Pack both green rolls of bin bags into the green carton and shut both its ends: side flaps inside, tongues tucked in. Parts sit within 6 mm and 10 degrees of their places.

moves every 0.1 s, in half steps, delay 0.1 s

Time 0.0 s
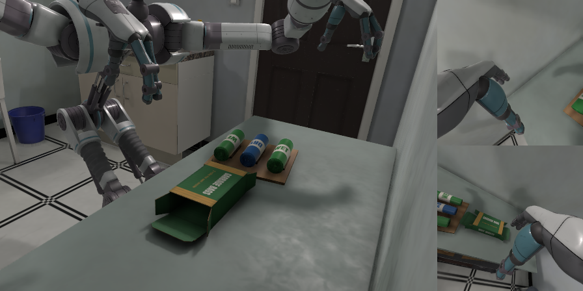C524 R455544415501600500577499436119t521486652i530630654m506630655e319486434 L591531495500600500424500565119t522514652i530370654m506370654e569535612

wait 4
R509508496502498499500 L488508498500498500500t500498501i500502501m500502500
R521520494505498496500 L474518495499496498500t500495501i500505501m500506500
R540538486508496494500 L452534489499494498500t500492501i500508501m500509500
R555552482512492493500 L434548486499492498500t500490501i500510500m500510500
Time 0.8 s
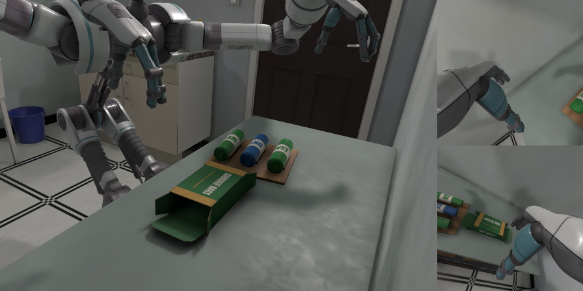C524 R460548413503600503578500437119t521486652i530630654m506630655e322486432 L586534495501600499422501563112t522509653i530376655m506375654e569537612

R568562476515490489500 L420556483498490496500t500490500i500510500m500511500
R572566475516490487500 L415560483498490496500t500489500i500510500m500511500
R574568474516490487500 L413560482498490496500t499489500i500510500m500511500e501520482
R574568474516490487500 L413562482499488498500t499489500i500511500m500511500e502516478
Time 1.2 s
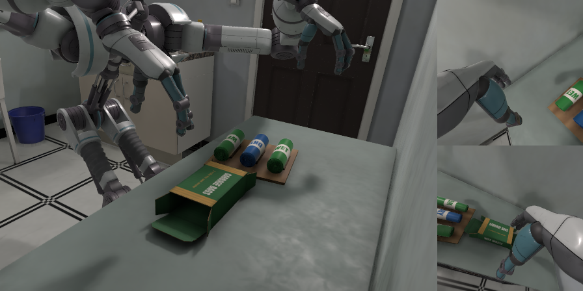C524 R474561409509599515582501443119t521486652i530630654m506630655e334487424 L569546491504600498418504557086t522495653i530389655m506389654e569542610

R576570473516490487500 L413562484499488498500t500489500i500511500m500511500e501520465
R576568473516492487500 L413560482499490498500t500490500i500511500m500511500e501506465
R570568476516492487500 L413562482499490498500t500491500i500505500m500505500e502474473
R565558480514492488500 L413558482497488497500t500498500i500505500m500505500e500456468
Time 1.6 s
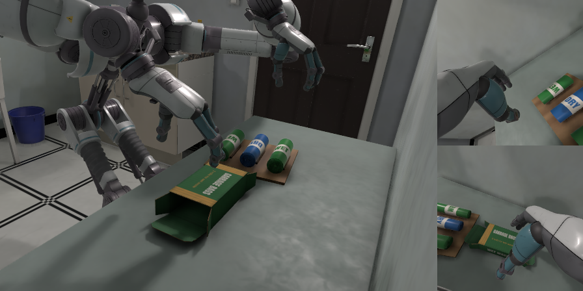C524 R490574404514595527586502449119t521486652i530630654m506630655e349491416 L551559487506600497414507550061t521483653i530402655m506401655e570542603

R548546485511494489500 L411560484497488497500t500498500m500503500e499452460
R532528489506496493500 L411560482499490498500t500502500i500501500m500501500e498444449
R515514494 L413560482499490498500t500493499i500504499m500502499e493432436
R506502498501500497500 L413558484499490498500t500499500i500501500m500501500e487426425
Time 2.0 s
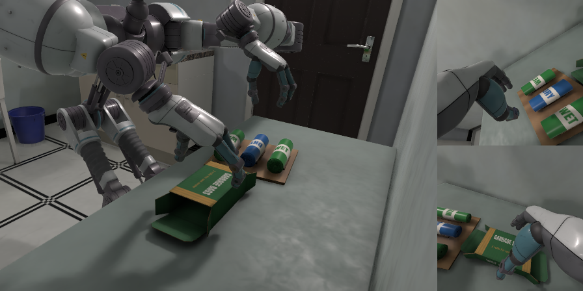C524 R497581402517593533588501452119t521486652i530630654m506630655e357497412 L533572484509600496410510543057t521481653i530404655m506404654e569531593

L416554485497490499500t500498500i500502500e481420421
Re497506499 L423552486499490498500i500499500e475422417
L443536489499492498500e474428431
L462524492e478446453
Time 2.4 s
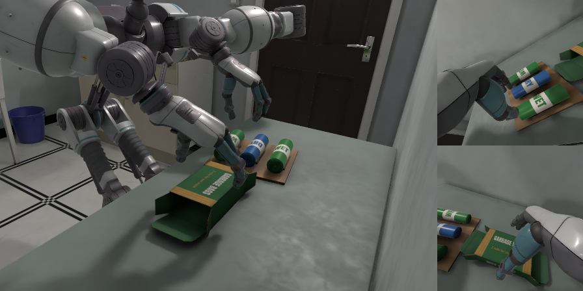C524 R497581402518593533587500452119t521486652i530630654m506630655e356497412 L517582481512599496407513536054t521480653i530405654m506405654e565515577

L483512496500498500500e488472477
R501500502 Le497492493
hold
hold
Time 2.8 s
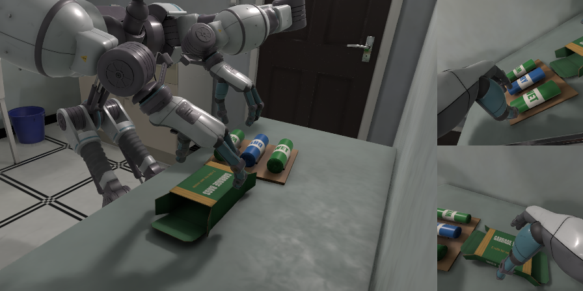C524 R497581402518593533587500452119t521486652i530630654m506630655e356497412 L515584481512599496407513535054t521480653i530405654m506405654e563512574

R500514500 L496506495
R497528499 L493514492500502500500
R497546497 L494528492
R498552496t500502501i500499501m500498500 L498538496
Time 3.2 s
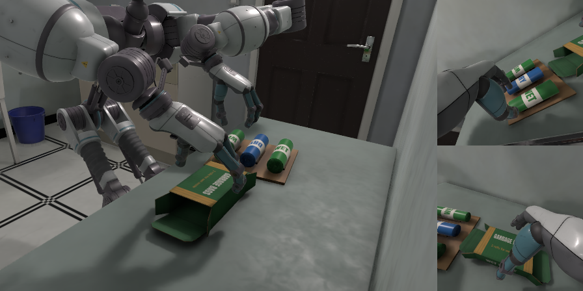C524 R497586402518593533587500452119t521486652i530630654m506630655e357499411 L514586480512599496408512536054t521480653i530405654m506405654e563513572

R499548498t500505501i500495501m500495500 L499546498e506522493
R500536500t500504501e505506496 L500544500e501520493
R500518500t500505501i500496500m500495500e508498499 L498538501e503520492
R500508500t500506500i500505498m500495500 L498528501e502518495
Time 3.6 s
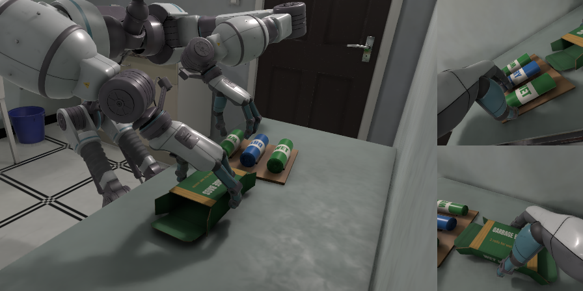C524 R497593401519593533587500451112t522491653i530622656m506625654e359500410 L514595480512599496408512536054t521480653i530405654m506405654e563518570

Rm500495500 L500516500e501508497
Rt500504500i500506498m500495500
Rt500505500m500495500
Rt500506500m500495500 Lt500498500i500501500m500502500
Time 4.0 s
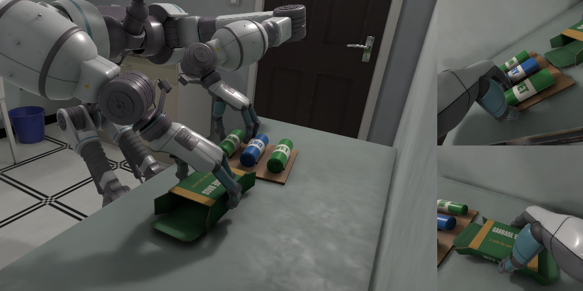C524 R497594401518593533587500451104t522497653i530623655m506619654e359500410 L514597479512599496408513536054t521480653i530405654m506405654e564519570

Rt500501500m500495500 Lt500495500i500504500m500505500
Rm500495500 Lt500495500
Rt500505501i500502500m500499500 Lt500495500i500504500m500505500
Rt500513501i500499500m500499500 Lt500496500i500504500m500505500
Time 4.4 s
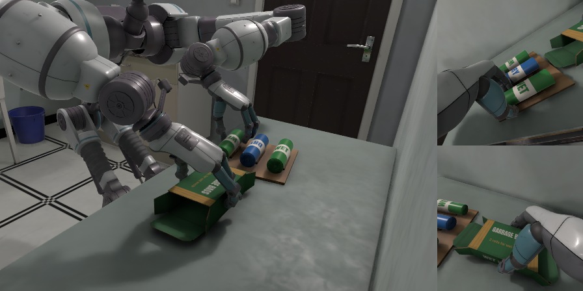C524 R497594401518593533587500451101t522498653i530625655m506616654e359500410 L514597479512599496408512536044t521474653i530409654m506410654e564519570

Rt500518501i500495501m500497500 Lt500496500i500504500m500505500
Ri500494502m500494500 Lt500496500i500504500m499500500
Ri500494502m500491500 Lt500499500i500499500m500501500
Rt499513500 Lt501488498i500506499m500505499
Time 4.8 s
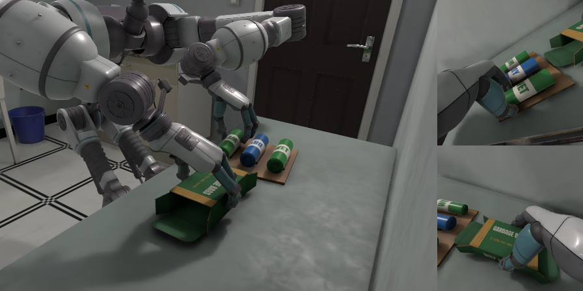C524 R497594401518593533587500451098t522503654i530623656m506618654e359500410 L514597479512599496408512536041t521473654i530411655m506411655e564519570

Lt502477494i500514497m501509497
Lt503469491i500520495m500512496
hold
Lt503469491i500520495m500513496
Rt501516501m500493500
hold
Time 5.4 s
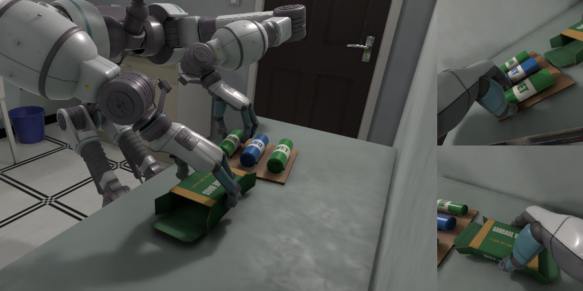C524 R497594401518593533587500451098t521501653i530622656m506617654e359500410 L514597480512599496408512536037t522470653i530413654m506413655e564519570

R497502499 L500498500
R492502490500502500500 L500488500
R484502483500504500500 L500472500
R477502475500506500500 L499448498
R473500470 L498432496e496462512
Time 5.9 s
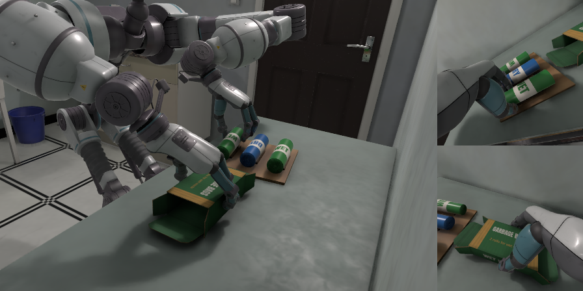C524 R495594399519593532587499450098t522501653i530622656m506617655e356501410 L514594480512599496408512536037t522471653i530413654m506413655e563517571

R470500469501506502500 L499430487500502500500e492454507
R471500466501506502500 L500442474504504498500
R472500468501506502500 L501458450507508497500
R472504468500504500500 L503476428509512496500
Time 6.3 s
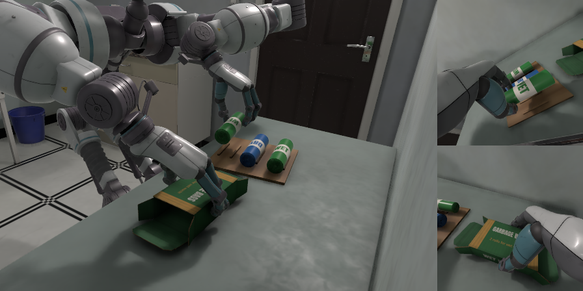C524 R489594393520593532585500447098t522501653i530622656m506616655e350504411 L514580476512599497408512538037t522471653i530413654m506413655e561509569

R475502471500504500500 L502488409511516495500e475482439
R479502476500504500500 L501496398510518494500e468488427
R488502486 L503500395510520492500e465492424
L500504400510518494500e467496429
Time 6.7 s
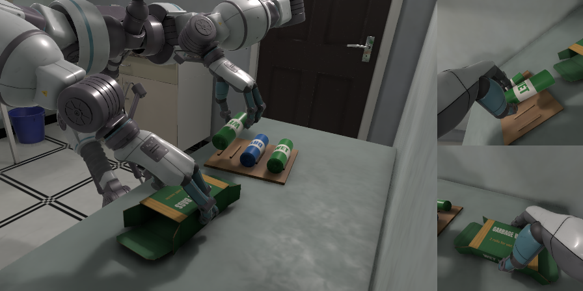C524 R484594388522592531583500444098t522501653i530622656m506616655e346507411 L515578457516599504414512549037t522471653i530413654m506413655e555507555

R500500500 L497516419507514495500
L491530441503508497500
L489536463
L489530479
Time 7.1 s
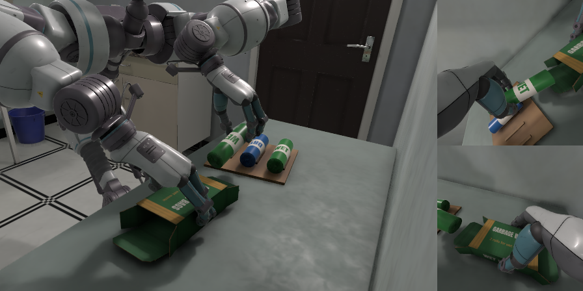C524 R484594387521593531583500444098t522501653i530622656m506616655e346507411 L514582442520598508419511557037t522471653i530413654m506413655e550509544

L494516492
hold
hold
L500500500
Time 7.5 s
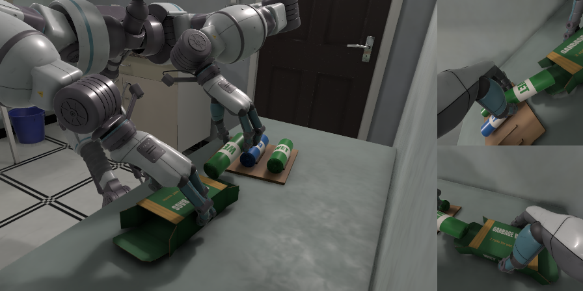C524 R484594387521593531583500444098t522501653i530622656m506616655e346507411 L513585441520598507419512557037t522471653i530413654m506413655e550510542

L500502500
Ri499495501 L496506500497502503500
L490512497493504505500
L487522490492504506500e504516500
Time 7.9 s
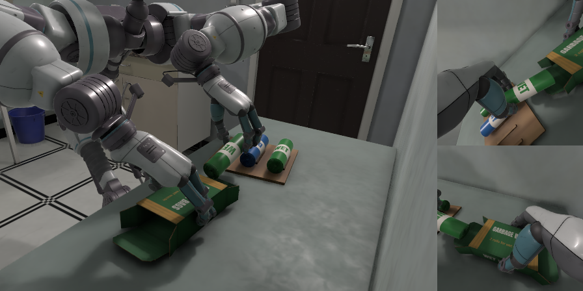C524 R484594387521592531583500444098t522501653i530623656m506616655e346507411 L512586441519598506419512558037t522471653i530413654m506413655e550512543

L486530482492502506500e498518490
L484532476492500506500
L480532473493500505500
L479522470492500506500
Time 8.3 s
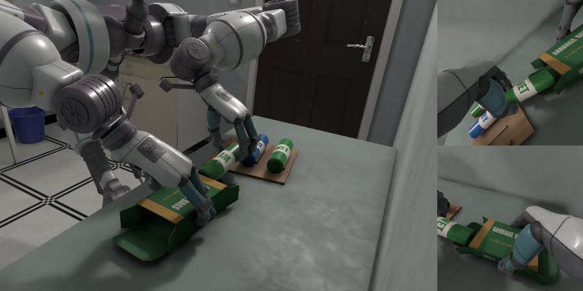C524 R484594387521593531583500444098t522500653i530622656m506616655e346507411 L509592437515599500419512558037t522471653i530413654m506413655e550517540

L477518466492500506500
L475514465492500506500e488518477
L474512463493500505500e485512474
L474510463493500505500e486512476
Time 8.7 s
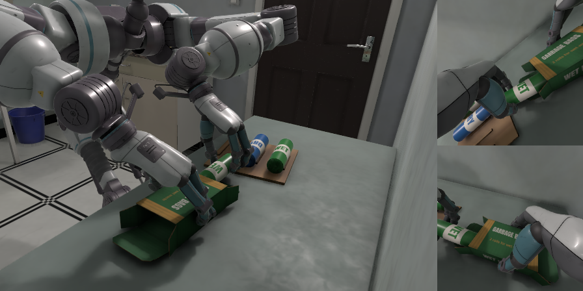C524 R484594387521593531583500444098t522500653i530622656m506616655e346507411 L504596429511599495419512557037t522471653i530413654m506413655e547520535

L475512465493500505500
L478510468493500503500
L484510476494500502500t501477494i499515496m501509497
L492504486t500492498i500505499m500503499
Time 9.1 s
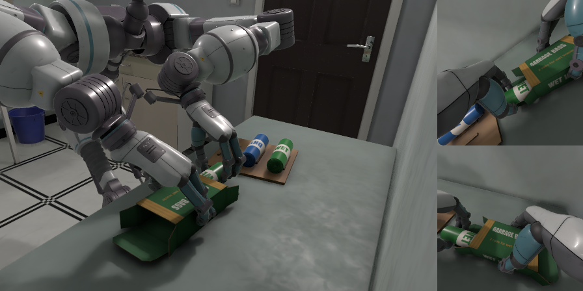C524 R484594387521593531583500444098t522500653i530622656m506616655e346507411 L499598422509599492418512557037t522471653i530413654m506413655e544524530

Lt500501500i500499500m499500500
L500500500498502501500m500499500
Li500499500m500499500
L500500500t501500500i500499500m500499500
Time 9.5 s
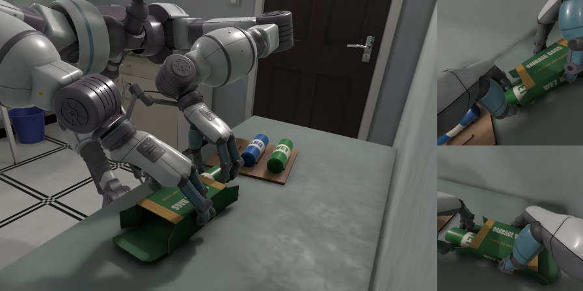C524 R484594387522593531583499444098t522500653i530622656m506616655e346507411 L498599421508599490419512557041t521473653i530412655m506412655e545524530

Lt500502500i500497500m500497500
Lt500507500i500493500m500493500
Lt500508500i500493500
Lt500505500i500496500m500496500
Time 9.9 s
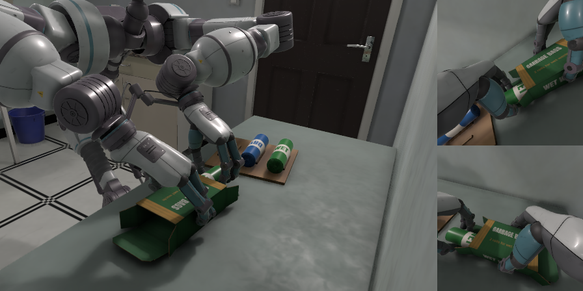C524 R484594387522593531583499444098t522500653i530622656m506616655e346507411 L498598421508599490419512557050t522477653i530406655m506407655e545524530

Lt500501500
Li500501500
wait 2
L507500512
L517500525503498501500e512490519
L529498540505498502500
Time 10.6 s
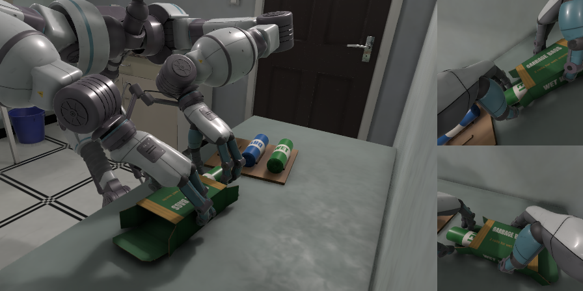C524 R484594387522592531583499444098t522500653i530622656m506616655e346507411 L499599423508599490419512557055t522480653i530405655m506404655e546524532

L533496549507500501500
L516498550506500504500
L496496543504500509500
L477494529501500513500e513500521
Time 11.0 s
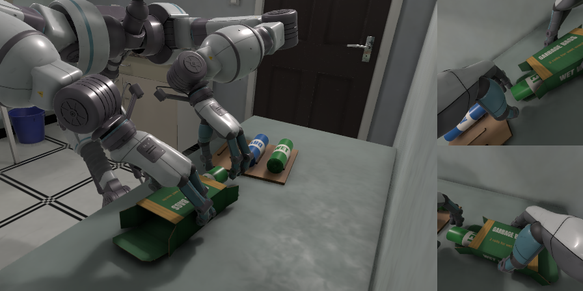C524 R484594388522593531583499444098t522500653i530622656m505616655e346507411 L503598432506600494418508557055t522480653i530405655m506404655e551523540

L471496514497500514500
L471498499493500516500
L476502488491500515500
L479502480486500514500
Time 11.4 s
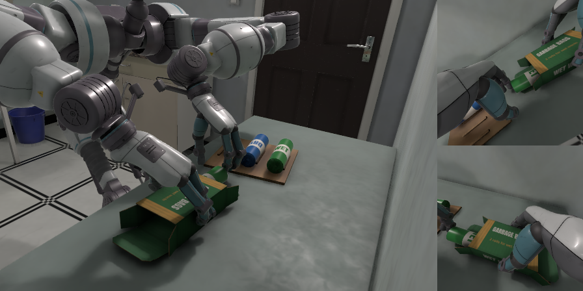C524 R484594387522593531583499444098t522500653i530622656m506616655e346507411 L497597434495599491418501557055t522480653i530405655m506404655e553526542

Rt499517501i499496501m501494500 L480502473484500513500
L480502472484500513500e502526499
L479502470484500513500e502522499
L479502470483500511500e502524499
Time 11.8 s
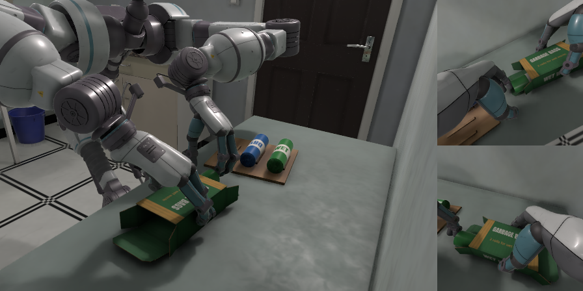C524 R484594387521593531583500444098t521501653i529622656m506616655e346507411 L493597429486597481418500557055t522480653i530405655m506404655e553531542

L479502470481500512500e503530501
L479504470481502512500e499532498
L482504471483500511500
L483504475485500511500
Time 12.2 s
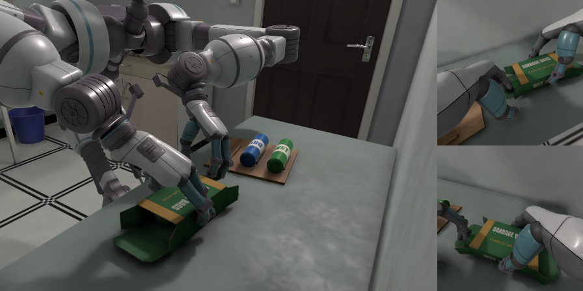C524 R484594387521593531583500444098t521501653i529622656m506617655e346507411 L488598422478593469418500557054t522480653i530405655m506404655e553537542

Rt501516501i500496501 L485502480488500507500
L494500490493500505500
hold
L500500500
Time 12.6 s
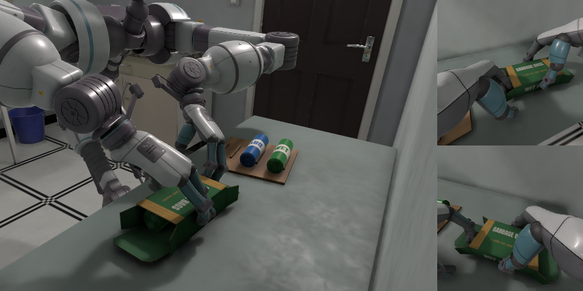C524 R484594387521593531583500444098t521501653i530622656m506617655e346507411 L485598418474589463418500557054t522480653i530405655m506404655e553541541

hold
L501500502
L506490508
L513476516
L528460532501498497500e517468532
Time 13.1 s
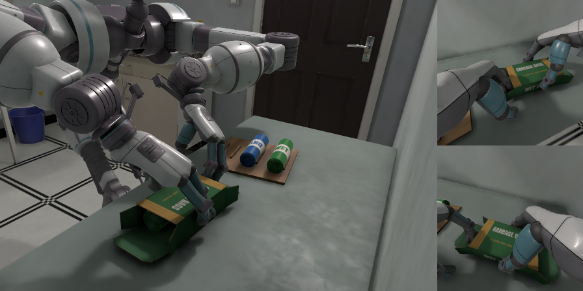C524 R484594387521593531583500444098t521501653i530622656m506617655e346507411 L486596419474589463418500557054t522480653i530405655m506404655e554540543

L544452545505498496500e523454545
Rt502516501m500493500 L564454556510494492500e524448553
L578464559513490488500e523450556
L583472561514490488500e522454558
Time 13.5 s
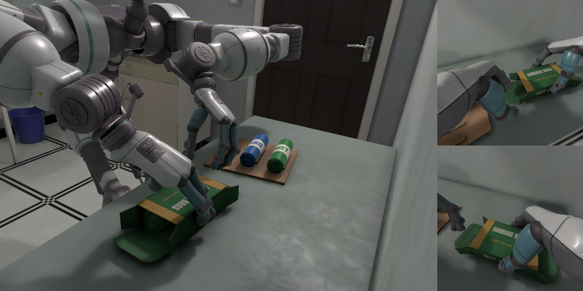C524 R484594387521593531583500444098t521501653i530622656m506617655e346507411 L497588429479592466416501554054t522480653i530405655m506404655e559530554

L584478563516490487500e519460557
L584484563518490486500e515464552
L586490562518488486500e516470554
L588498561517488484500e515478552
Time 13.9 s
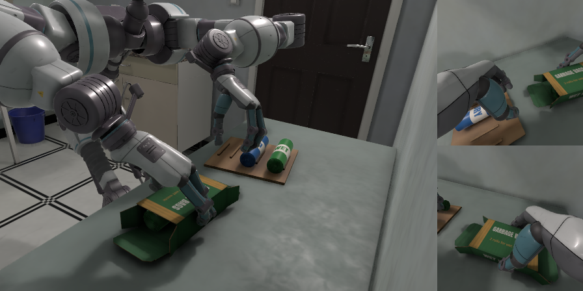C524 R484594387521593531583499444098t522502654i530622656m506617655e346507411 L514584442490596474412504548054t522480653i530405655m506404655e563523566

Re503496501 L589504563517488484500e510480552
L586504562517490484500e510478550
L585500560515490485500e507476549
Re502500499 L581508562516488487500e508486546
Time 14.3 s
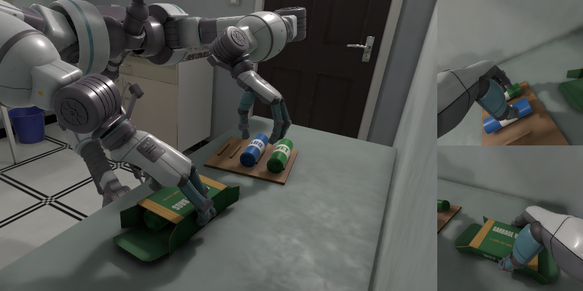C524 R484594387521593531583500445098t522502654i530623656m506617655e346506411 L533584455502599485410508542054t522480653i530405655m506404655e565519577

L577506555514490488500e506490541
L558506541511492491500e503492529
L539498527508494493500
L518500512
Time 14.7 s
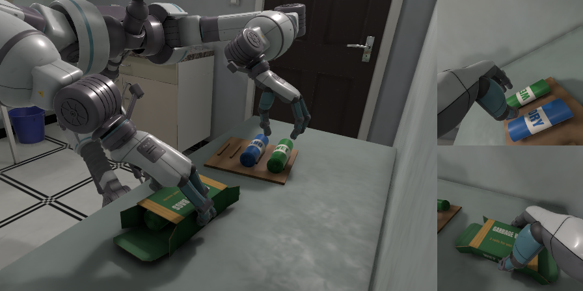C524 R484594388521593531583499444098t522502654i530623656m506617655e346506411 L548585466510599494408511537054t522480653i530405655m506404655e566517584

hold
Rt499515500 L500502500
hold
L499500498
L500502494500502500500
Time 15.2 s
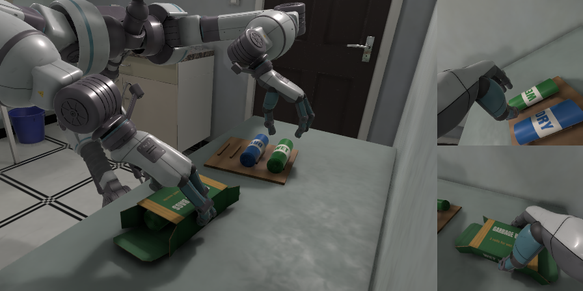C524 R484594387522593531583499444098t522502653i530623656m506617655e346506411 L549585467511599495407512536054t522480653i530405655m506404655e566517584

L502506488
L501520491
L500536496
L500546500
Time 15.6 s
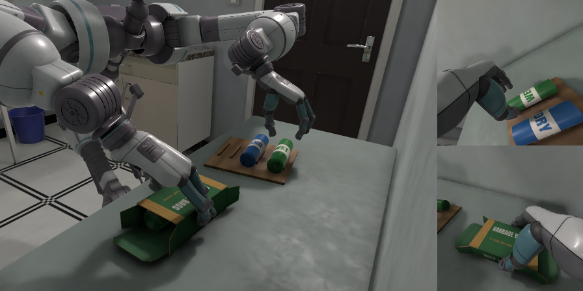C524 R484594387522593531583499444098t522502653i530623656m506617655e346506411 L549588465511599495408512537054t522480653i530405655m506404655e566520582

L502546499e503518497
L500538500
L500526500
L498516501
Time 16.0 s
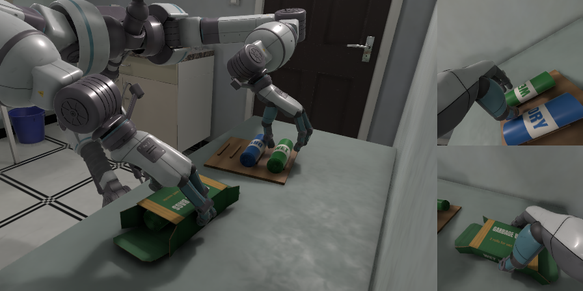C524 R484594387521593531583499444098t522502653i530623656m506617655e346506411 L549597465511599495408512537053t521479653i530405655m506404655e567523582

hold
hold
Lt500499500i500502500m500502500
Lt500495500i500505500m500506500
Li500505500
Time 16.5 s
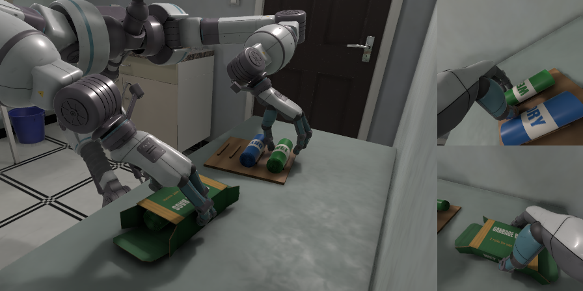C524 R484594387521593531583499444098t522502653i530623656m506617655e346506411 L549597465511599495408512537051t521477653i530406655m506405655e567524582

Lt500496500i500505500m500506500
Lt500496500i500505500m500506500
Li500505500m500502500
Lt500495499m500502499
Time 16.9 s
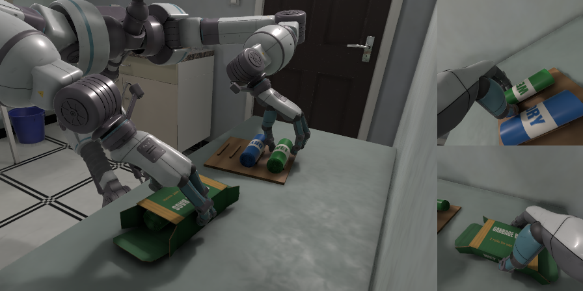C524 R484594387521593531583499444098t522502653i530623656m506617655e346506411 L549598465511599495408512537041t522473654i530412655m506411655e567524581

L500500500t501483496i500510497m500506497
Lt502472492i499517495m501510496
Lt503470491i499519494m501511496
Lt503469491i499520495m501512497
Li500520495
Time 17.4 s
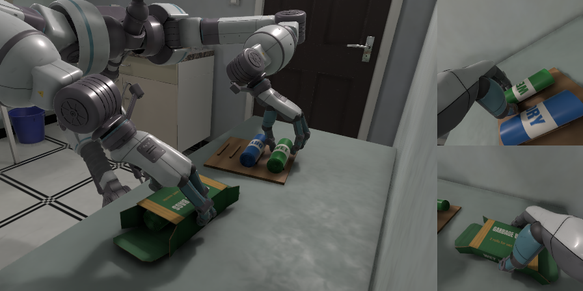C524 R484594387521593531583499444098t522502653i530623656m506617655e346507411 L549598466511599495408512537037t522470653i529413654m506412654e567524581

hold
Lm500511497
hold
L500496500
L500486500
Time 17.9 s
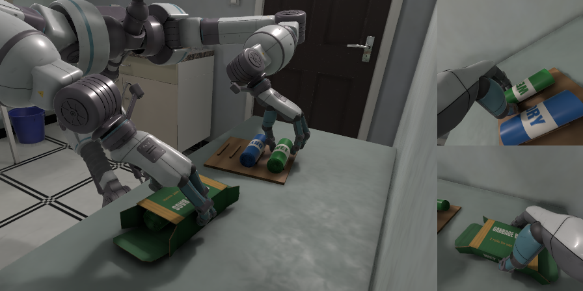C524 R484594387521593531583499444098t522502653i530623656m506617655e346507411 L549598466511599495408512537037t522471653i530413654m506413654e567524581

L500470500
L499448498e497468503
Re502498499 L497432497
L488432487502502499500e493464494
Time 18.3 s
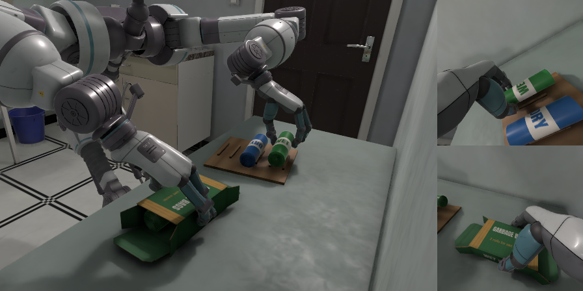C524 R484594387521593531583500444098t522502653i530623656m506617655e346508411 L549589466511599495408512537037t522471653i530413654m506413654e566518582

L479440474504506498500e490472476
L461472458509510496500e486484445
Re500500500 L446480436510514494500e476478421
L434492423510516494500e470482406
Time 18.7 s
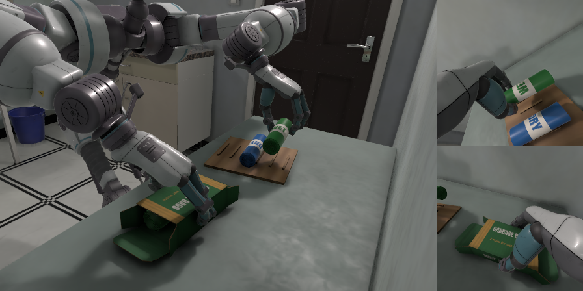C524 R484593388521593531583499444098t521502653i530623656m506617655e347505411 L542579457514599499411513543037t522471653i530413654m506413654e563513572

L430502423513518495500e464486402
L429496421510518494500e461486404
L430502425510516494500e458490407
L443516435507512495500e464504422
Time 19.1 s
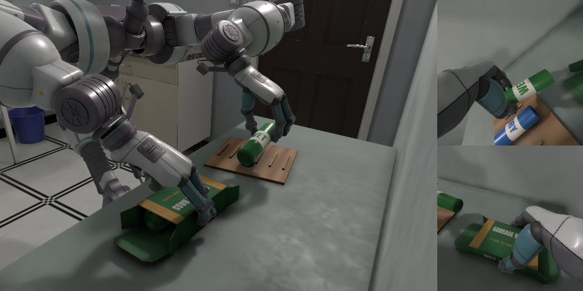C524 R484594387521593531583499445098t521502653i530623656m506617655e346506411 L527580442518598506417512555037t522471653i530413654m506413654e555510552

L457530448504508498500e471512439
L476534467500504500500
L488528481
L494516492
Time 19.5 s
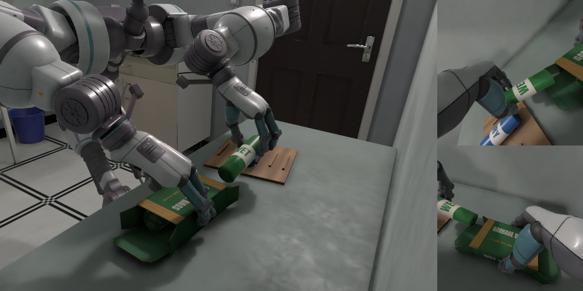C524 R484594387521593531583499444098t521502653i530623656m506617655e346507411 L521586434520598507419512558037t522471653i530413654m506413654e550513542

hold
L500500500
hold
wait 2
L496510495496500502500
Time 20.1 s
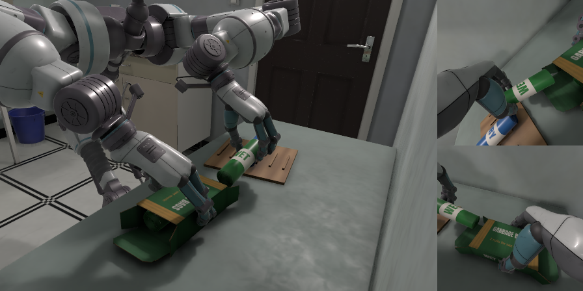C524 R484594387521593531583499444098t521502653i530623656m506617655e346507411 L521587433520598507419512558037t522471653i530413654m506413654e550514542

L493522488493500505500
L490532480492500506500
L488534475490500506500
L481530469490500506500e492522481
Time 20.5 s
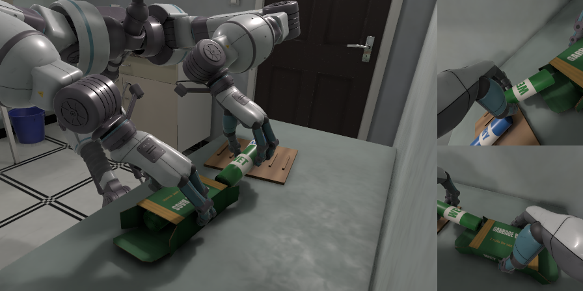C524 R484594387521593531583500444098t521502653i530623656m506617655e346507411 L519592430517599503419512557037t522471653i530413654m506413654e551519540

Rt501515501 L475522465490500506500
L473514461492500506500
L474518463492500506500
L473512461492500506500
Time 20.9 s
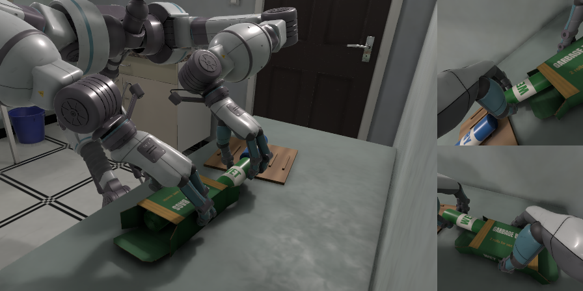C524 R484594387521593531583499444098t521502653i530623656m506617655e346506411 L514597423512599497418512557037t522471653i530413654m506413654e548524535

L473510461492500506500e486516476
L476510467493500505500e483508475
L482508473494500502500t501477494i500515496m500508498
L489504485t500492498i500505499m500503499
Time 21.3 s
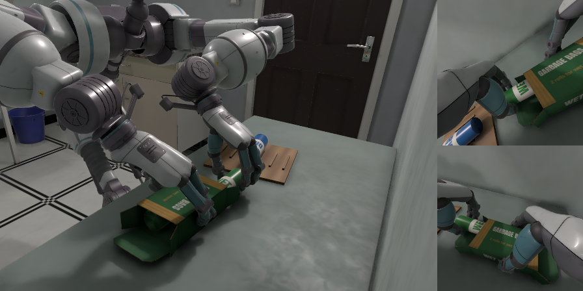C524 R484594387521593531583499444098t522502653i530623656m506617655e346506411 L509599415509599493418512556037t522471653i530413654m506413654e545526530

L495502493t500501500i500499500m500499500
L500498500498500501500
Li500499500m500499500
Lt501500500i500499500m500499500
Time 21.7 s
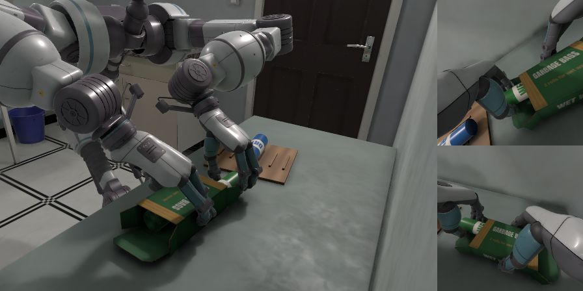C524 R484594387521593531583499444098t522502653i530623656m506617655e346507411 L508599414509599491418512556042t522473653i530411655m506411655e545527530

Lt500502500i500497500m500497500
Lt500507500i500493500m500493500
Lt500507500m500494500
Lt500504500i500497500m500497500
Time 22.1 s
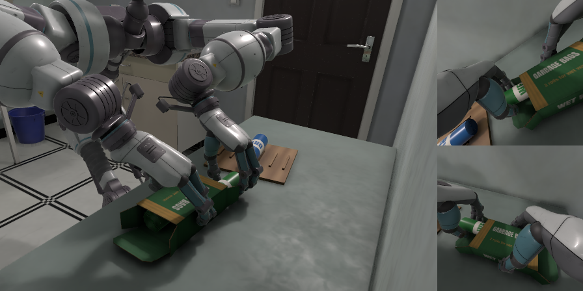C524 R484594387521593531583499444098t522502653i530623656m506617655e346507411 L508599414508599491418512556050t522477653i530406655m506406655e545527530

hold
hold
hold
hold
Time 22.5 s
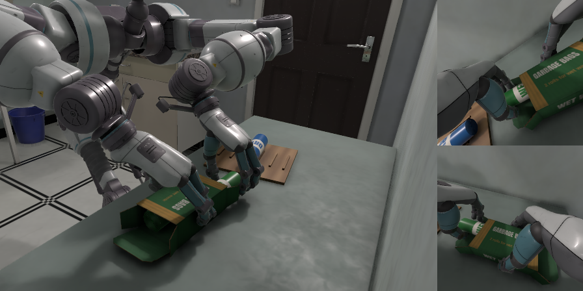C524 R484594387521593531583499444098t522502653i530623656m506617655e346507411 L508599414508599491418512556054t522480653i530405655m506405655e545527530

L508498510
L516494524503500501500
L527490539505500502500
L533488543506500504500e525484540
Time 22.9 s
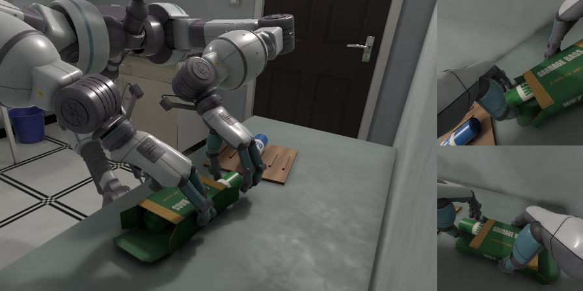C524 R484594387521593531583499444098t522502653i530623656m506617655e346507411 L511598418508599492418511556054t522480653i530405655m506405655e547526534

L542492524505500507500
L545494499502500510500
L537502480499500513500
L524502473495500515500
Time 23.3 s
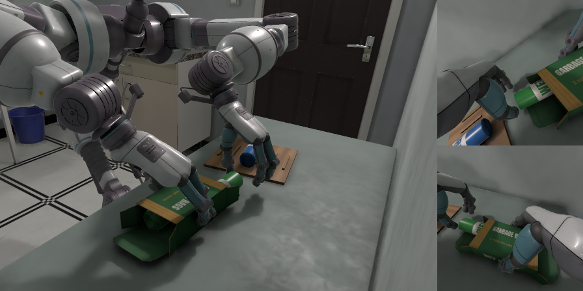C524 R484594388521593531583499444098t522502653i530623656m506617655e346506411 L519597420501600494417504556054t522480653i530405655m506405655e551526540

L506502472491502515500
L498502473488502513500
L489500472486500514500
L484500472484500513500e503518501
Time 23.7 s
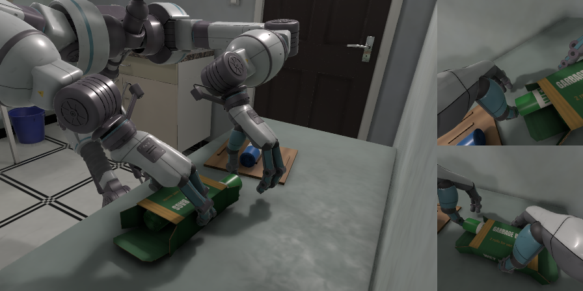C524 R484594387521593531583499444098t522502653i530623656m506617655e346506411 L518597414491599487418500557054t521480653i530405655m506405655e552531541

L482502471483500511500
L482500471483500511500
L482500471483500511500
L480502472483500511500
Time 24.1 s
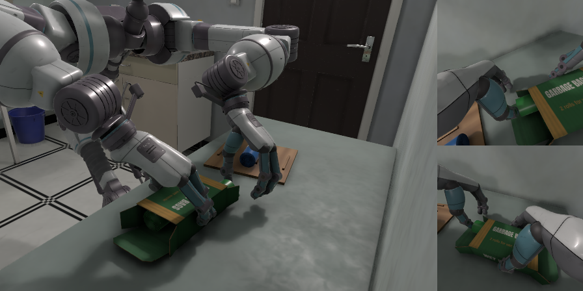C524 R484594387521593531583499444098t522502653i530623656m506617655e346506411 L514597407483596476418500557054t521480653i530405655m506405655e552536540

L480504472481500512500
L479502470483500511500e500526500
L483502475485500511500e500520500
L486500482488500507500
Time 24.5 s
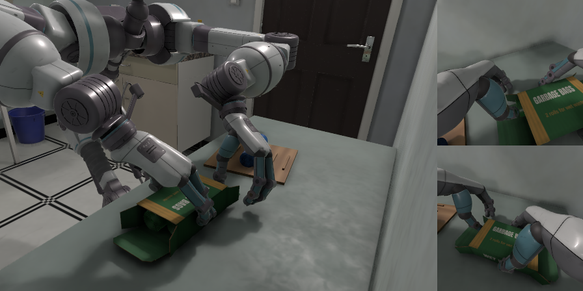C524 R484594387521593531583499444098t522502653i530623656m506617655e346507411 L510597401476591465418500557054t521480653i530405655m506405655e552541540

L492500490
L497500497
hold
hold
L503500503502498504500t500498500m500501500
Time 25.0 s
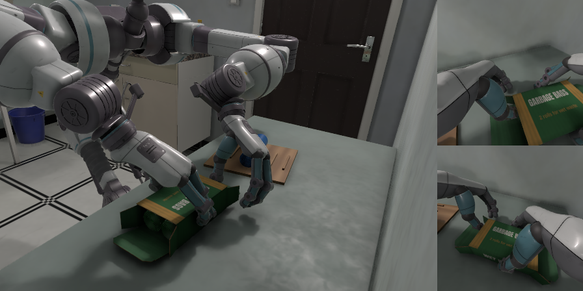C524 R484594387521593531583499444098t522502653i530623656m506617655e346507411 L509597400474589463418500557054t521480653i530405655m506405655e552543540

L506496510507496506500t500494500i500503500m500502500
L512492519512494513500t500490499i500505499m500503499
L515488522515494515500t501489499i499507499m500504499
L515490520516496519500t500503500i500499500m501500500
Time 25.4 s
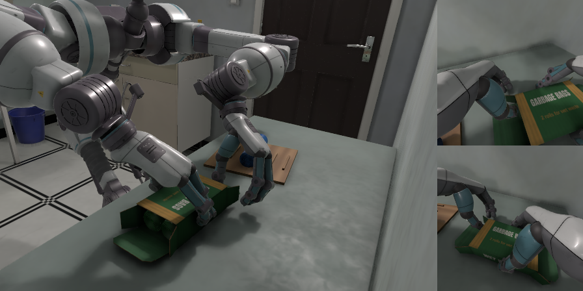C524 R484594387522593531583499444098t522502653i530623656m506617655e346507411 L510596402470589467416492554044t521473653i530409654m506407654e553542541

L508490514515500520500i500497501m500499501e502490506
L501492508513502521500
L500494504510504520500
L497498503511506521500
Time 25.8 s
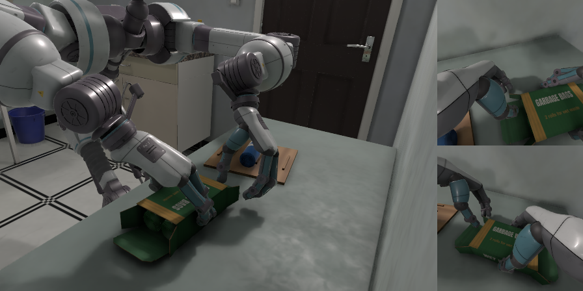C524 R484594387521593531583499444098t522502653i530623656m506617655e346506411 L511594405458587476419475552049t521477653i530407655m506407655e554541542

L499494503510506520500
L492494507509504518500
L483496511506502515500
L469500519
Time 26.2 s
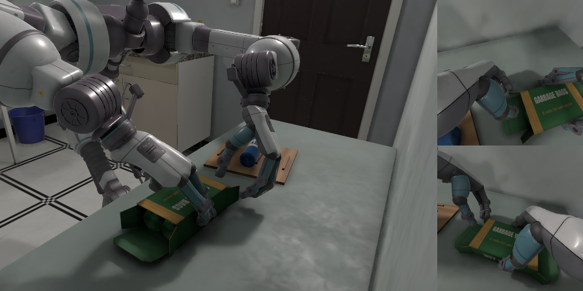C524 R484594387521593531583499444098t522502653i530623656m506617655e346506411 L509593407445582483425461553050t521477653i530407655m506407655e553544542

L460500523e505496507
L456500518e503492501
Rt500512501i500497501m500494500 L459500510
Rt500504500i500499500m500498500 L466502501503502501500i500502499
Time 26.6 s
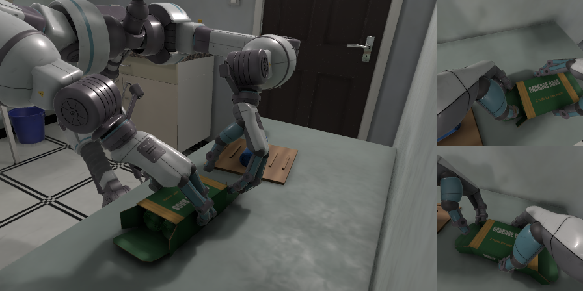C524 R484594388521593531583499444098t521502653i530623656m506617655e346507411 L501593411444581483425459553051t521477653i530405655m506407655e554543543

Rt501500500i500501500m500501500 L473498498
Rt500499500 L483498505503500497500i500502499
Rm500501500 L490496519502494495500i500501500
Rt500499500i500501500m500501500 L494494537504486490500
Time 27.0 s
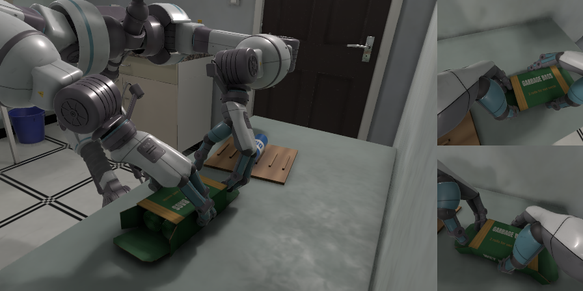C524 R484594387521593531583500444101t522499653i530624655m506618655e346507411 L496593412445582485425459552050t521477653i530407654m506407655e553542542

Rt500498500m500503500 L493494551508480488500e507464512
Rt500492500i500502499m500507500 L485492547511476491500
Rt500491500i500504499 L482494535512474497500i500499500
Ri500506498 L481498523513470501500
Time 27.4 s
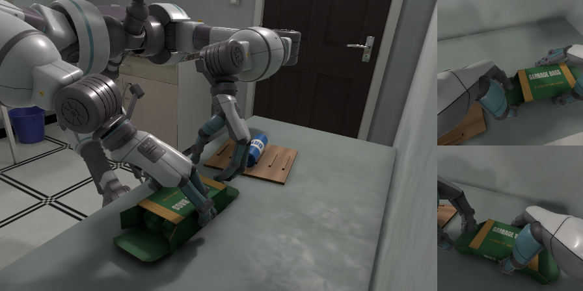C524 R484594388521593531583500444109t521494653i530623656m506623655e346507411 L495591421453586481416462538050t521477653i530408654m506407655e554536543

R503502501498500501500t500498500 L483498516513468505500
R509500511496498502500i500504499 L482498514512468508500
R518498527494496502500t500501500 L482498514512468508500e488492481
R534498551489492505500 L483498516512468508500e488492481
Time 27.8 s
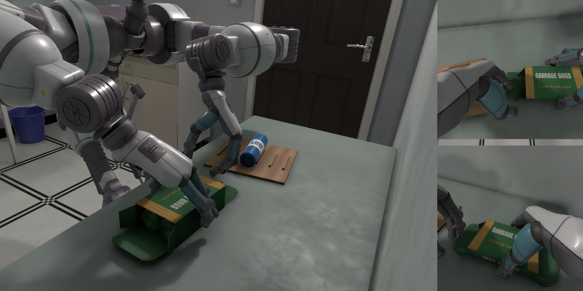C524 R485594389520593530584500445117t521489653i530629654m506625655e348504411 L491591424454586478411456515050t521477653i530407654m506407655e552535539

R547498567485486506500 L482496514512468508500e488494481
R548498569483484507500 L483500516512468508500e488500481
R541498559484486504500 L482498514512468508500e485496478
R522500538485484506500i500499500 L479498513512468508500
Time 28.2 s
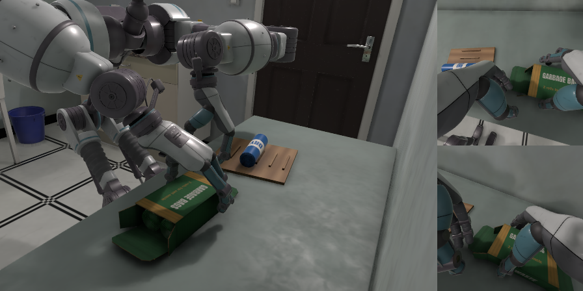C524 R494594401514597522588498453117t521490653i530629654m506625655e362491413 L488591427454585473414451490050t521477653i530407654m506407655e549534535

R507500517483478507500i500498501 L479498513512470508500
R497502503483476507500i500498501 L483506511511474506500
R498500501483478507500i500498501 L488510507509480505500
R499500503487482505500 L493518503503488503500
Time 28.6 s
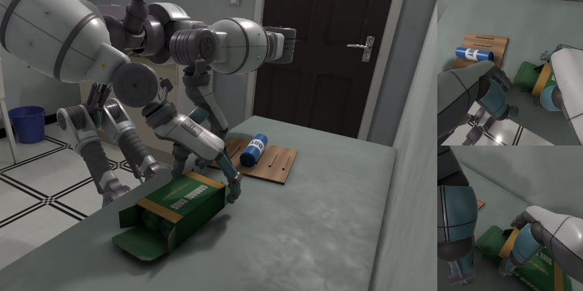C524 R495594404507599512594497467116t521490653i530628654m506625655e365489413 L484591430456585471420448469050t521477653i530407654m506407655e547536532

R502500504492488506500 L499524503
R498500501497494503500i500499500 L501520502
R500500500498498501500 L500508500
hold
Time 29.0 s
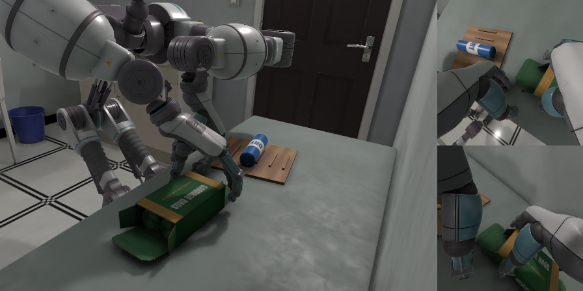C524 R495594404503600507597498474115t521490653i530625655m506625655e366489413 L483595430456584470422447466050t521477653i530407654m506407655e547538532

Rt500503501m500499500
Rt500507501i500496500m500495500
Rt500510500i500492500m500492500
R499500498t500501500i500490500m500490500
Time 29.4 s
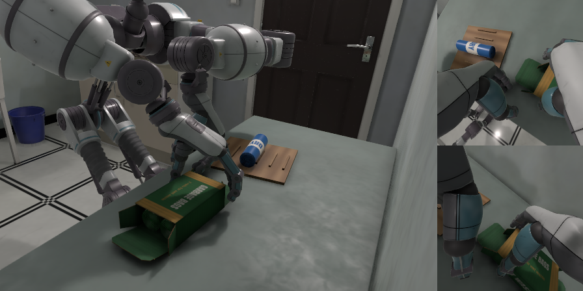C524 R495594405504600506597498474108t522495654i530622655m506623655e366489413 L483595430456585470422447466050t521477653i530407654m506407655e547538532

Rt500495500i500490500m500489500
Ri500490500m500501500
Ri500489500
Ri500497500
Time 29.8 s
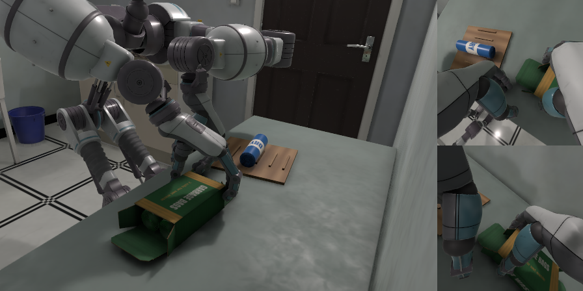C524 R495594404504600506597498474102t521491653i530610655m506616655e366489413 L483595430456585470422447466050t521477653i530407654m506407655e547538532

Rt500506502i500502500m500496500
Rt500513502i500501500m500492500
Rt500516503i500495500m500491500
Rt500513502i500493500
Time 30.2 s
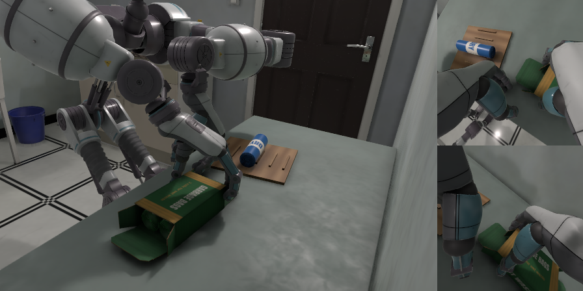C524 R495594404504600506597498474096t522496654i530609655m506616655e366489413 L483594430456585470422447466050t521477653i530407654m506407655e547538532

Ri500493500m500492499
Rm500490499
Rt499510501
Rm501489500
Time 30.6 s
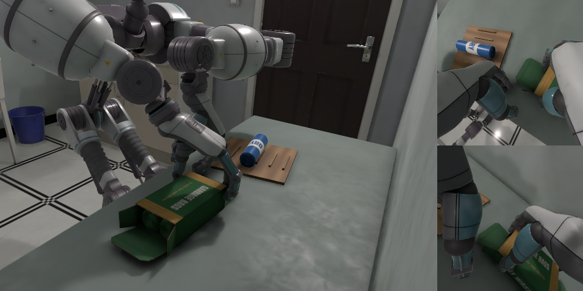C524 R495594404504600506597498474091t522499655i530603655m505616654e366489413 L483595430456585470422447466050t521477653i530407654m506407655e547538532

hold
hold
hold
hold
R500494500 L501508497
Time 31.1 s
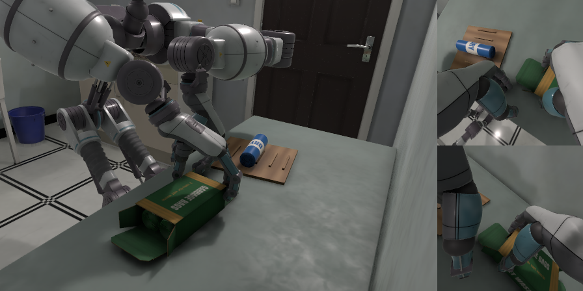C524 R495594404504600506597498474090t522499655i530602655m506616654e366489413 L483595430456585470422447466050t521477653i530407654m506407655e547538532

R500488500 L506514493
R500482500 L523512482
R501482502 L539504473e499496498
R501488502 L545500468500498500500e499492498
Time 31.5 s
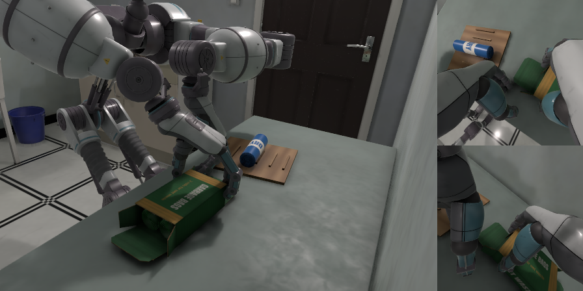C524 R495592404504600506597498474090t522499655i530602655m506616655e365488414 L486597427456585470422447466050t521477653i530407654m506407655e547539532

L544500469500496500500
R500496500 L538500471500492500500
L531500476501488497500
L521500483501484497500
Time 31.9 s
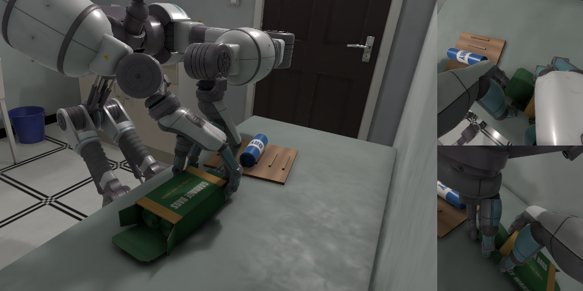C524 R495591404504600506597498474090t522499655i530602655m506616655e364488414 L495597421457585469424447463050t521477653i530407654m506407655e546538530

L510500487500480496500
L503500492502480495500t502499500
L501500491502480495500
L501502493503482497500t503500500
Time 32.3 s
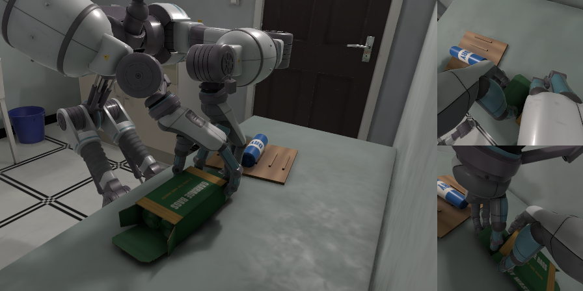C524 R495591404504600506597498474090t522499655i530602655m506616655e364489414 L497597419463586465428450453050t520477653i530407654m506407655e544538528

L500502496503488497500
R500504500 L500500496501498497500e492490490
R500510500 L500500496499508498500t501501501
R500514500 L504500494498518496500
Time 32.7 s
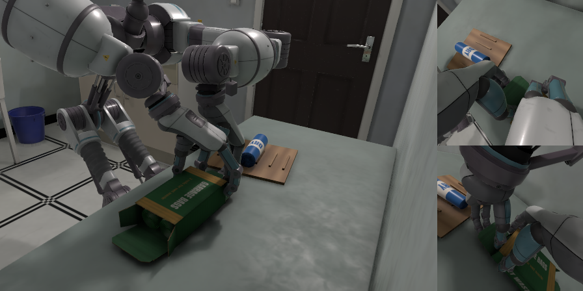C524 R495591404504600506597498474090t522499655i530602655m506616655e365488414 L498597417467587464429452448049t522476653i530407654m506407655e542536526

R501516502 L506502493500526494500
R500512500 L507500491500532494500t500502500
L505500491497534493500t500503500
L505498491496532491500i500500501
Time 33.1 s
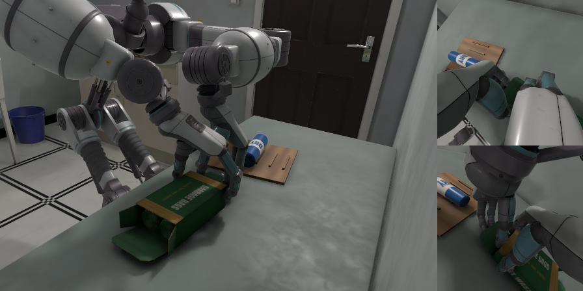C524 R495594404504600506597498474090t521499655i530602655m506616655e366489413 L499597416464588470419455463049t522476654i530407654m506407655e543536527

L503498490495532487500e505484507
L503498490491530484500t500502500e505480507
L501498491489530483500i500501500e505480507
L501496491488526481500t499501500i500501500e506486510
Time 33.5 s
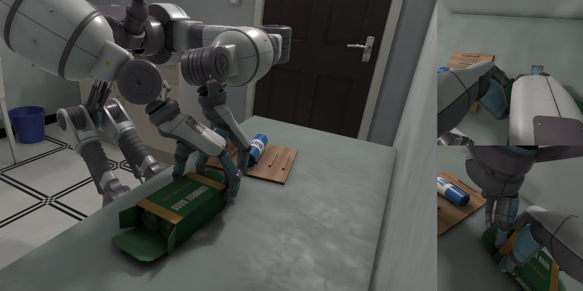C524 R495594404504600506597498474090t521499655i530602655m506616655e366489413 L499597414466590474409462484051t522478653i530406655m506407655e544532528

R501500502 L500496494487522484500e510492513
L500498496488516487500
Rt500508501m501491500 L501500497493512492500
Rt500502500m500497500 L500498500496506500500i500501500
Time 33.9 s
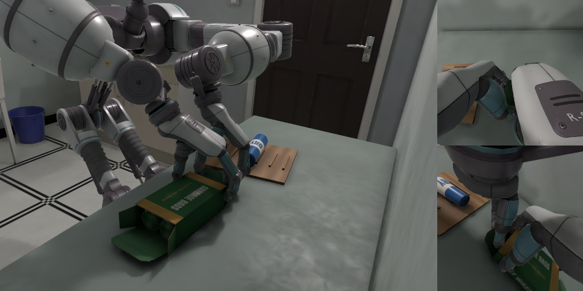C524 R495594404504600506597498474090t521499655i530602655m505616655e366489413 L500597413472592471404471501051t521478653i530407655m506407655e545531530

Rt500499500i500501500m500501500 L503498501497502508500i500501499
L503498501499502513500
Ri500502500m500501500 L505498502498504516500
Rt500500501i500502500m500501500 L505496502499504518500t501500500
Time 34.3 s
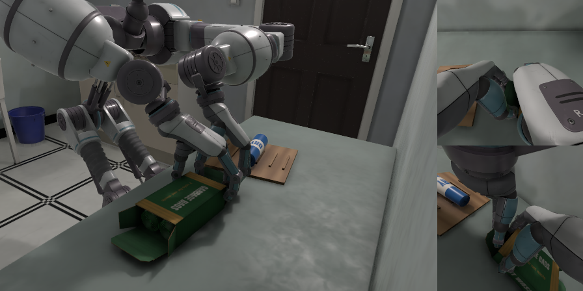C524 R495594404504600506597498474093t521497654i530603655m505618655e366489413 L500596413466589471406466504050t521478653i530408654m506407655e547534533

Rt500498500i500504500m500503500 L505496502499502518500i501499500
Rt501493498i500510500m501507500 L505496502499502518500
Rt501491498i500515500m501511500 L505498502499504518500e511512517
R500502500t501491498i500514500m501507500 L504496500500506515500
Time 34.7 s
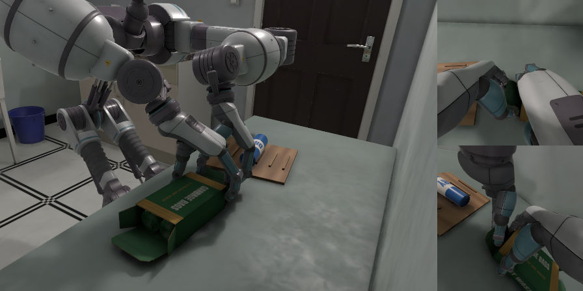C524 R495594404504600506597498474108t521491653i530613655m506625655e366489413 L500595414453583471412453507050t522478653i530407654m506407655e550537537

Rt500495499i500509500m500503500 L505496502502506514500
Rt500499500i500508500 L505498502503508514500
Ri500506499 L506496500504508516500i499500501
R503498501502502499500 L504498500506510515500
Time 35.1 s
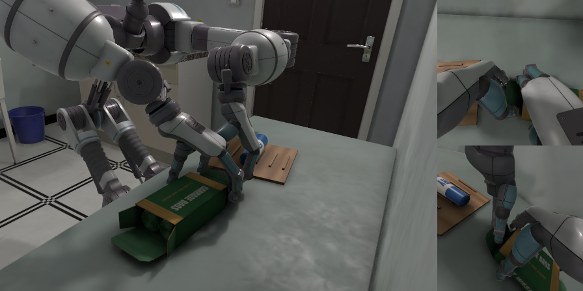C524 R495594404504600506597498474119t522486652i530626655m506628655e366489413 L501594414443579475418444510051t522478653i530406654m506407655e551540539

R503498503502508499500m500499500 L504498500505510513500
R504498505504514498500t500501500 L504498500503508514500i500501500
R505496507504518498500t500502501 L504498500503508514500
R507496506506518498500 L504498500505508511500
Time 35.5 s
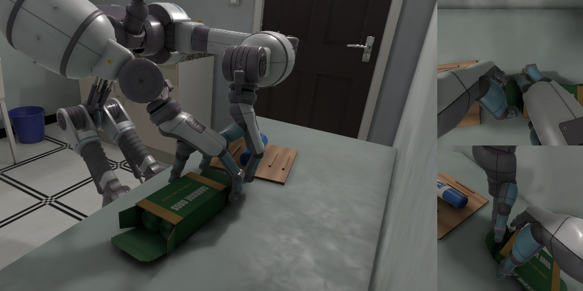C524 R495594405505600508595498467119t522487652i530627654m506627655e368486414 L502594415436574480424437513051t522478653i530406655m506407655e552543539

R505496502505516496500 L502498499504506509500
R494500492508512494500 L500500500i500501499
R485502480514510492500 L500500500501502502500
R477502470520508490500 L499498498501502502500i500501499
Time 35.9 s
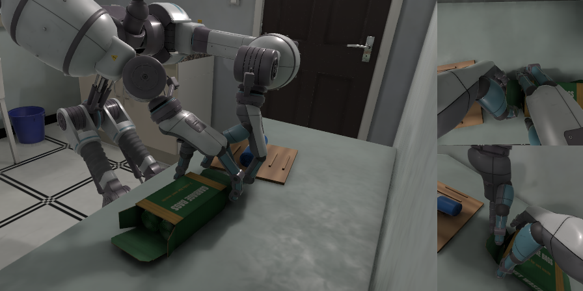C524 R496593405509599513591497458118t522489653i530627654m506627655e365487414 L502593415431571484428432514051t522478653i530406655m506407655e551544539

R475504469521506489500 L499498498502502504500
R481502475516504491500 L499498498502502506500
R488502486510502494500t500503501i500496501m500499500 L501498497503504507500
R495500493t500506501i500493501m500495500 L501498497505504507500i501502500
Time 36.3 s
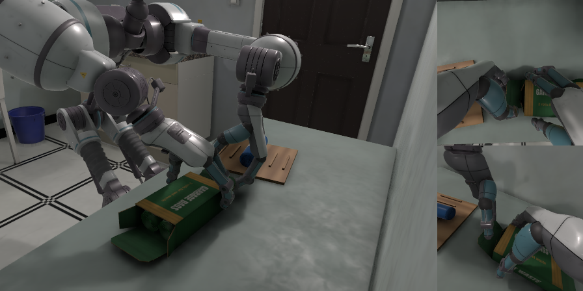C524 R492593400516596524589497454118t522489653i530627654m506627655e355497412 L501593414429569487430430514051t522478653i530406654m506407655e551545538

R497502497502500499500t500509501i500490501m500492500 L502498499504504505500
R499500498t499510500i500498500m500490500 L501498497502502506500
Rt499509500i500504500m500489500 L501498497502502504500
Rt499509500m500489500 Li500501501
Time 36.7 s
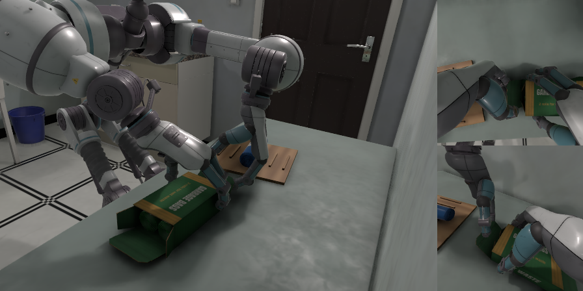C524 R491594399517595526589497454100t522499654i530621655m506618655e355498412 L502593414425566490433427514050t522478653i530407654m506407655e550546537

Rt500499500i500498500m500501500
Rt500505501i500492501m500499500 L500500500500500500500
Rt501511501i500490501m500497500
Rt501514501i500492501
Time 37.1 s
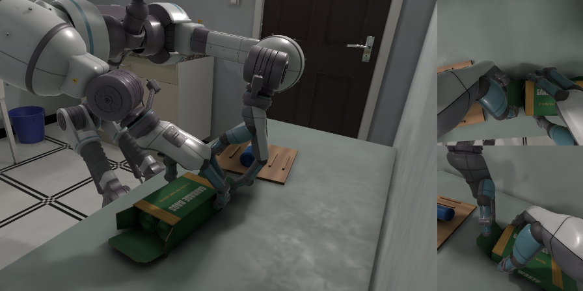C524 R491594399517595526589497454097t521501654i530619655m506617655e355498412 L502592414425566491434427514050t522478653i530407655m506407655e550546536

Rm500495500 L499498498501504502500
Ri500492501 L496496495501510502500i499500499
L494494490500518504500e489498483
L492494486500526506500e482496473
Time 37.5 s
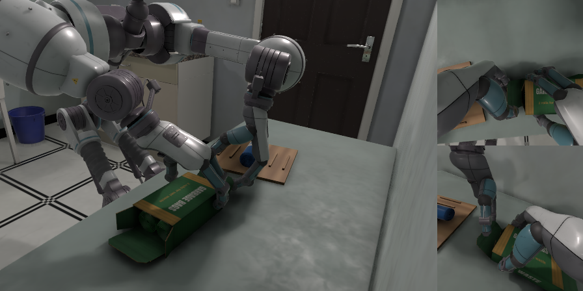C524 R491594399517595526589497454096t521501654i530619655m506616655e355498412 L501592413424565496436425518051t522478653i529407654m506407655e548546534

L492494481502532504500
L489494479502534499500
L489494479504534494500
L490498480504528490500i501500500
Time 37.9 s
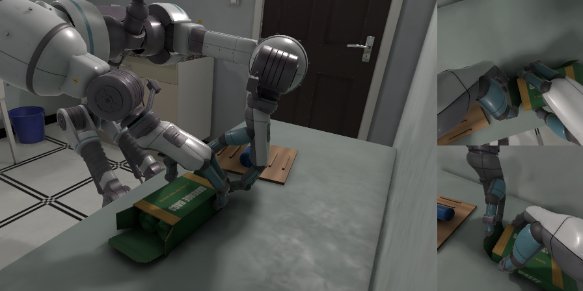C524 R491594399517595526589497454096t521501654i530619655m506616655e355499412 L500590410425564515442425531050t522478653i529407654m506407655e542544526

L492506486498512484500
L494512492494496479500
L499510498494484485500
L497504499497478493500t500499500
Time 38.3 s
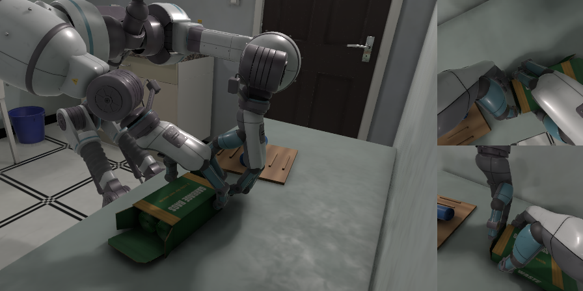C524 R491594399517595526589497454096t521501654i530619655m506616655e355499412 L499592408433573514434433533050t522478653i530408654m506407655e540541523

L498504501499476498500i500499501e510492513
L496502500499476498500
L496502502499476498500
L496504500500476500500t500497500
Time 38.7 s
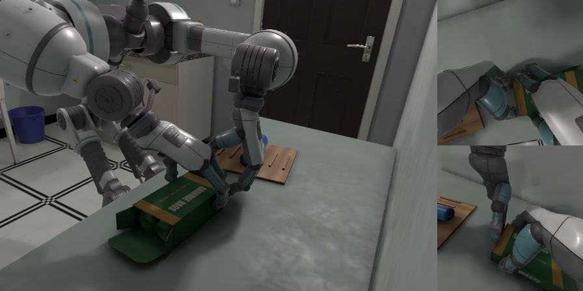C524 R491594399517595526589497454096t521501654i530619655m506616655e355498412 L498592408433574502428434521052t521479653i530407655m506407655e542540526

L496504500500480500500
L496504500501486497500t502496500
L498504501501488497500
L498504501501490497500
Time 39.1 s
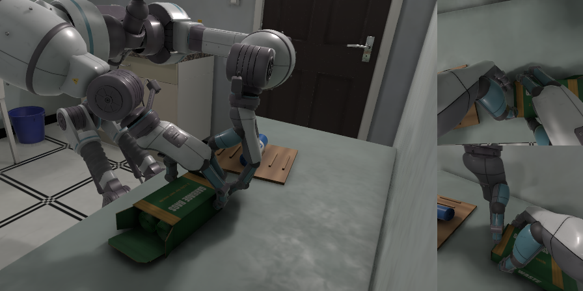C524 R491594399517595526589497454096t521501654i530619655m506616655e355498412 L498593408433574495426434513052t519479653i530407655m506407655e543540527

L498504501501490497500t504495499
L498504501501490497500
L498504501501490497500
L500504500499490498500t504495500
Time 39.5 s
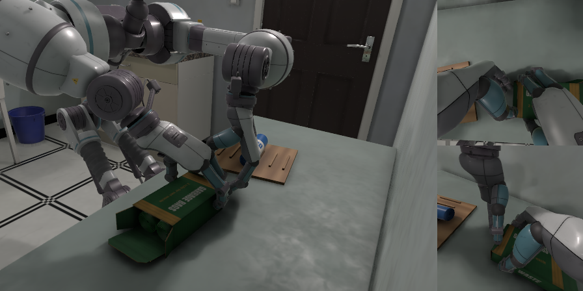C524 R491594399517595526589497454096t521501654i530619655m506616655e355498411 L497593408434575490425435508051t520479653i530407655m506407655e543540527

L501504502500498496500
L503504501500506496500t505494500
L505502502501510493500
L508504503501514491500
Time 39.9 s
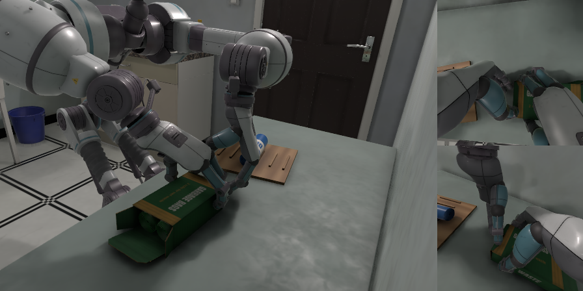C524 R491594399517595526589497454096t521501654i530619655m506616655e355498411 L498593408436577491423437509051t523478653i530407655m506407655e543539527

L508502503499516487500
L508502503498514486500
L505500502498512486500t500495500e499478498
L503500503498512486500t500496500
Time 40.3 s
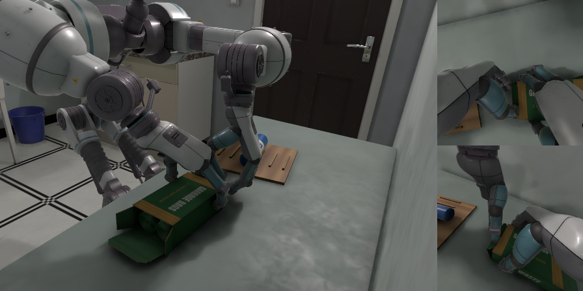C524 R491594399517595526589497454096t521501654i530619655m506616655e355498412 L500594409443582497419444518048t524475653i530407655m506407655e543536527

Rt502513501i499493501 L502500504498512486500t499497500
L502498504498512484500
L499500503498510484500t499500500
L497500503496510484500
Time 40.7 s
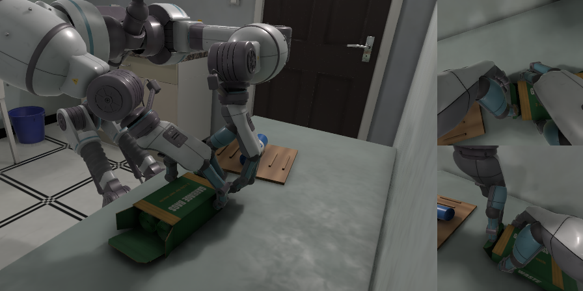C524 R491594399517595526589497454096t521501654i529619655m506616655e354499412 L500594410452588500415453526046t523474653i530407655m506407655e543533527

L497500503497508486500t499501499i500500499
L499500503498506490500t499502499
Lt499502499
L500500500499502498500t498502500i500501500
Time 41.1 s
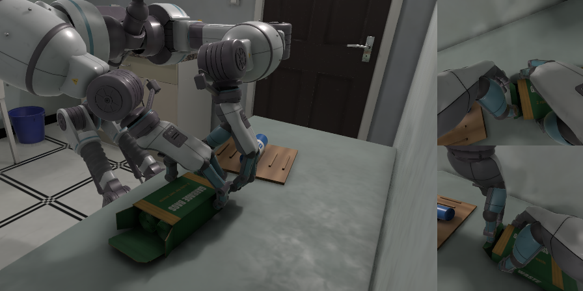C524 R491594399517595526589497454096t521501654i529619655m506616655e354499412 L500594410458591500414460530049t522475652i530406654m506407655e543531527

Lt498502500i500501500
Lt499502501
hold
Li500502500
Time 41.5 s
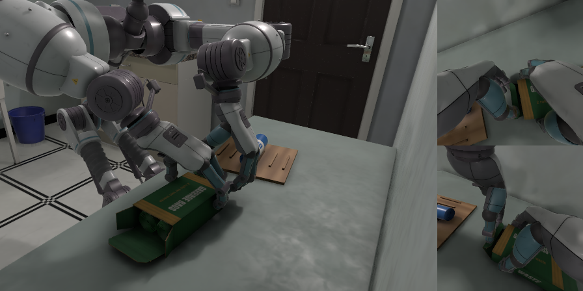C524 R491594399517595526589497454096t521501654i529619655m506616655e354499412 L500594410458591500414460531051t521478653i530406654m506407655e543531527

hold
hold
L498500501499500498500
L497500499498498496500
L496498495498498494500t500499500
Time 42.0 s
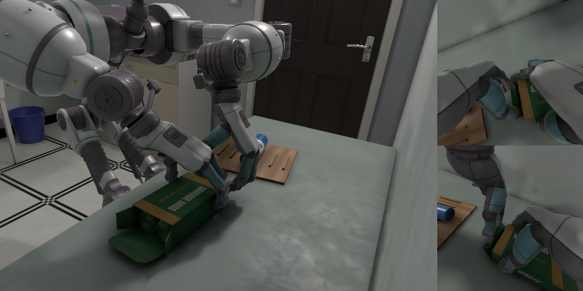C524 R491594399517595526589497454096t521501654i529619655m506616655e354499412 L500594410459591500413461530051t521478653i530408654m506407655e543531527

L496498495499500492500
L494498496499500492500i500500501
L493498494497498493500
L495496493498496494500t500498500
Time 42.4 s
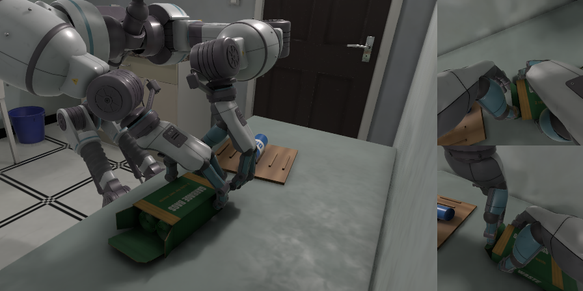C524 R491594399517595526589497454096t522501654i529619655m505616655e354499412 L499593409463593498411465530051t521478653i530407655m506407655e542529525

L494498492
L496498495499498498500i500500499
L497498499497500503500
L501498502496500510500t501498500i501500499
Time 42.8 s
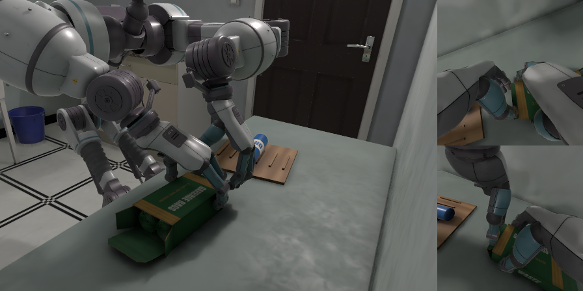C524 R491594399517595526589497454096t522501654i529619655m505616655e354499412 L499592408463593497411465529050t521477653i529406655m506407655e541529525

L504498505494500518500t501498500e521514524
L503496507493500520500t501499500i501501500
L499494509489500522500t500501500i500502500
L494496511487500521500
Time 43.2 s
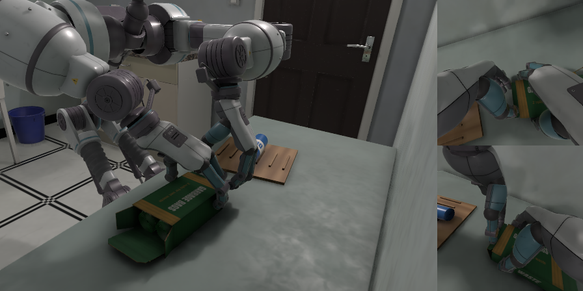C524 R491594399517595526589497454096t522501654i529619655m505616655e354499412 L498591409451587493416455531050t522476653i530406655m506407655e545533530

L491496515486500519500
L487496512487500516500
L490496506489502511500
Rt500513501i500493501 L489498500494504507500i500502500
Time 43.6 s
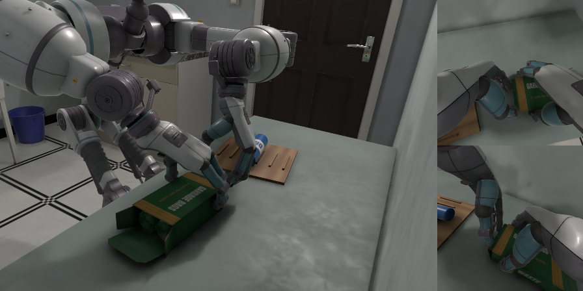C524 R491594399517595526589497454096t522501654i529619655m505616655e354499412 L496590411442580485421450535050t521477653i530406655m506407655e550539537

L490500496496506502500
L488500492499508498500i500503500
L488500492499508498500
L488498492499508498500i500504500
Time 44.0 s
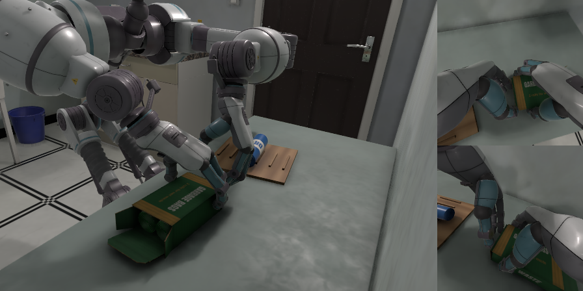C524 R491594399517595526589497454096t521501654i529618655m505616655e354499412 L494590410442580487423450539051t521477653i529405655m506407655e550539536

L488500492499508498500i501505499
L491500493499506498500
L491500495
hold
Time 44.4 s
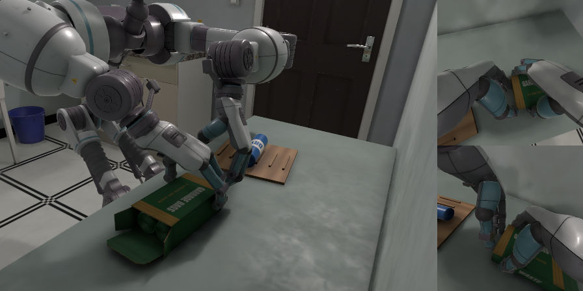C524 R491594399517595526588497453096t519501654i529618655m505616655e354499412 L494590409443581488423451541051t521477653i529405654m506407655e549539535

Rt504514501 Li502506500
Lm500499500
L497500499496500502500t500504500i502503500m500496500
Rt504513501i501494501 L499500503495498504500t500508500i503498500m500492500
Rt502506501i500497501m500498500 L504498509492494506500t500511500i503493500m500490500e517506525
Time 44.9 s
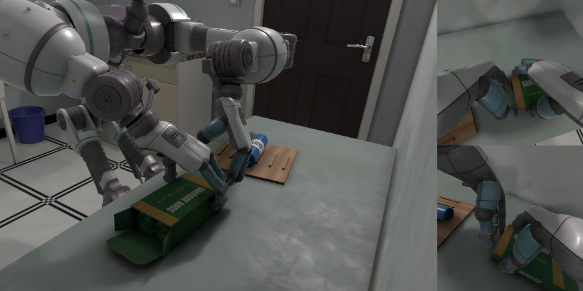C524 R491594399517595526588497453096t520501654i529618655m505616655e354499412 L494590410442581487423451541056t521480653i529405655m506403655e550540536

Rt499500500i499500500m500499500 L508498514488490507500t500511500i503488500m500489500e520508533
Rt499499500i499500500m500501500 L513498516485488506500t500511500i502484500m500489500
Rt499499500i500501500 L513498516486488508500t500511500i500485500m500489500
Rt500499500m500502500 L511504515488490503500t500512500i498488500m500489500
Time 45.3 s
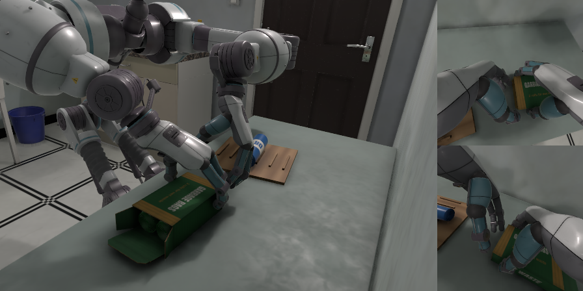C524 R491594399517595526589497454099t519499653i528620655m505617655e355498412 L496589412440576475422451539085t521494654i532388655m506389655e554542543

Rt500499500i501502500m500502500 L507502508490496496500t500512500i498490500m500489500
Rt500495500i500504500m500506500 L503502503494504490500t500512500i498491500m500489500
Rt501494500i501504500m501506500 L500502500495508487500t500509499i499495500m500491499
Rm501505500 L499502498496508484500i500496499
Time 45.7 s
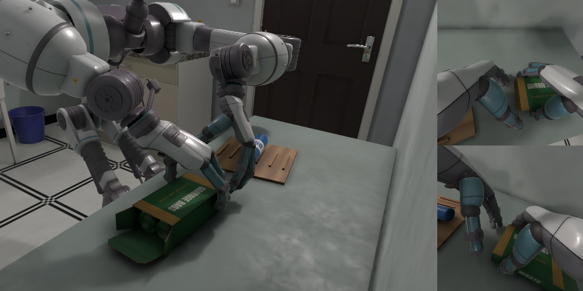C524 R491594399517595526589497454109t519494653i529624655m505622655e355498412 L497590413444578471420458542113t521509653i530375655m505376655e555542546

Rt502498500i501500500 L500502500495508483500i500498500
R500492500 L500502500493510483500
R500478500 L500504500493510483500e503486503
R498462496503500501500 L502504499494508485500
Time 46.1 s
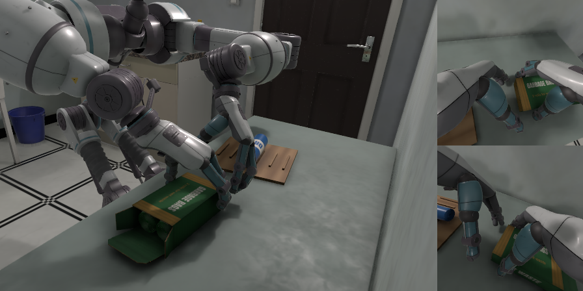C524 R491592399517595526589497454112t521492653i530624655m506624655e354498412 L497591413452583471418470549117t521511653i530373655m505373654e555540545

R498450490i500501500 L500502500496508484500
R493454466507504506500t500503500i500498500m500497500 L500500500495508483500
R484472440514506514500t500506500i500494500m500493500 L500504500495510483500
R474492416521508520500t500509500i500491500m500490500 L502506499494510485500
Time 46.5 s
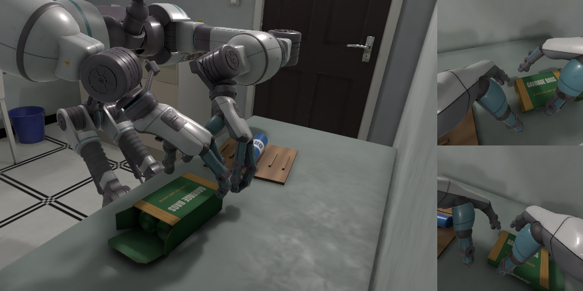C524 R489583393513594530588503452106t522495654i530621655m506621655e352500412 L498591413460587470419482555117t521511653i530373655m505373654e555538545

R471500402524508521500t500510500i500491499m500489500 L501506497494508485500
R471502397525508520500t500510500i500491500m500489500 L499504498494508485500
R469500398525508520500t500510500i500491500m500489500 L500502500495508483500
R470502400524508521500t500510500i500490500m500489500 L500502500495508483500e501488502
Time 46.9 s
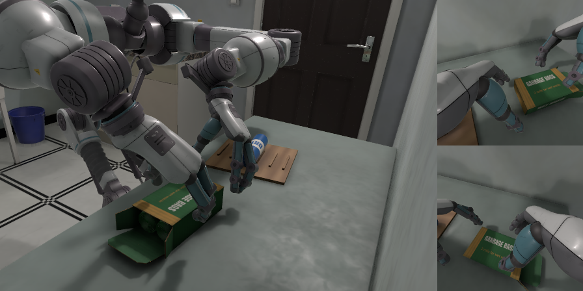C524 R482583373502588547583525450081t522507654i530610655m506607655e359504409 L498592413468590469421493560117t521511653i530373655m505373654e555537545

R471504404522508521500t500509500i500490500m500489500 L500504500494510485500
R478516425516506517500t500509500i500491500m500489500 L494504492495508487500
R487534453509504511500t500509500i500490500m500495500 L486504477498506490500
R494542479505502507500t500507500i500495500m500496500 L469502456501504491500e471490449
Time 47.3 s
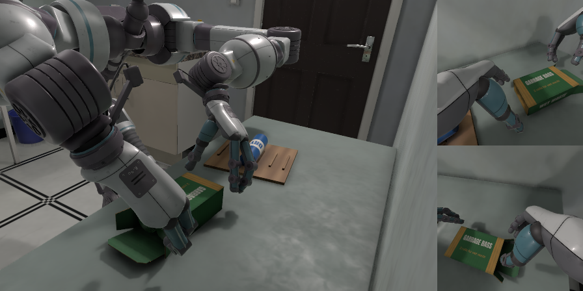C524 R477586358495581558577540451058t522518654i530598655m506595655e371508406 L497593411475591467424503565117t521511653i530373655m505373654e554536543

R494540492t500502500i500496500 L457502438506500493500e452484425
R499526498t500498500m500499500 L447502424507500495500e441490414
R500512500t500503499i500495499m500498499 L446502421507500495500e434492412
Rt500502500i500499500m500500499 L447504424504500494500e435498421
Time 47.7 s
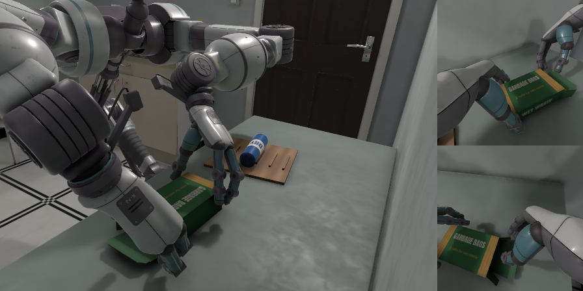C524 R477592357494581559576542451052t522520654i530593655m506593655e373510405 L487594397479594472425503566117t521511653i530373655m505373654e543534527

L451500427504500494500e432498424
Rm500501500 L459500441503500497500e443504439
L472500458503500497500t500499501m500501501e460514460
L486502477t500494501i500503500m500505500e478524479
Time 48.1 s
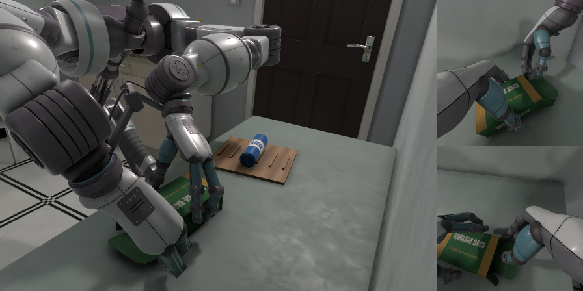C524 R477592357494581559576541451050t522522654i530593655m506593654e373510405 L479594384481595475425503566117t521511653i530373655m505373654e532535514

L494502490t500490501i500507500m500508500e489526489
L498500496t500488501i500509500m500510500e496520495
Lt500497501i500509500m500511500
Lt500506499i500498500m500511500
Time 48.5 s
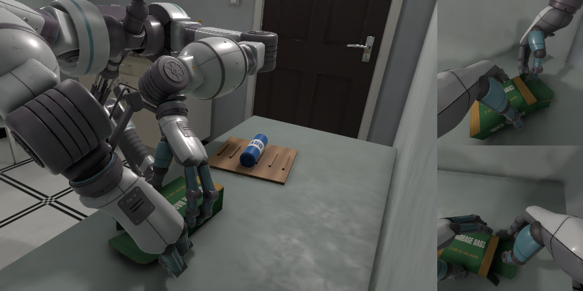C524 R477592358494581559576541451050t522522654i530593655m506593654e373510405 L478594383482595475425503566099t521502655i530381655m506384654e530539513

Lt501505499i500501500m500499500
Lt501494502i500504501m500497500
Lt501487503i500510501m501500500
Lt500487503i500509501m500503500
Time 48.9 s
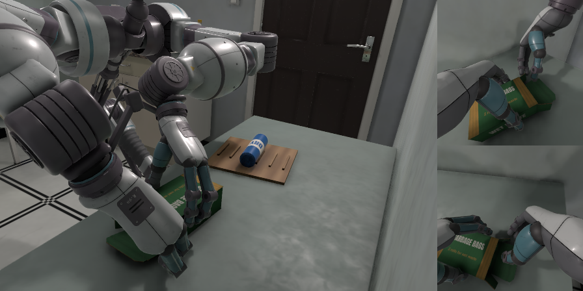C524 R477592358494581559576541451050t522522654i530593655m506593654e373510405 L478594383482595475425503566100t521504654i530383655m506384654e530539513

Li500508501m500504500
R493500505
R486500512 Lt500489502
R474500521500502500500 Li500509501
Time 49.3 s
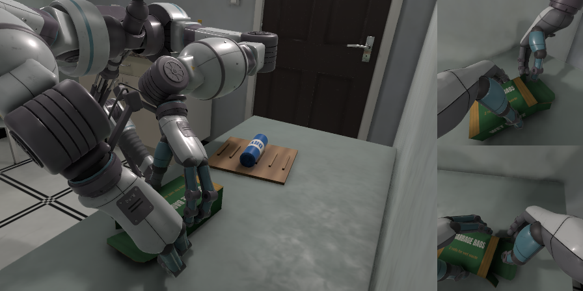C524 R475592359494581559576541450050t522522654i530593655m506593654e371510405 L478594383482595475425503566099t521503655i530383655m506385655e530539513

R465500531
R462500535
R471498536 Lt500491501
R482500531i500499499 Lt500496501i500504500m500501500
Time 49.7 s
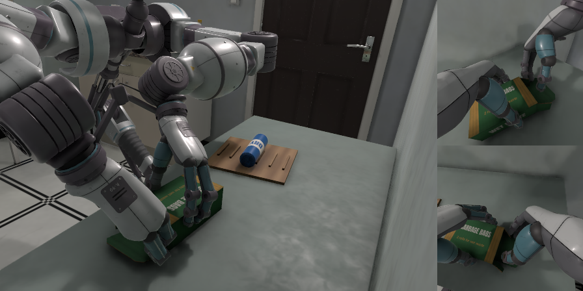C524 R469591365495581558576541450051t522522654i530594655m506593654e360509407 L478594383482595475425503566098t521503655i530384655m506386655e530539513

R492502527500498500500 Lt501500500i500499500m500499500
R492498518498500501500 Lt501501500
R483498507496504502500 Li500498500m500499500
R468494496490512502500i501499500 Lt501500500m500498500
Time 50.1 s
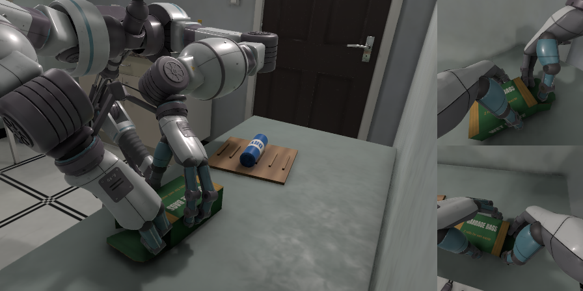C524 R467591369495582557575541448050t522522654i530593654m506593654e355508408 L478594383482595475425503566102t521506654i530382655m506385655e530539513

R451494492486516502500 Lt500501500i500498500
R448490495486522503500i500500501 Lt500502500i500497500m500497500
R454492499490526508500
R467494505496530512500e471474518 Lm500498500
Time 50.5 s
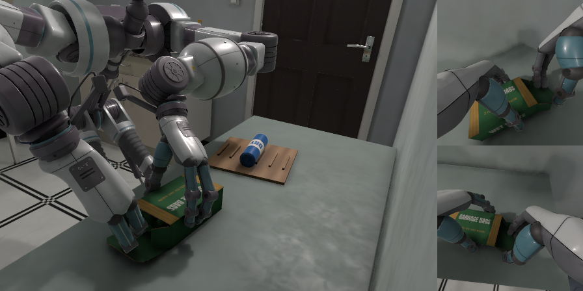C524 R457590368501586550565538434050t522522654i530593655m506593654e343507412 L478594383482595475425503566107t521508653i530379655m506382655e530539513

R477498507501532513500
R480498510503532514500 L494500492502500499500
R479498513503532514500 L485500480503500497500t500502499i500497500m500496500
R479498511503532514500 L470502465507502495500t500503499i500496500m500493500
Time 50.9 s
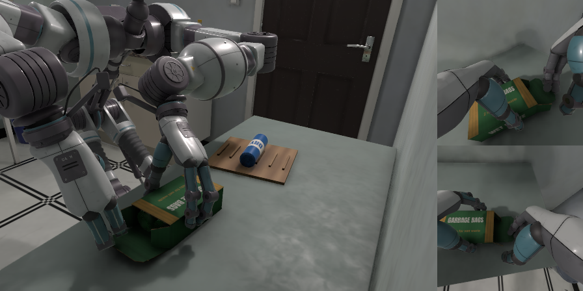C524 R453590370505586551545544422050t522522654i530593655m506593654e340501415 L477594381482595476425503566108t522508653i530378655m506380655e528539511

R479498511503532514500 L463504452510504492500e440490453
R480496510503532514500 L466502460511508489500e441482455
R479498513504532516500 L481500480512516487500t500500501
R480498515504532516500 L496498495512520487500
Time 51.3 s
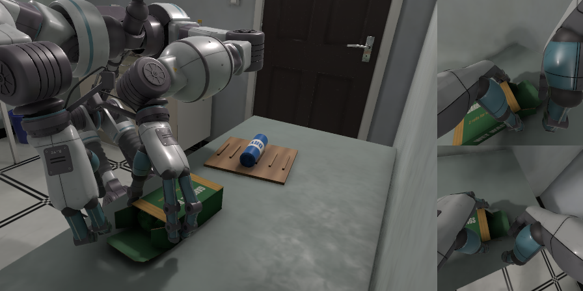C524 R448590372509585552521550416050t522522654i530593655m506593654e340496417 L471595374488598484429503571115t521510653i530375655m506374655e518536503

R483496516502532514500 L498500501512524487500e491498495
R483500511503528512500 L498500501511520489500i500499500e494510496
R483506507502522510500 L498502501510514492500e494518496
R489516505503514507500 L500500500507508495500t500497500i500502500m500504500
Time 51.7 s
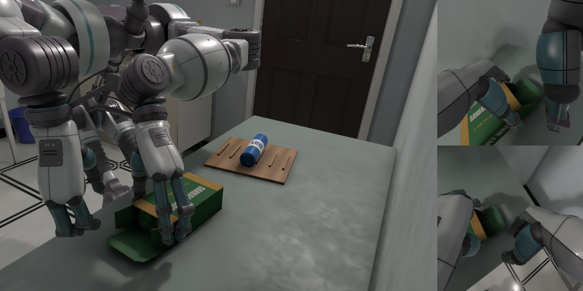C524 R445590375512585552499552415050t522522654i530593655m506593654e341491419 L471595375494600493440502580115t521509653i530374655m506374655e516537502

R496524502 L500500500501504497500t500493500i499506500m500507500
R501522502 Lt500490500i500508499m500510500
Lt500490500m500511500
R500502500 Lt500489500i500506499m501500500
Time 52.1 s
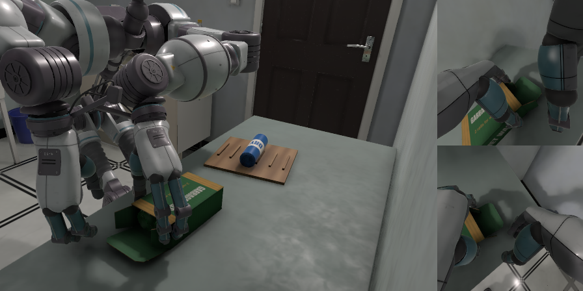C524 R445593375512584552496553415050t522522654i530593655m506593654e343491418 L471595375495600494442502581097t522500653i530384655m506382654e516538502

Lt500501500i500507500m500499500
R500500500 Li500510500
Lt499496500i500501500m500504500
Lt500487501i500500501m500505500
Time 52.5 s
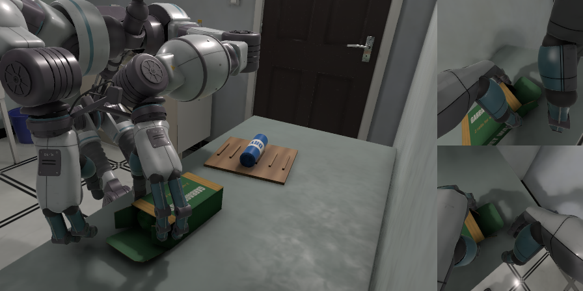C524 R445593375512584552496553415050t522522654i530593655m506593654e343491418 L471595375495600494442502581094t522501653i530391655m506381654e516538502

Lt500483501i500504501m500506500
hold
Li500506500m501508500
Lt499487500m501510500
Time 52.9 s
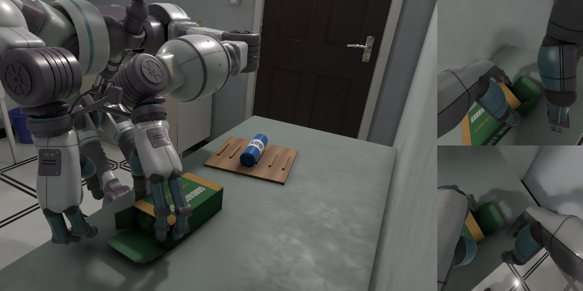C524 R445593375512584552496553415050t522522654i530593655m506593654e343491418 L471595375495600494442502581089t523496654i530393655m505380654e516538502

hold
hold
L500498500
R506506498 L500494500
R515514494 L500486500
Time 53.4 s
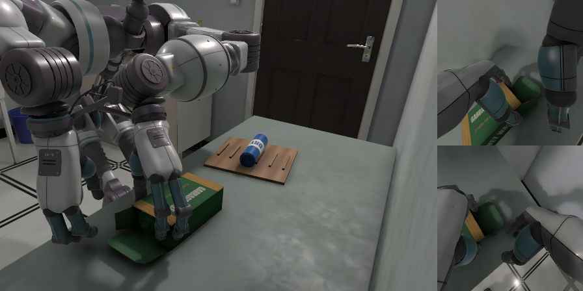C524 R445593375512584552496553415050t522522654i530593655m506593654e343491418 L471595375495600494442502581088t523496654i530394655m505380654e516537502

R530512483 L500482500
R541506474 L500484500
R548500470498502501500 L500488500
R547500472498506501500
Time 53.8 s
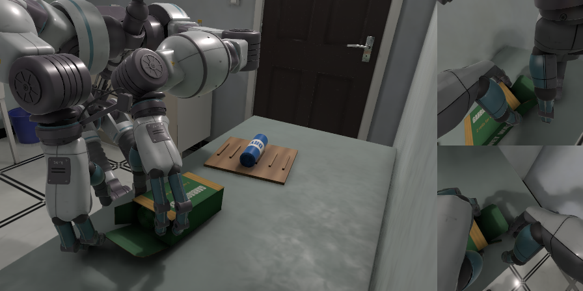C524 R451595371512584552496553415050t522522654i530593655m506593654e353490415 L471592375495600494442502581088t523496654i530394655m505380654e516536502

R541500474499508498500
R535500479499512498500
R523500486496516500500
R516498496494518500500t501501499
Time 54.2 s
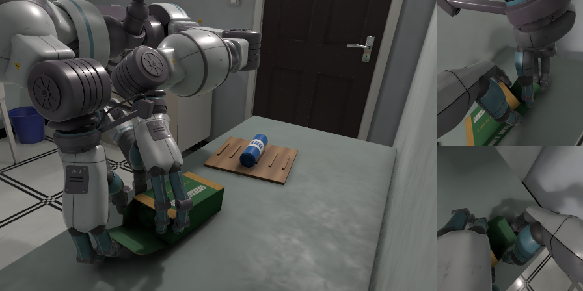C524 R459596366515585551490553416051t520522654i530593655m506593654e361489414 L471592375495600494442502581088t523495654i530394655m505379654e516536502

R509498501494520500500 Lt498488500m501512500
R509500501494520500500t503501499
R507500501496518502500
R505502502496512502500t502500500 L500500500
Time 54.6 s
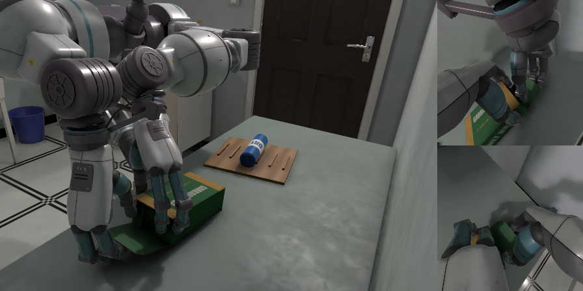C524 R462596366522587545479549416049t521524653i530593655m506593654e364486415 L471592375495600494442502581088t521495653i530394655m505379654e516536502

R504500500497502499500t501499501 L500506500
R504500498497492499500 L500510500
R506500498497482499500 L500514500502500499500
R510502498495474498500t500499500 L500514500
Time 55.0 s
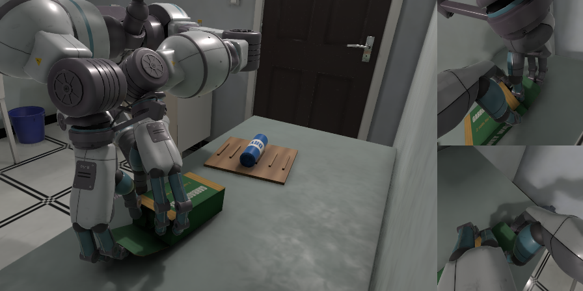C524 R463596366521587544479548415049t522524653i530593655m506593654e365486415 L471593375495600494442502581088t521495653i530395655m506379654e516537502

R512502497494468496500t500498500 L500510500
R510500498494466496500
R510498498493468492500i500500499 L500500500
R511498500491468489500
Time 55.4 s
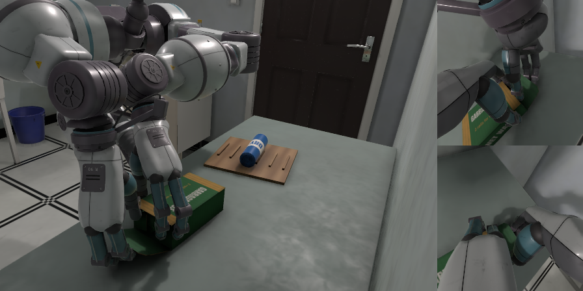C524 R465596365514589544500544410050t522523653i530593655m506593654e362489414 L471595375496600495442502581088t521495653i530395655m506379654e516538502

R510500503488470487500
R510500503488470486500
R508498503488474481500
R505496502490478480500
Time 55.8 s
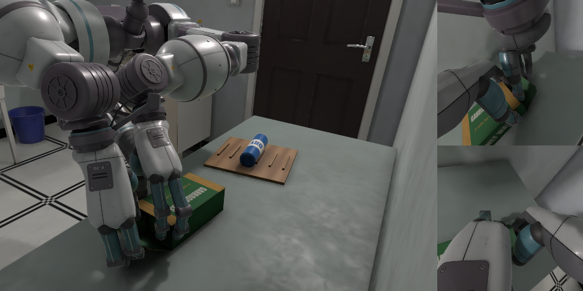C524 R467596365513591539523536410050t522523653i530593654m506593654e355493413 L471595375496600495442502581088t521495653i530395655m505379654e516538502

R503498503493484483500
R503498503496488491500t499499501 Lt500491500i499500500m501509500
R500500500503494497500 L500500500t500497500i499500500m500503500
R501498497509498501500i501500501 Lt501500500i500499500m500499500
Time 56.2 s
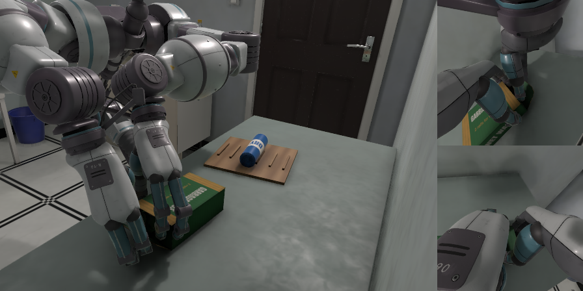C524 R467595365517592537536529411051t521522654i530593654m506593654e350497413 L471595375496600495442502581088t521496653i530394655m505379654e516538502

R500498496512498504500 Lt500501500
R500496496514496503500t501500500 Li501499500m500499500
R498498496515498505500 Lt500501500i500498500
R500496496517498504500t501500499 Lt500503500i500496500m500497500
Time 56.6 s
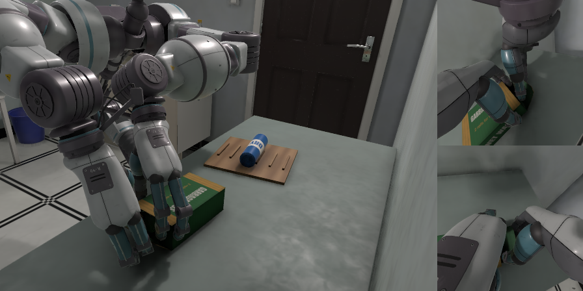C524 R467594365515588545537537415051t521522654i530593655m506593654e352500412 L471595375496600495442502581091t521497653i530393655m505377654e515538502

R500496496517496504500 Lt500508500i500489500m501493500
R500496496515496505500t500500499i499499499 Lt500511500i499486500m501491500
R502498495514496507500 Lt500510499m501495500
R502498495515494509500 Li500493499m500499500
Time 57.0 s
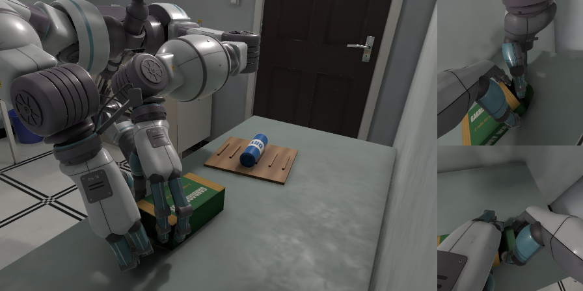C524 R467594364511583555538548421051t521522653i530593655m506593654e357501410 L471595375496600495442502581112t521507653i530380656m506369654e515538502

R502496495513492510500 Li500494499
R502498495510492509500
R502496495510490509500 L499500498498496501500
R500498496512490508500 L500498496496492502500m500501500
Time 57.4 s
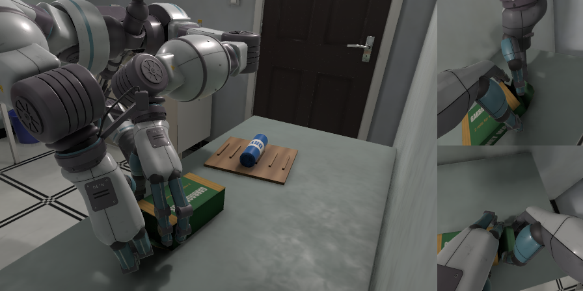C524 R467593364502578562538557427051t521522653i529593654m506593654e364502408 L471595375496600495442502581119t521510652i530372654m506369654e515538502

R502498495513492510500 L501498491497486503500m500502500
R502498495511492511500 L500498489497484503500m500502500
R503498497510492509500 L497498488495482504500m500502500
R501496497507494506500 L501496493495482504500
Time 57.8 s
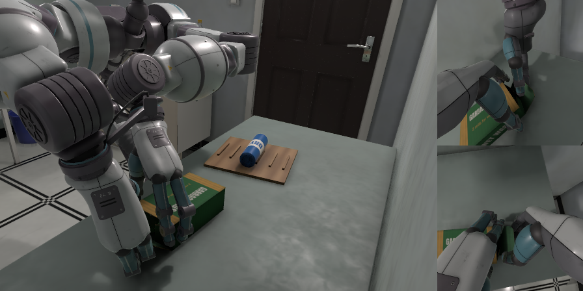C524 R467592363493573568539565435051t521522653i529593654m506593654e372503407 L471595373494599492434502575118t521510652i530373654m506371654e513539500

R502498499503496503500 L507498506492486507500
Ri501499501 L513500521487492510500t500501500e541508526
R501498502501500502500 L522502532484494513500e560514542
R503498501503498503500 L523502534483496516500e565520549
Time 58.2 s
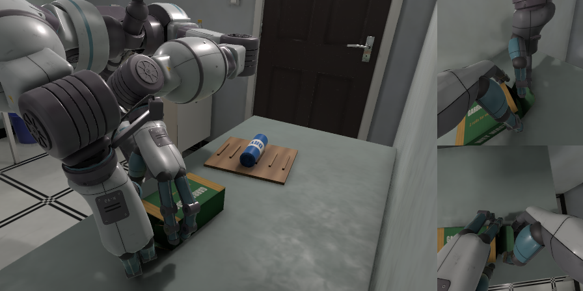C524 R467592362490571570539568437051t521522653i530594655m506593654e374503407 L472594375489598484427503569118t521511652i530373654m506372654e519541504

R503500501504496505500 L517504525486496514500
R502500499504496505500 L511504515490498508500t501495501i500501500m500503500
R501496497504498505500i500499499 L503500507t501491501i500504500m500506500
R500498500504498505500 L502500506t500489501i500507500m500509500
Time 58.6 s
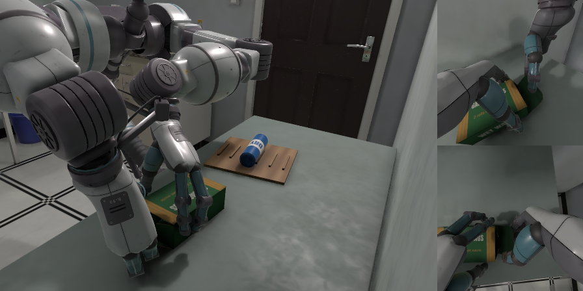C524 R467592363486568572538570440051t521522653i530593655m506593654e378504407 L475595379482595475426504567115t521509653i530374655m506374654e527544510

R503498501504496505500 Lt500489500i500509500m500510500
R503498501504496505500 Lt500489500i500507500m500511500
Ri499499500 Lt500497500i500498500m500511500
Lt500497500i500502500m500501500
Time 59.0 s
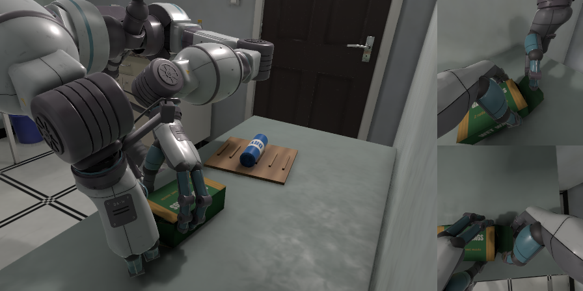C524 R467591363482566573537573443051t521522653i530593654m506593654e381504406 L476595379482595475426504567096t522499653i530381654m506384654e527544511

Lt500490501i500507501m500501500
Lt500483501i500511501m500503500
Lt501483501
Li500510501m500506500
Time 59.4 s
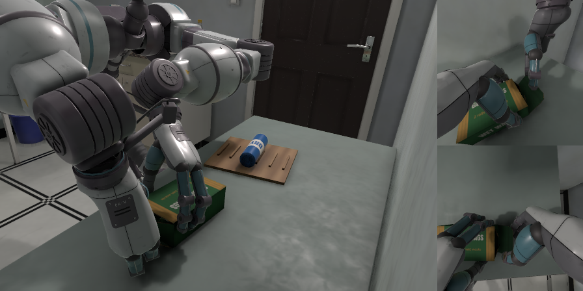C524 R467591363482566573537574443051t521522653i529593655m506593654e381504406 L475595379482595475426504567095t521498653i530382654m506384654e527544510

R500500500500498500500
R503498503501494502500i501500500
R507496506503486503500
R511494511505478502500
R512494514503472503500
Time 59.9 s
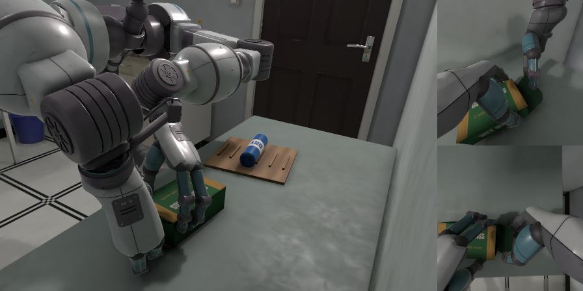C524 R468590364473564572542575449051t521522653i530593655m506593654e385505406 L476595379482595475426504567095t521499653i530382654m506384654e527544510

R515494515501468502500
R518494517496466502500
R515496515492468501500
R512502514488478496500
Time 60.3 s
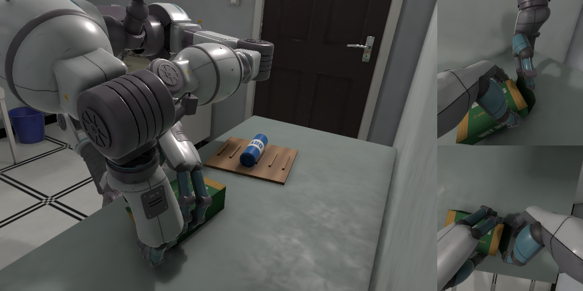C524 R471589366459565563551574456050t521522653i530593654m506593654e391504407 L476595379482595475426504567095t521499653i530382654m505384654e527544510

R508510510483496490500
R502512506485512489500
R500506504493520492500i500501500e469484504
R499502503497522497500t500501500
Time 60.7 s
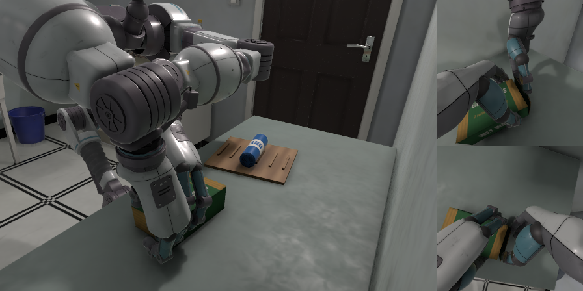C524 R472591368466573559552567447052t521521653i530593654m506593654e385501408 L475595379482595475426504567095t521498653i530382654m505384654e527544510

R500502504499524498500
R497502503499524498500
R497502503499524498500t501503500
R497502503497522499500
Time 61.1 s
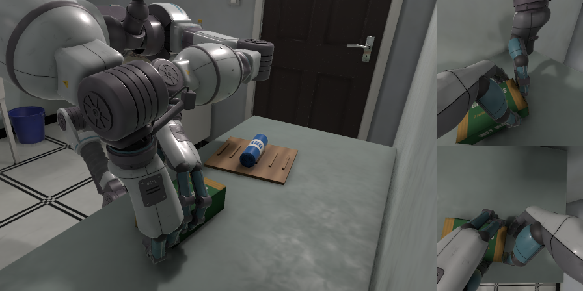C524 R472591369475574563544566440052t521521653i530593654m506593654e382499408 L475595379482595475426504567095t521499653i530382654m506384654e527544510

R499504503497518499500t501504501
R499504503497514499500t502504501
R499504503498512501500
R498504501498510501500t502505500
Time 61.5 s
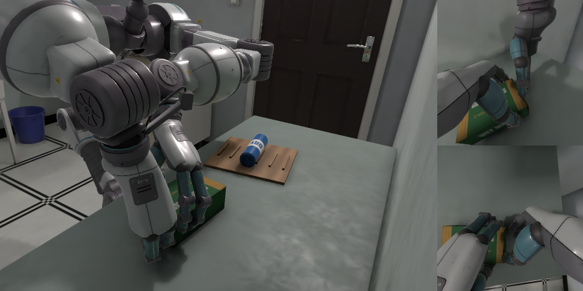C524 R472591369483574565537566434052t520521654i530593654m506593654e379498409 L475595379482595475426503567095t521499653i530382654m506384654e527544510

R498504501497510499500
R498504501497510499500t502505499
R498504501497510499500t503505499
Rt503505499
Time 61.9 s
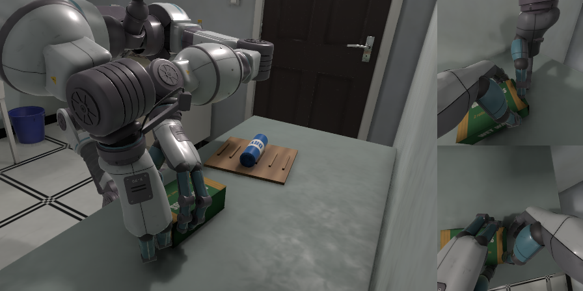C524 R472592369487575565533565431051t521522653i530593654m506593654e377497409 L476595379482595475426504567095t521499653i530382654m505384654e527544510

R499504498496498500500
R500502494495490498500
R499502492492486497500t502506499
R499502492490486496500
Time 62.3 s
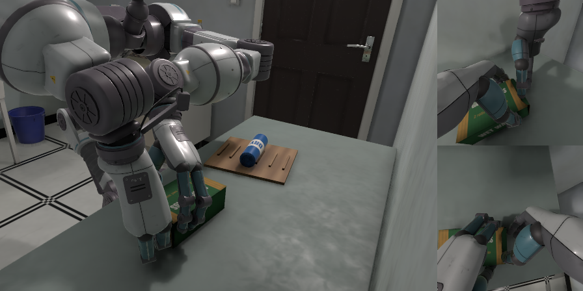C524 R472592368485577562537562431050t522523653i530593654m506593654e376497409 L476595379482595475426503567095t521499653i530382654m505384654e527544510

R500502494490486496500t501505500
R498500494489486494500
R498500494486486493500t500503500
R497500497486488493500
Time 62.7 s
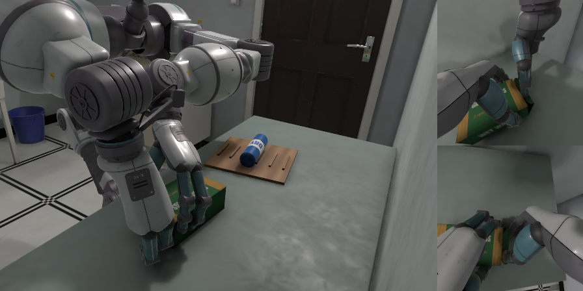C524 R471592366483583554546555430048t523525653i530593654m506593654e373497409 L476595379482595475426503567095t521499653i530382654m505384654e527544510

R497500499486488493500t500501500
R497500497488488492500t499500500
R496500500487490490500
R496500502487492490500t499499500
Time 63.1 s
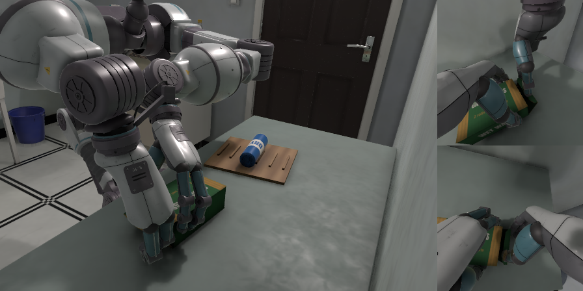C524 R471593366484588545555546430048t522526653i530594655m506593654e368496410 L476595379482595475426504567095t521499653i530382654m506384654e527544510

R498498501488492492500
R498498501t499499500
Rt499499500 L500500500501500502500
Ri500499500
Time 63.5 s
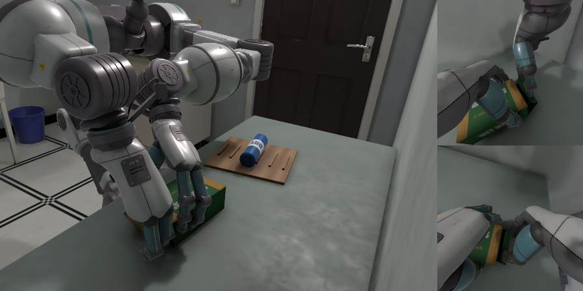C524 R470592366485591539559540429049t522524653i530594655m506593654e365496410 L475595379482595475426503567095t521499653i530382654m506384654e527544510

Rt499498500
hold
R501500502497500499500t499499500
R501500502497500497500t499499500
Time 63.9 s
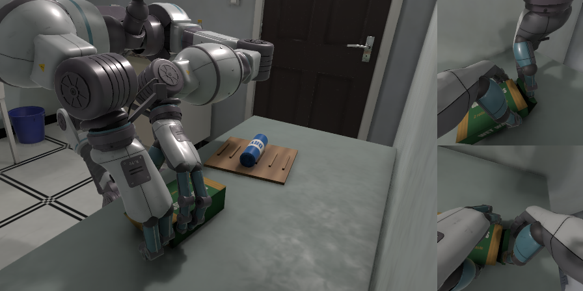C524 R470592366485591539559540429050t521523653i530593655m506593654e365496410 L475595379482595475426503567095t521499653i530382654m506384654e527544510

R502498504496500495500
R502498504496500495500i500499500
R502498504494502496500
R502498506494502496500 Lt502483501i499510501
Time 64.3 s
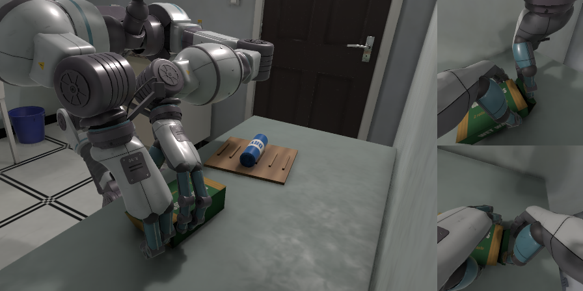C524 R471592366488592536559536428051t521522653i530593655m506593654e363495411 L475595379482595475426503567095t521499653i530382654m506384654e527544510

R503498507494502496500t500501500
R502498506494502496500
R503498507
R503498507497502499500
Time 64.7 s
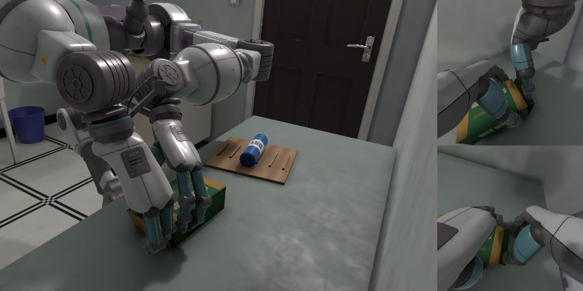C524 R471591367490594533559532426051t521522653i530593655m506593654e361494412 L475595379482595475426503567095t521498653i529382654m505384654e527544510

R502498506500502500500t500502500
R501498502506502498500
R497498499513500499500
R496498495518500501500
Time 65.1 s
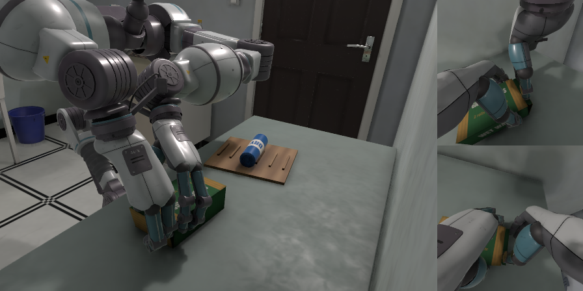C524 R472591368491592537558535426050t521523653i530593655m506593654e362495411 L475595379482595475426503567095t521499653i529382654m505384654e527544511

R494496496520500502500
R493496499522502500500t500499500
R489496500523502497500
R486496503524500495500
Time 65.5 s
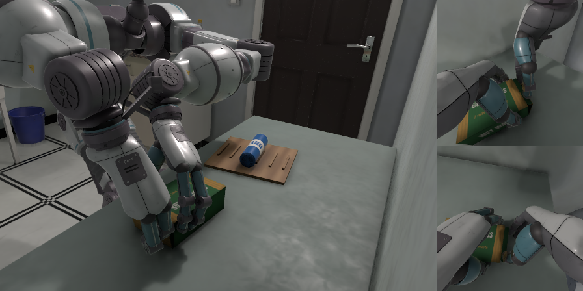C524 R470590368491586551557546432050t521523653i530593655m506593654e362499410 L475595379482595475426503567095t521499653i529382654m505384654e527544510

R486496508520500492500
R489498509517498493500
R493498509508496494500
R500496511503494497500
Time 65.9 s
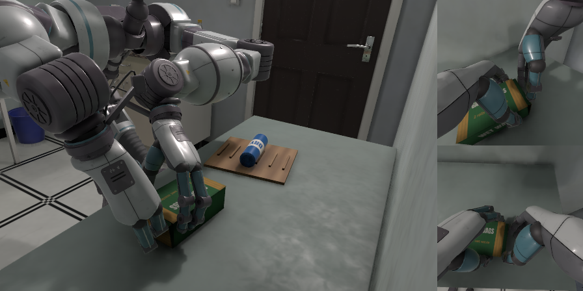C524 R468589370494580560561551439051t521523653i530594655m506593654e359504409 L475595379482595475426503567095t521499653i529382654m505384654e527544511

R503498514499494498500
R506498515499492498500
R505500513497492499500i501496500
R505500513497492499500
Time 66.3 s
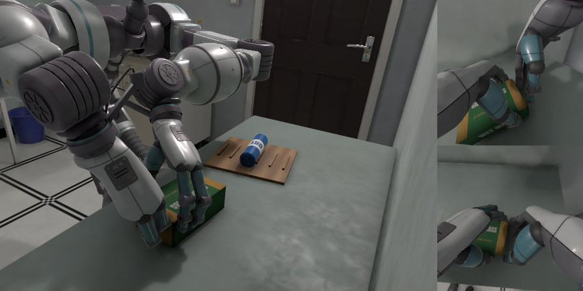C524 R469589372493581559564549441051t521523653i529596655m506593654e359504409 L476595380482595475426503567095t521499653i529382654m505384654e527544511

R503500512i501495500
R502500510502496499500
Ri502493499
hold
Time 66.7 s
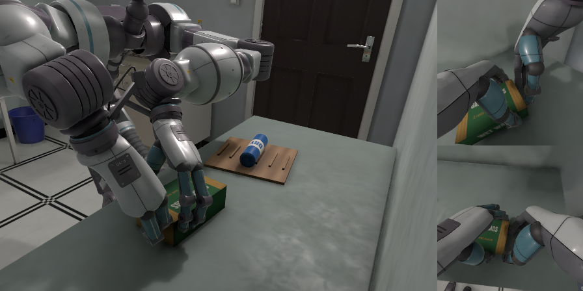C524 R469589372492581558565549441052t521523653i529596655m506593654e359504409 L476595380482595475425503566095t519499653i528383654m505385654e527544511

Ri502492499
R502500504502498499500t500496500i502496499m500504500
R497500499505502496500t500492500i503501499m500508500 Lt505483501m501504500
R493500494508506493500t500489500i503506500m500511501 Lt502491501i500504501m501502500
R490498487511510491500t500489500i503511500m500511500 Lt499500500i500501500m500501500
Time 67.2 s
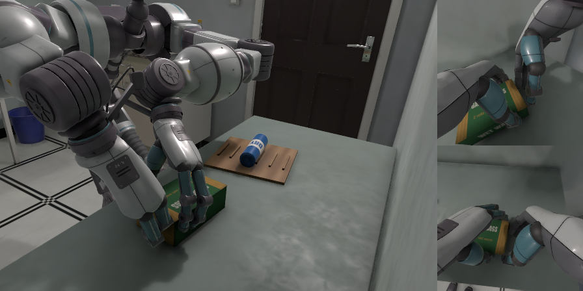C524 R468589372495580560564549441063t521516653i531598654m506601654e357505409 L476595380482595475425503566096t521499653i529382654m505384654e527544511

R491498482511512489500t500489500i502515500m500511500 L495500498500500500500t498501500i499500500m500499500
R488498481511512489500t500489500i500516500m500511500 Lt499501500i500499500
R485488480510510492500t501488500i498512500m500511500 Lt500501500m500499500
R484468476507506495500t501488500i498510500m500511500 Lt500501500i500499500m500499500
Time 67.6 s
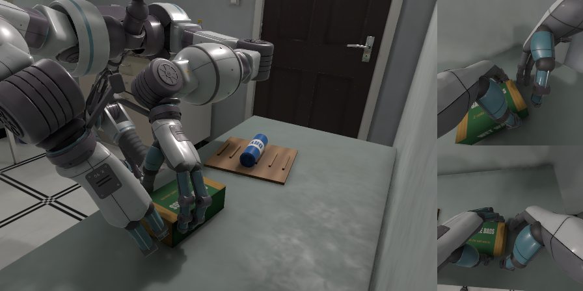C524 R466587368505575566563549440093t521502653i532616655m506614655e353509409 L475595379482595475425503566099t519502653i528381654m505383654e527544510

R483450475t500488500i498505501m500511500 Lt500505500i500496500m500495500
R483442475500502500500t500489499i499510499m500511500 Lt501508500i501493500m500491500
R483440475t500492499i500508499m500509500 Lt502509499i501491499m501489500
R482438473 Lt502507498m501491500
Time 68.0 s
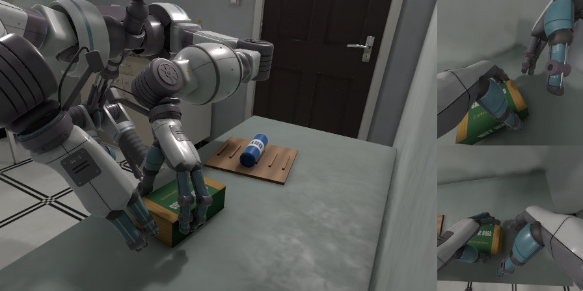C524 R463576363507574567562549439119t521488652i530628654m506628655e351507410 L475595379482595475425503566115t520510653i529373654m505375654e527544510

R484444476 L502494499t501504499
R488458481 L502486499
R491474489 L501468502
L501448502
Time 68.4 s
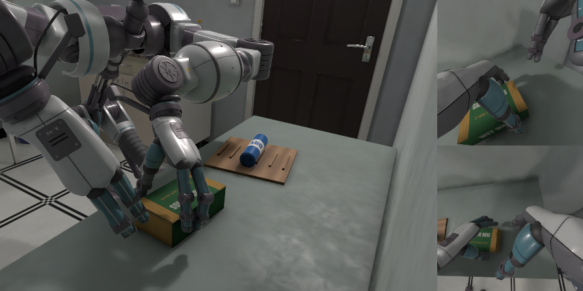C524 R460567359507574567562549439119t522486652i530630654m506630655e351505410 L475592379482595475425503566119t521514652i529371653m506370654e527543510

L505434507e506460504
L511430517e517456515
L517432525e520460518
L520438528e526462526
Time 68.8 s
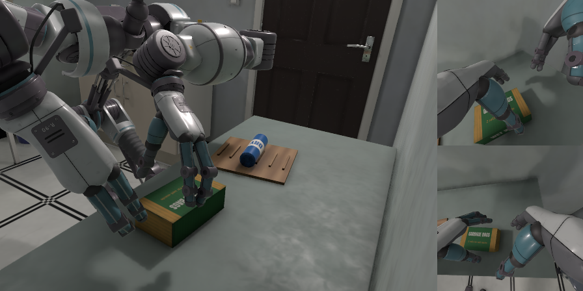C524 R460567359507574567562549439119t522486652i530630654m506630655e351505410 L477578382482595475425503566119t521514652i529371653m506370654e530535513

L519448525e520454522
R500500500 L512464519e513464516
L506478510
hold
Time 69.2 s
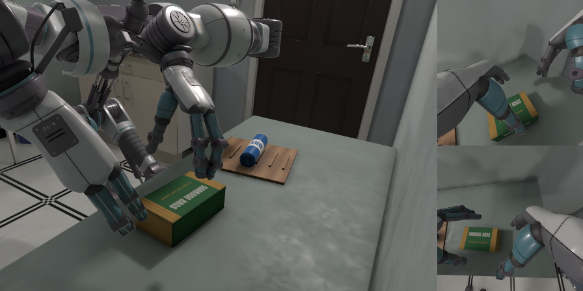C524 R460566359507574567562549439119t522486652i530630654m506630655e351504410 L480570387482595475425503566119t521514652i529371653m506370654e533528516

hold
hold
hold
hold
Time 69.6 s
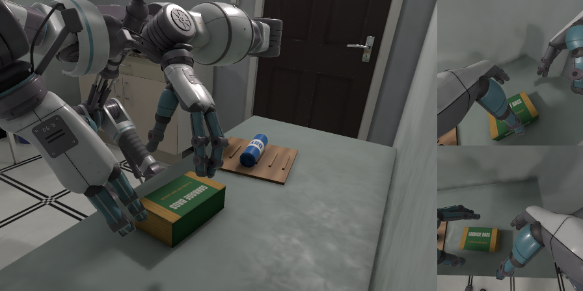C524 R460567359507574567562549439119t522486652i530630654m506630655e351504410 L480570386482595475425503566119t521514652i529371653m506370654e533528516

hold
hold
hold
hold
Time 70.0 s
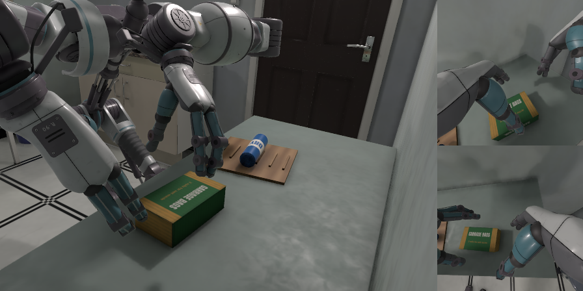C524 R460567359507574567562549439119t522486652i530630654m506630655e351504410 L480570386482595475425503566119t521514652i529371653m506370654e533528516

hold
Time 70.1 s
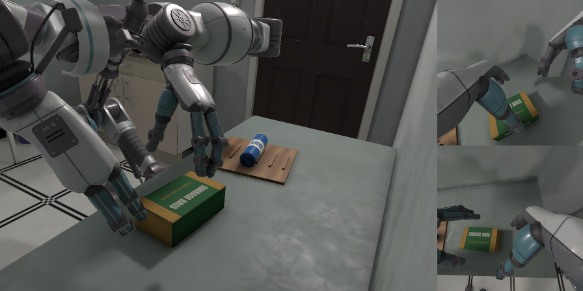C524 R460567359507574567562549439119t522486652i530630654m506630655e351504410 L480570386482595475425503566119t521514652i529371653m506370654e533528516

hold
hold
hold
hold
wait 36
done
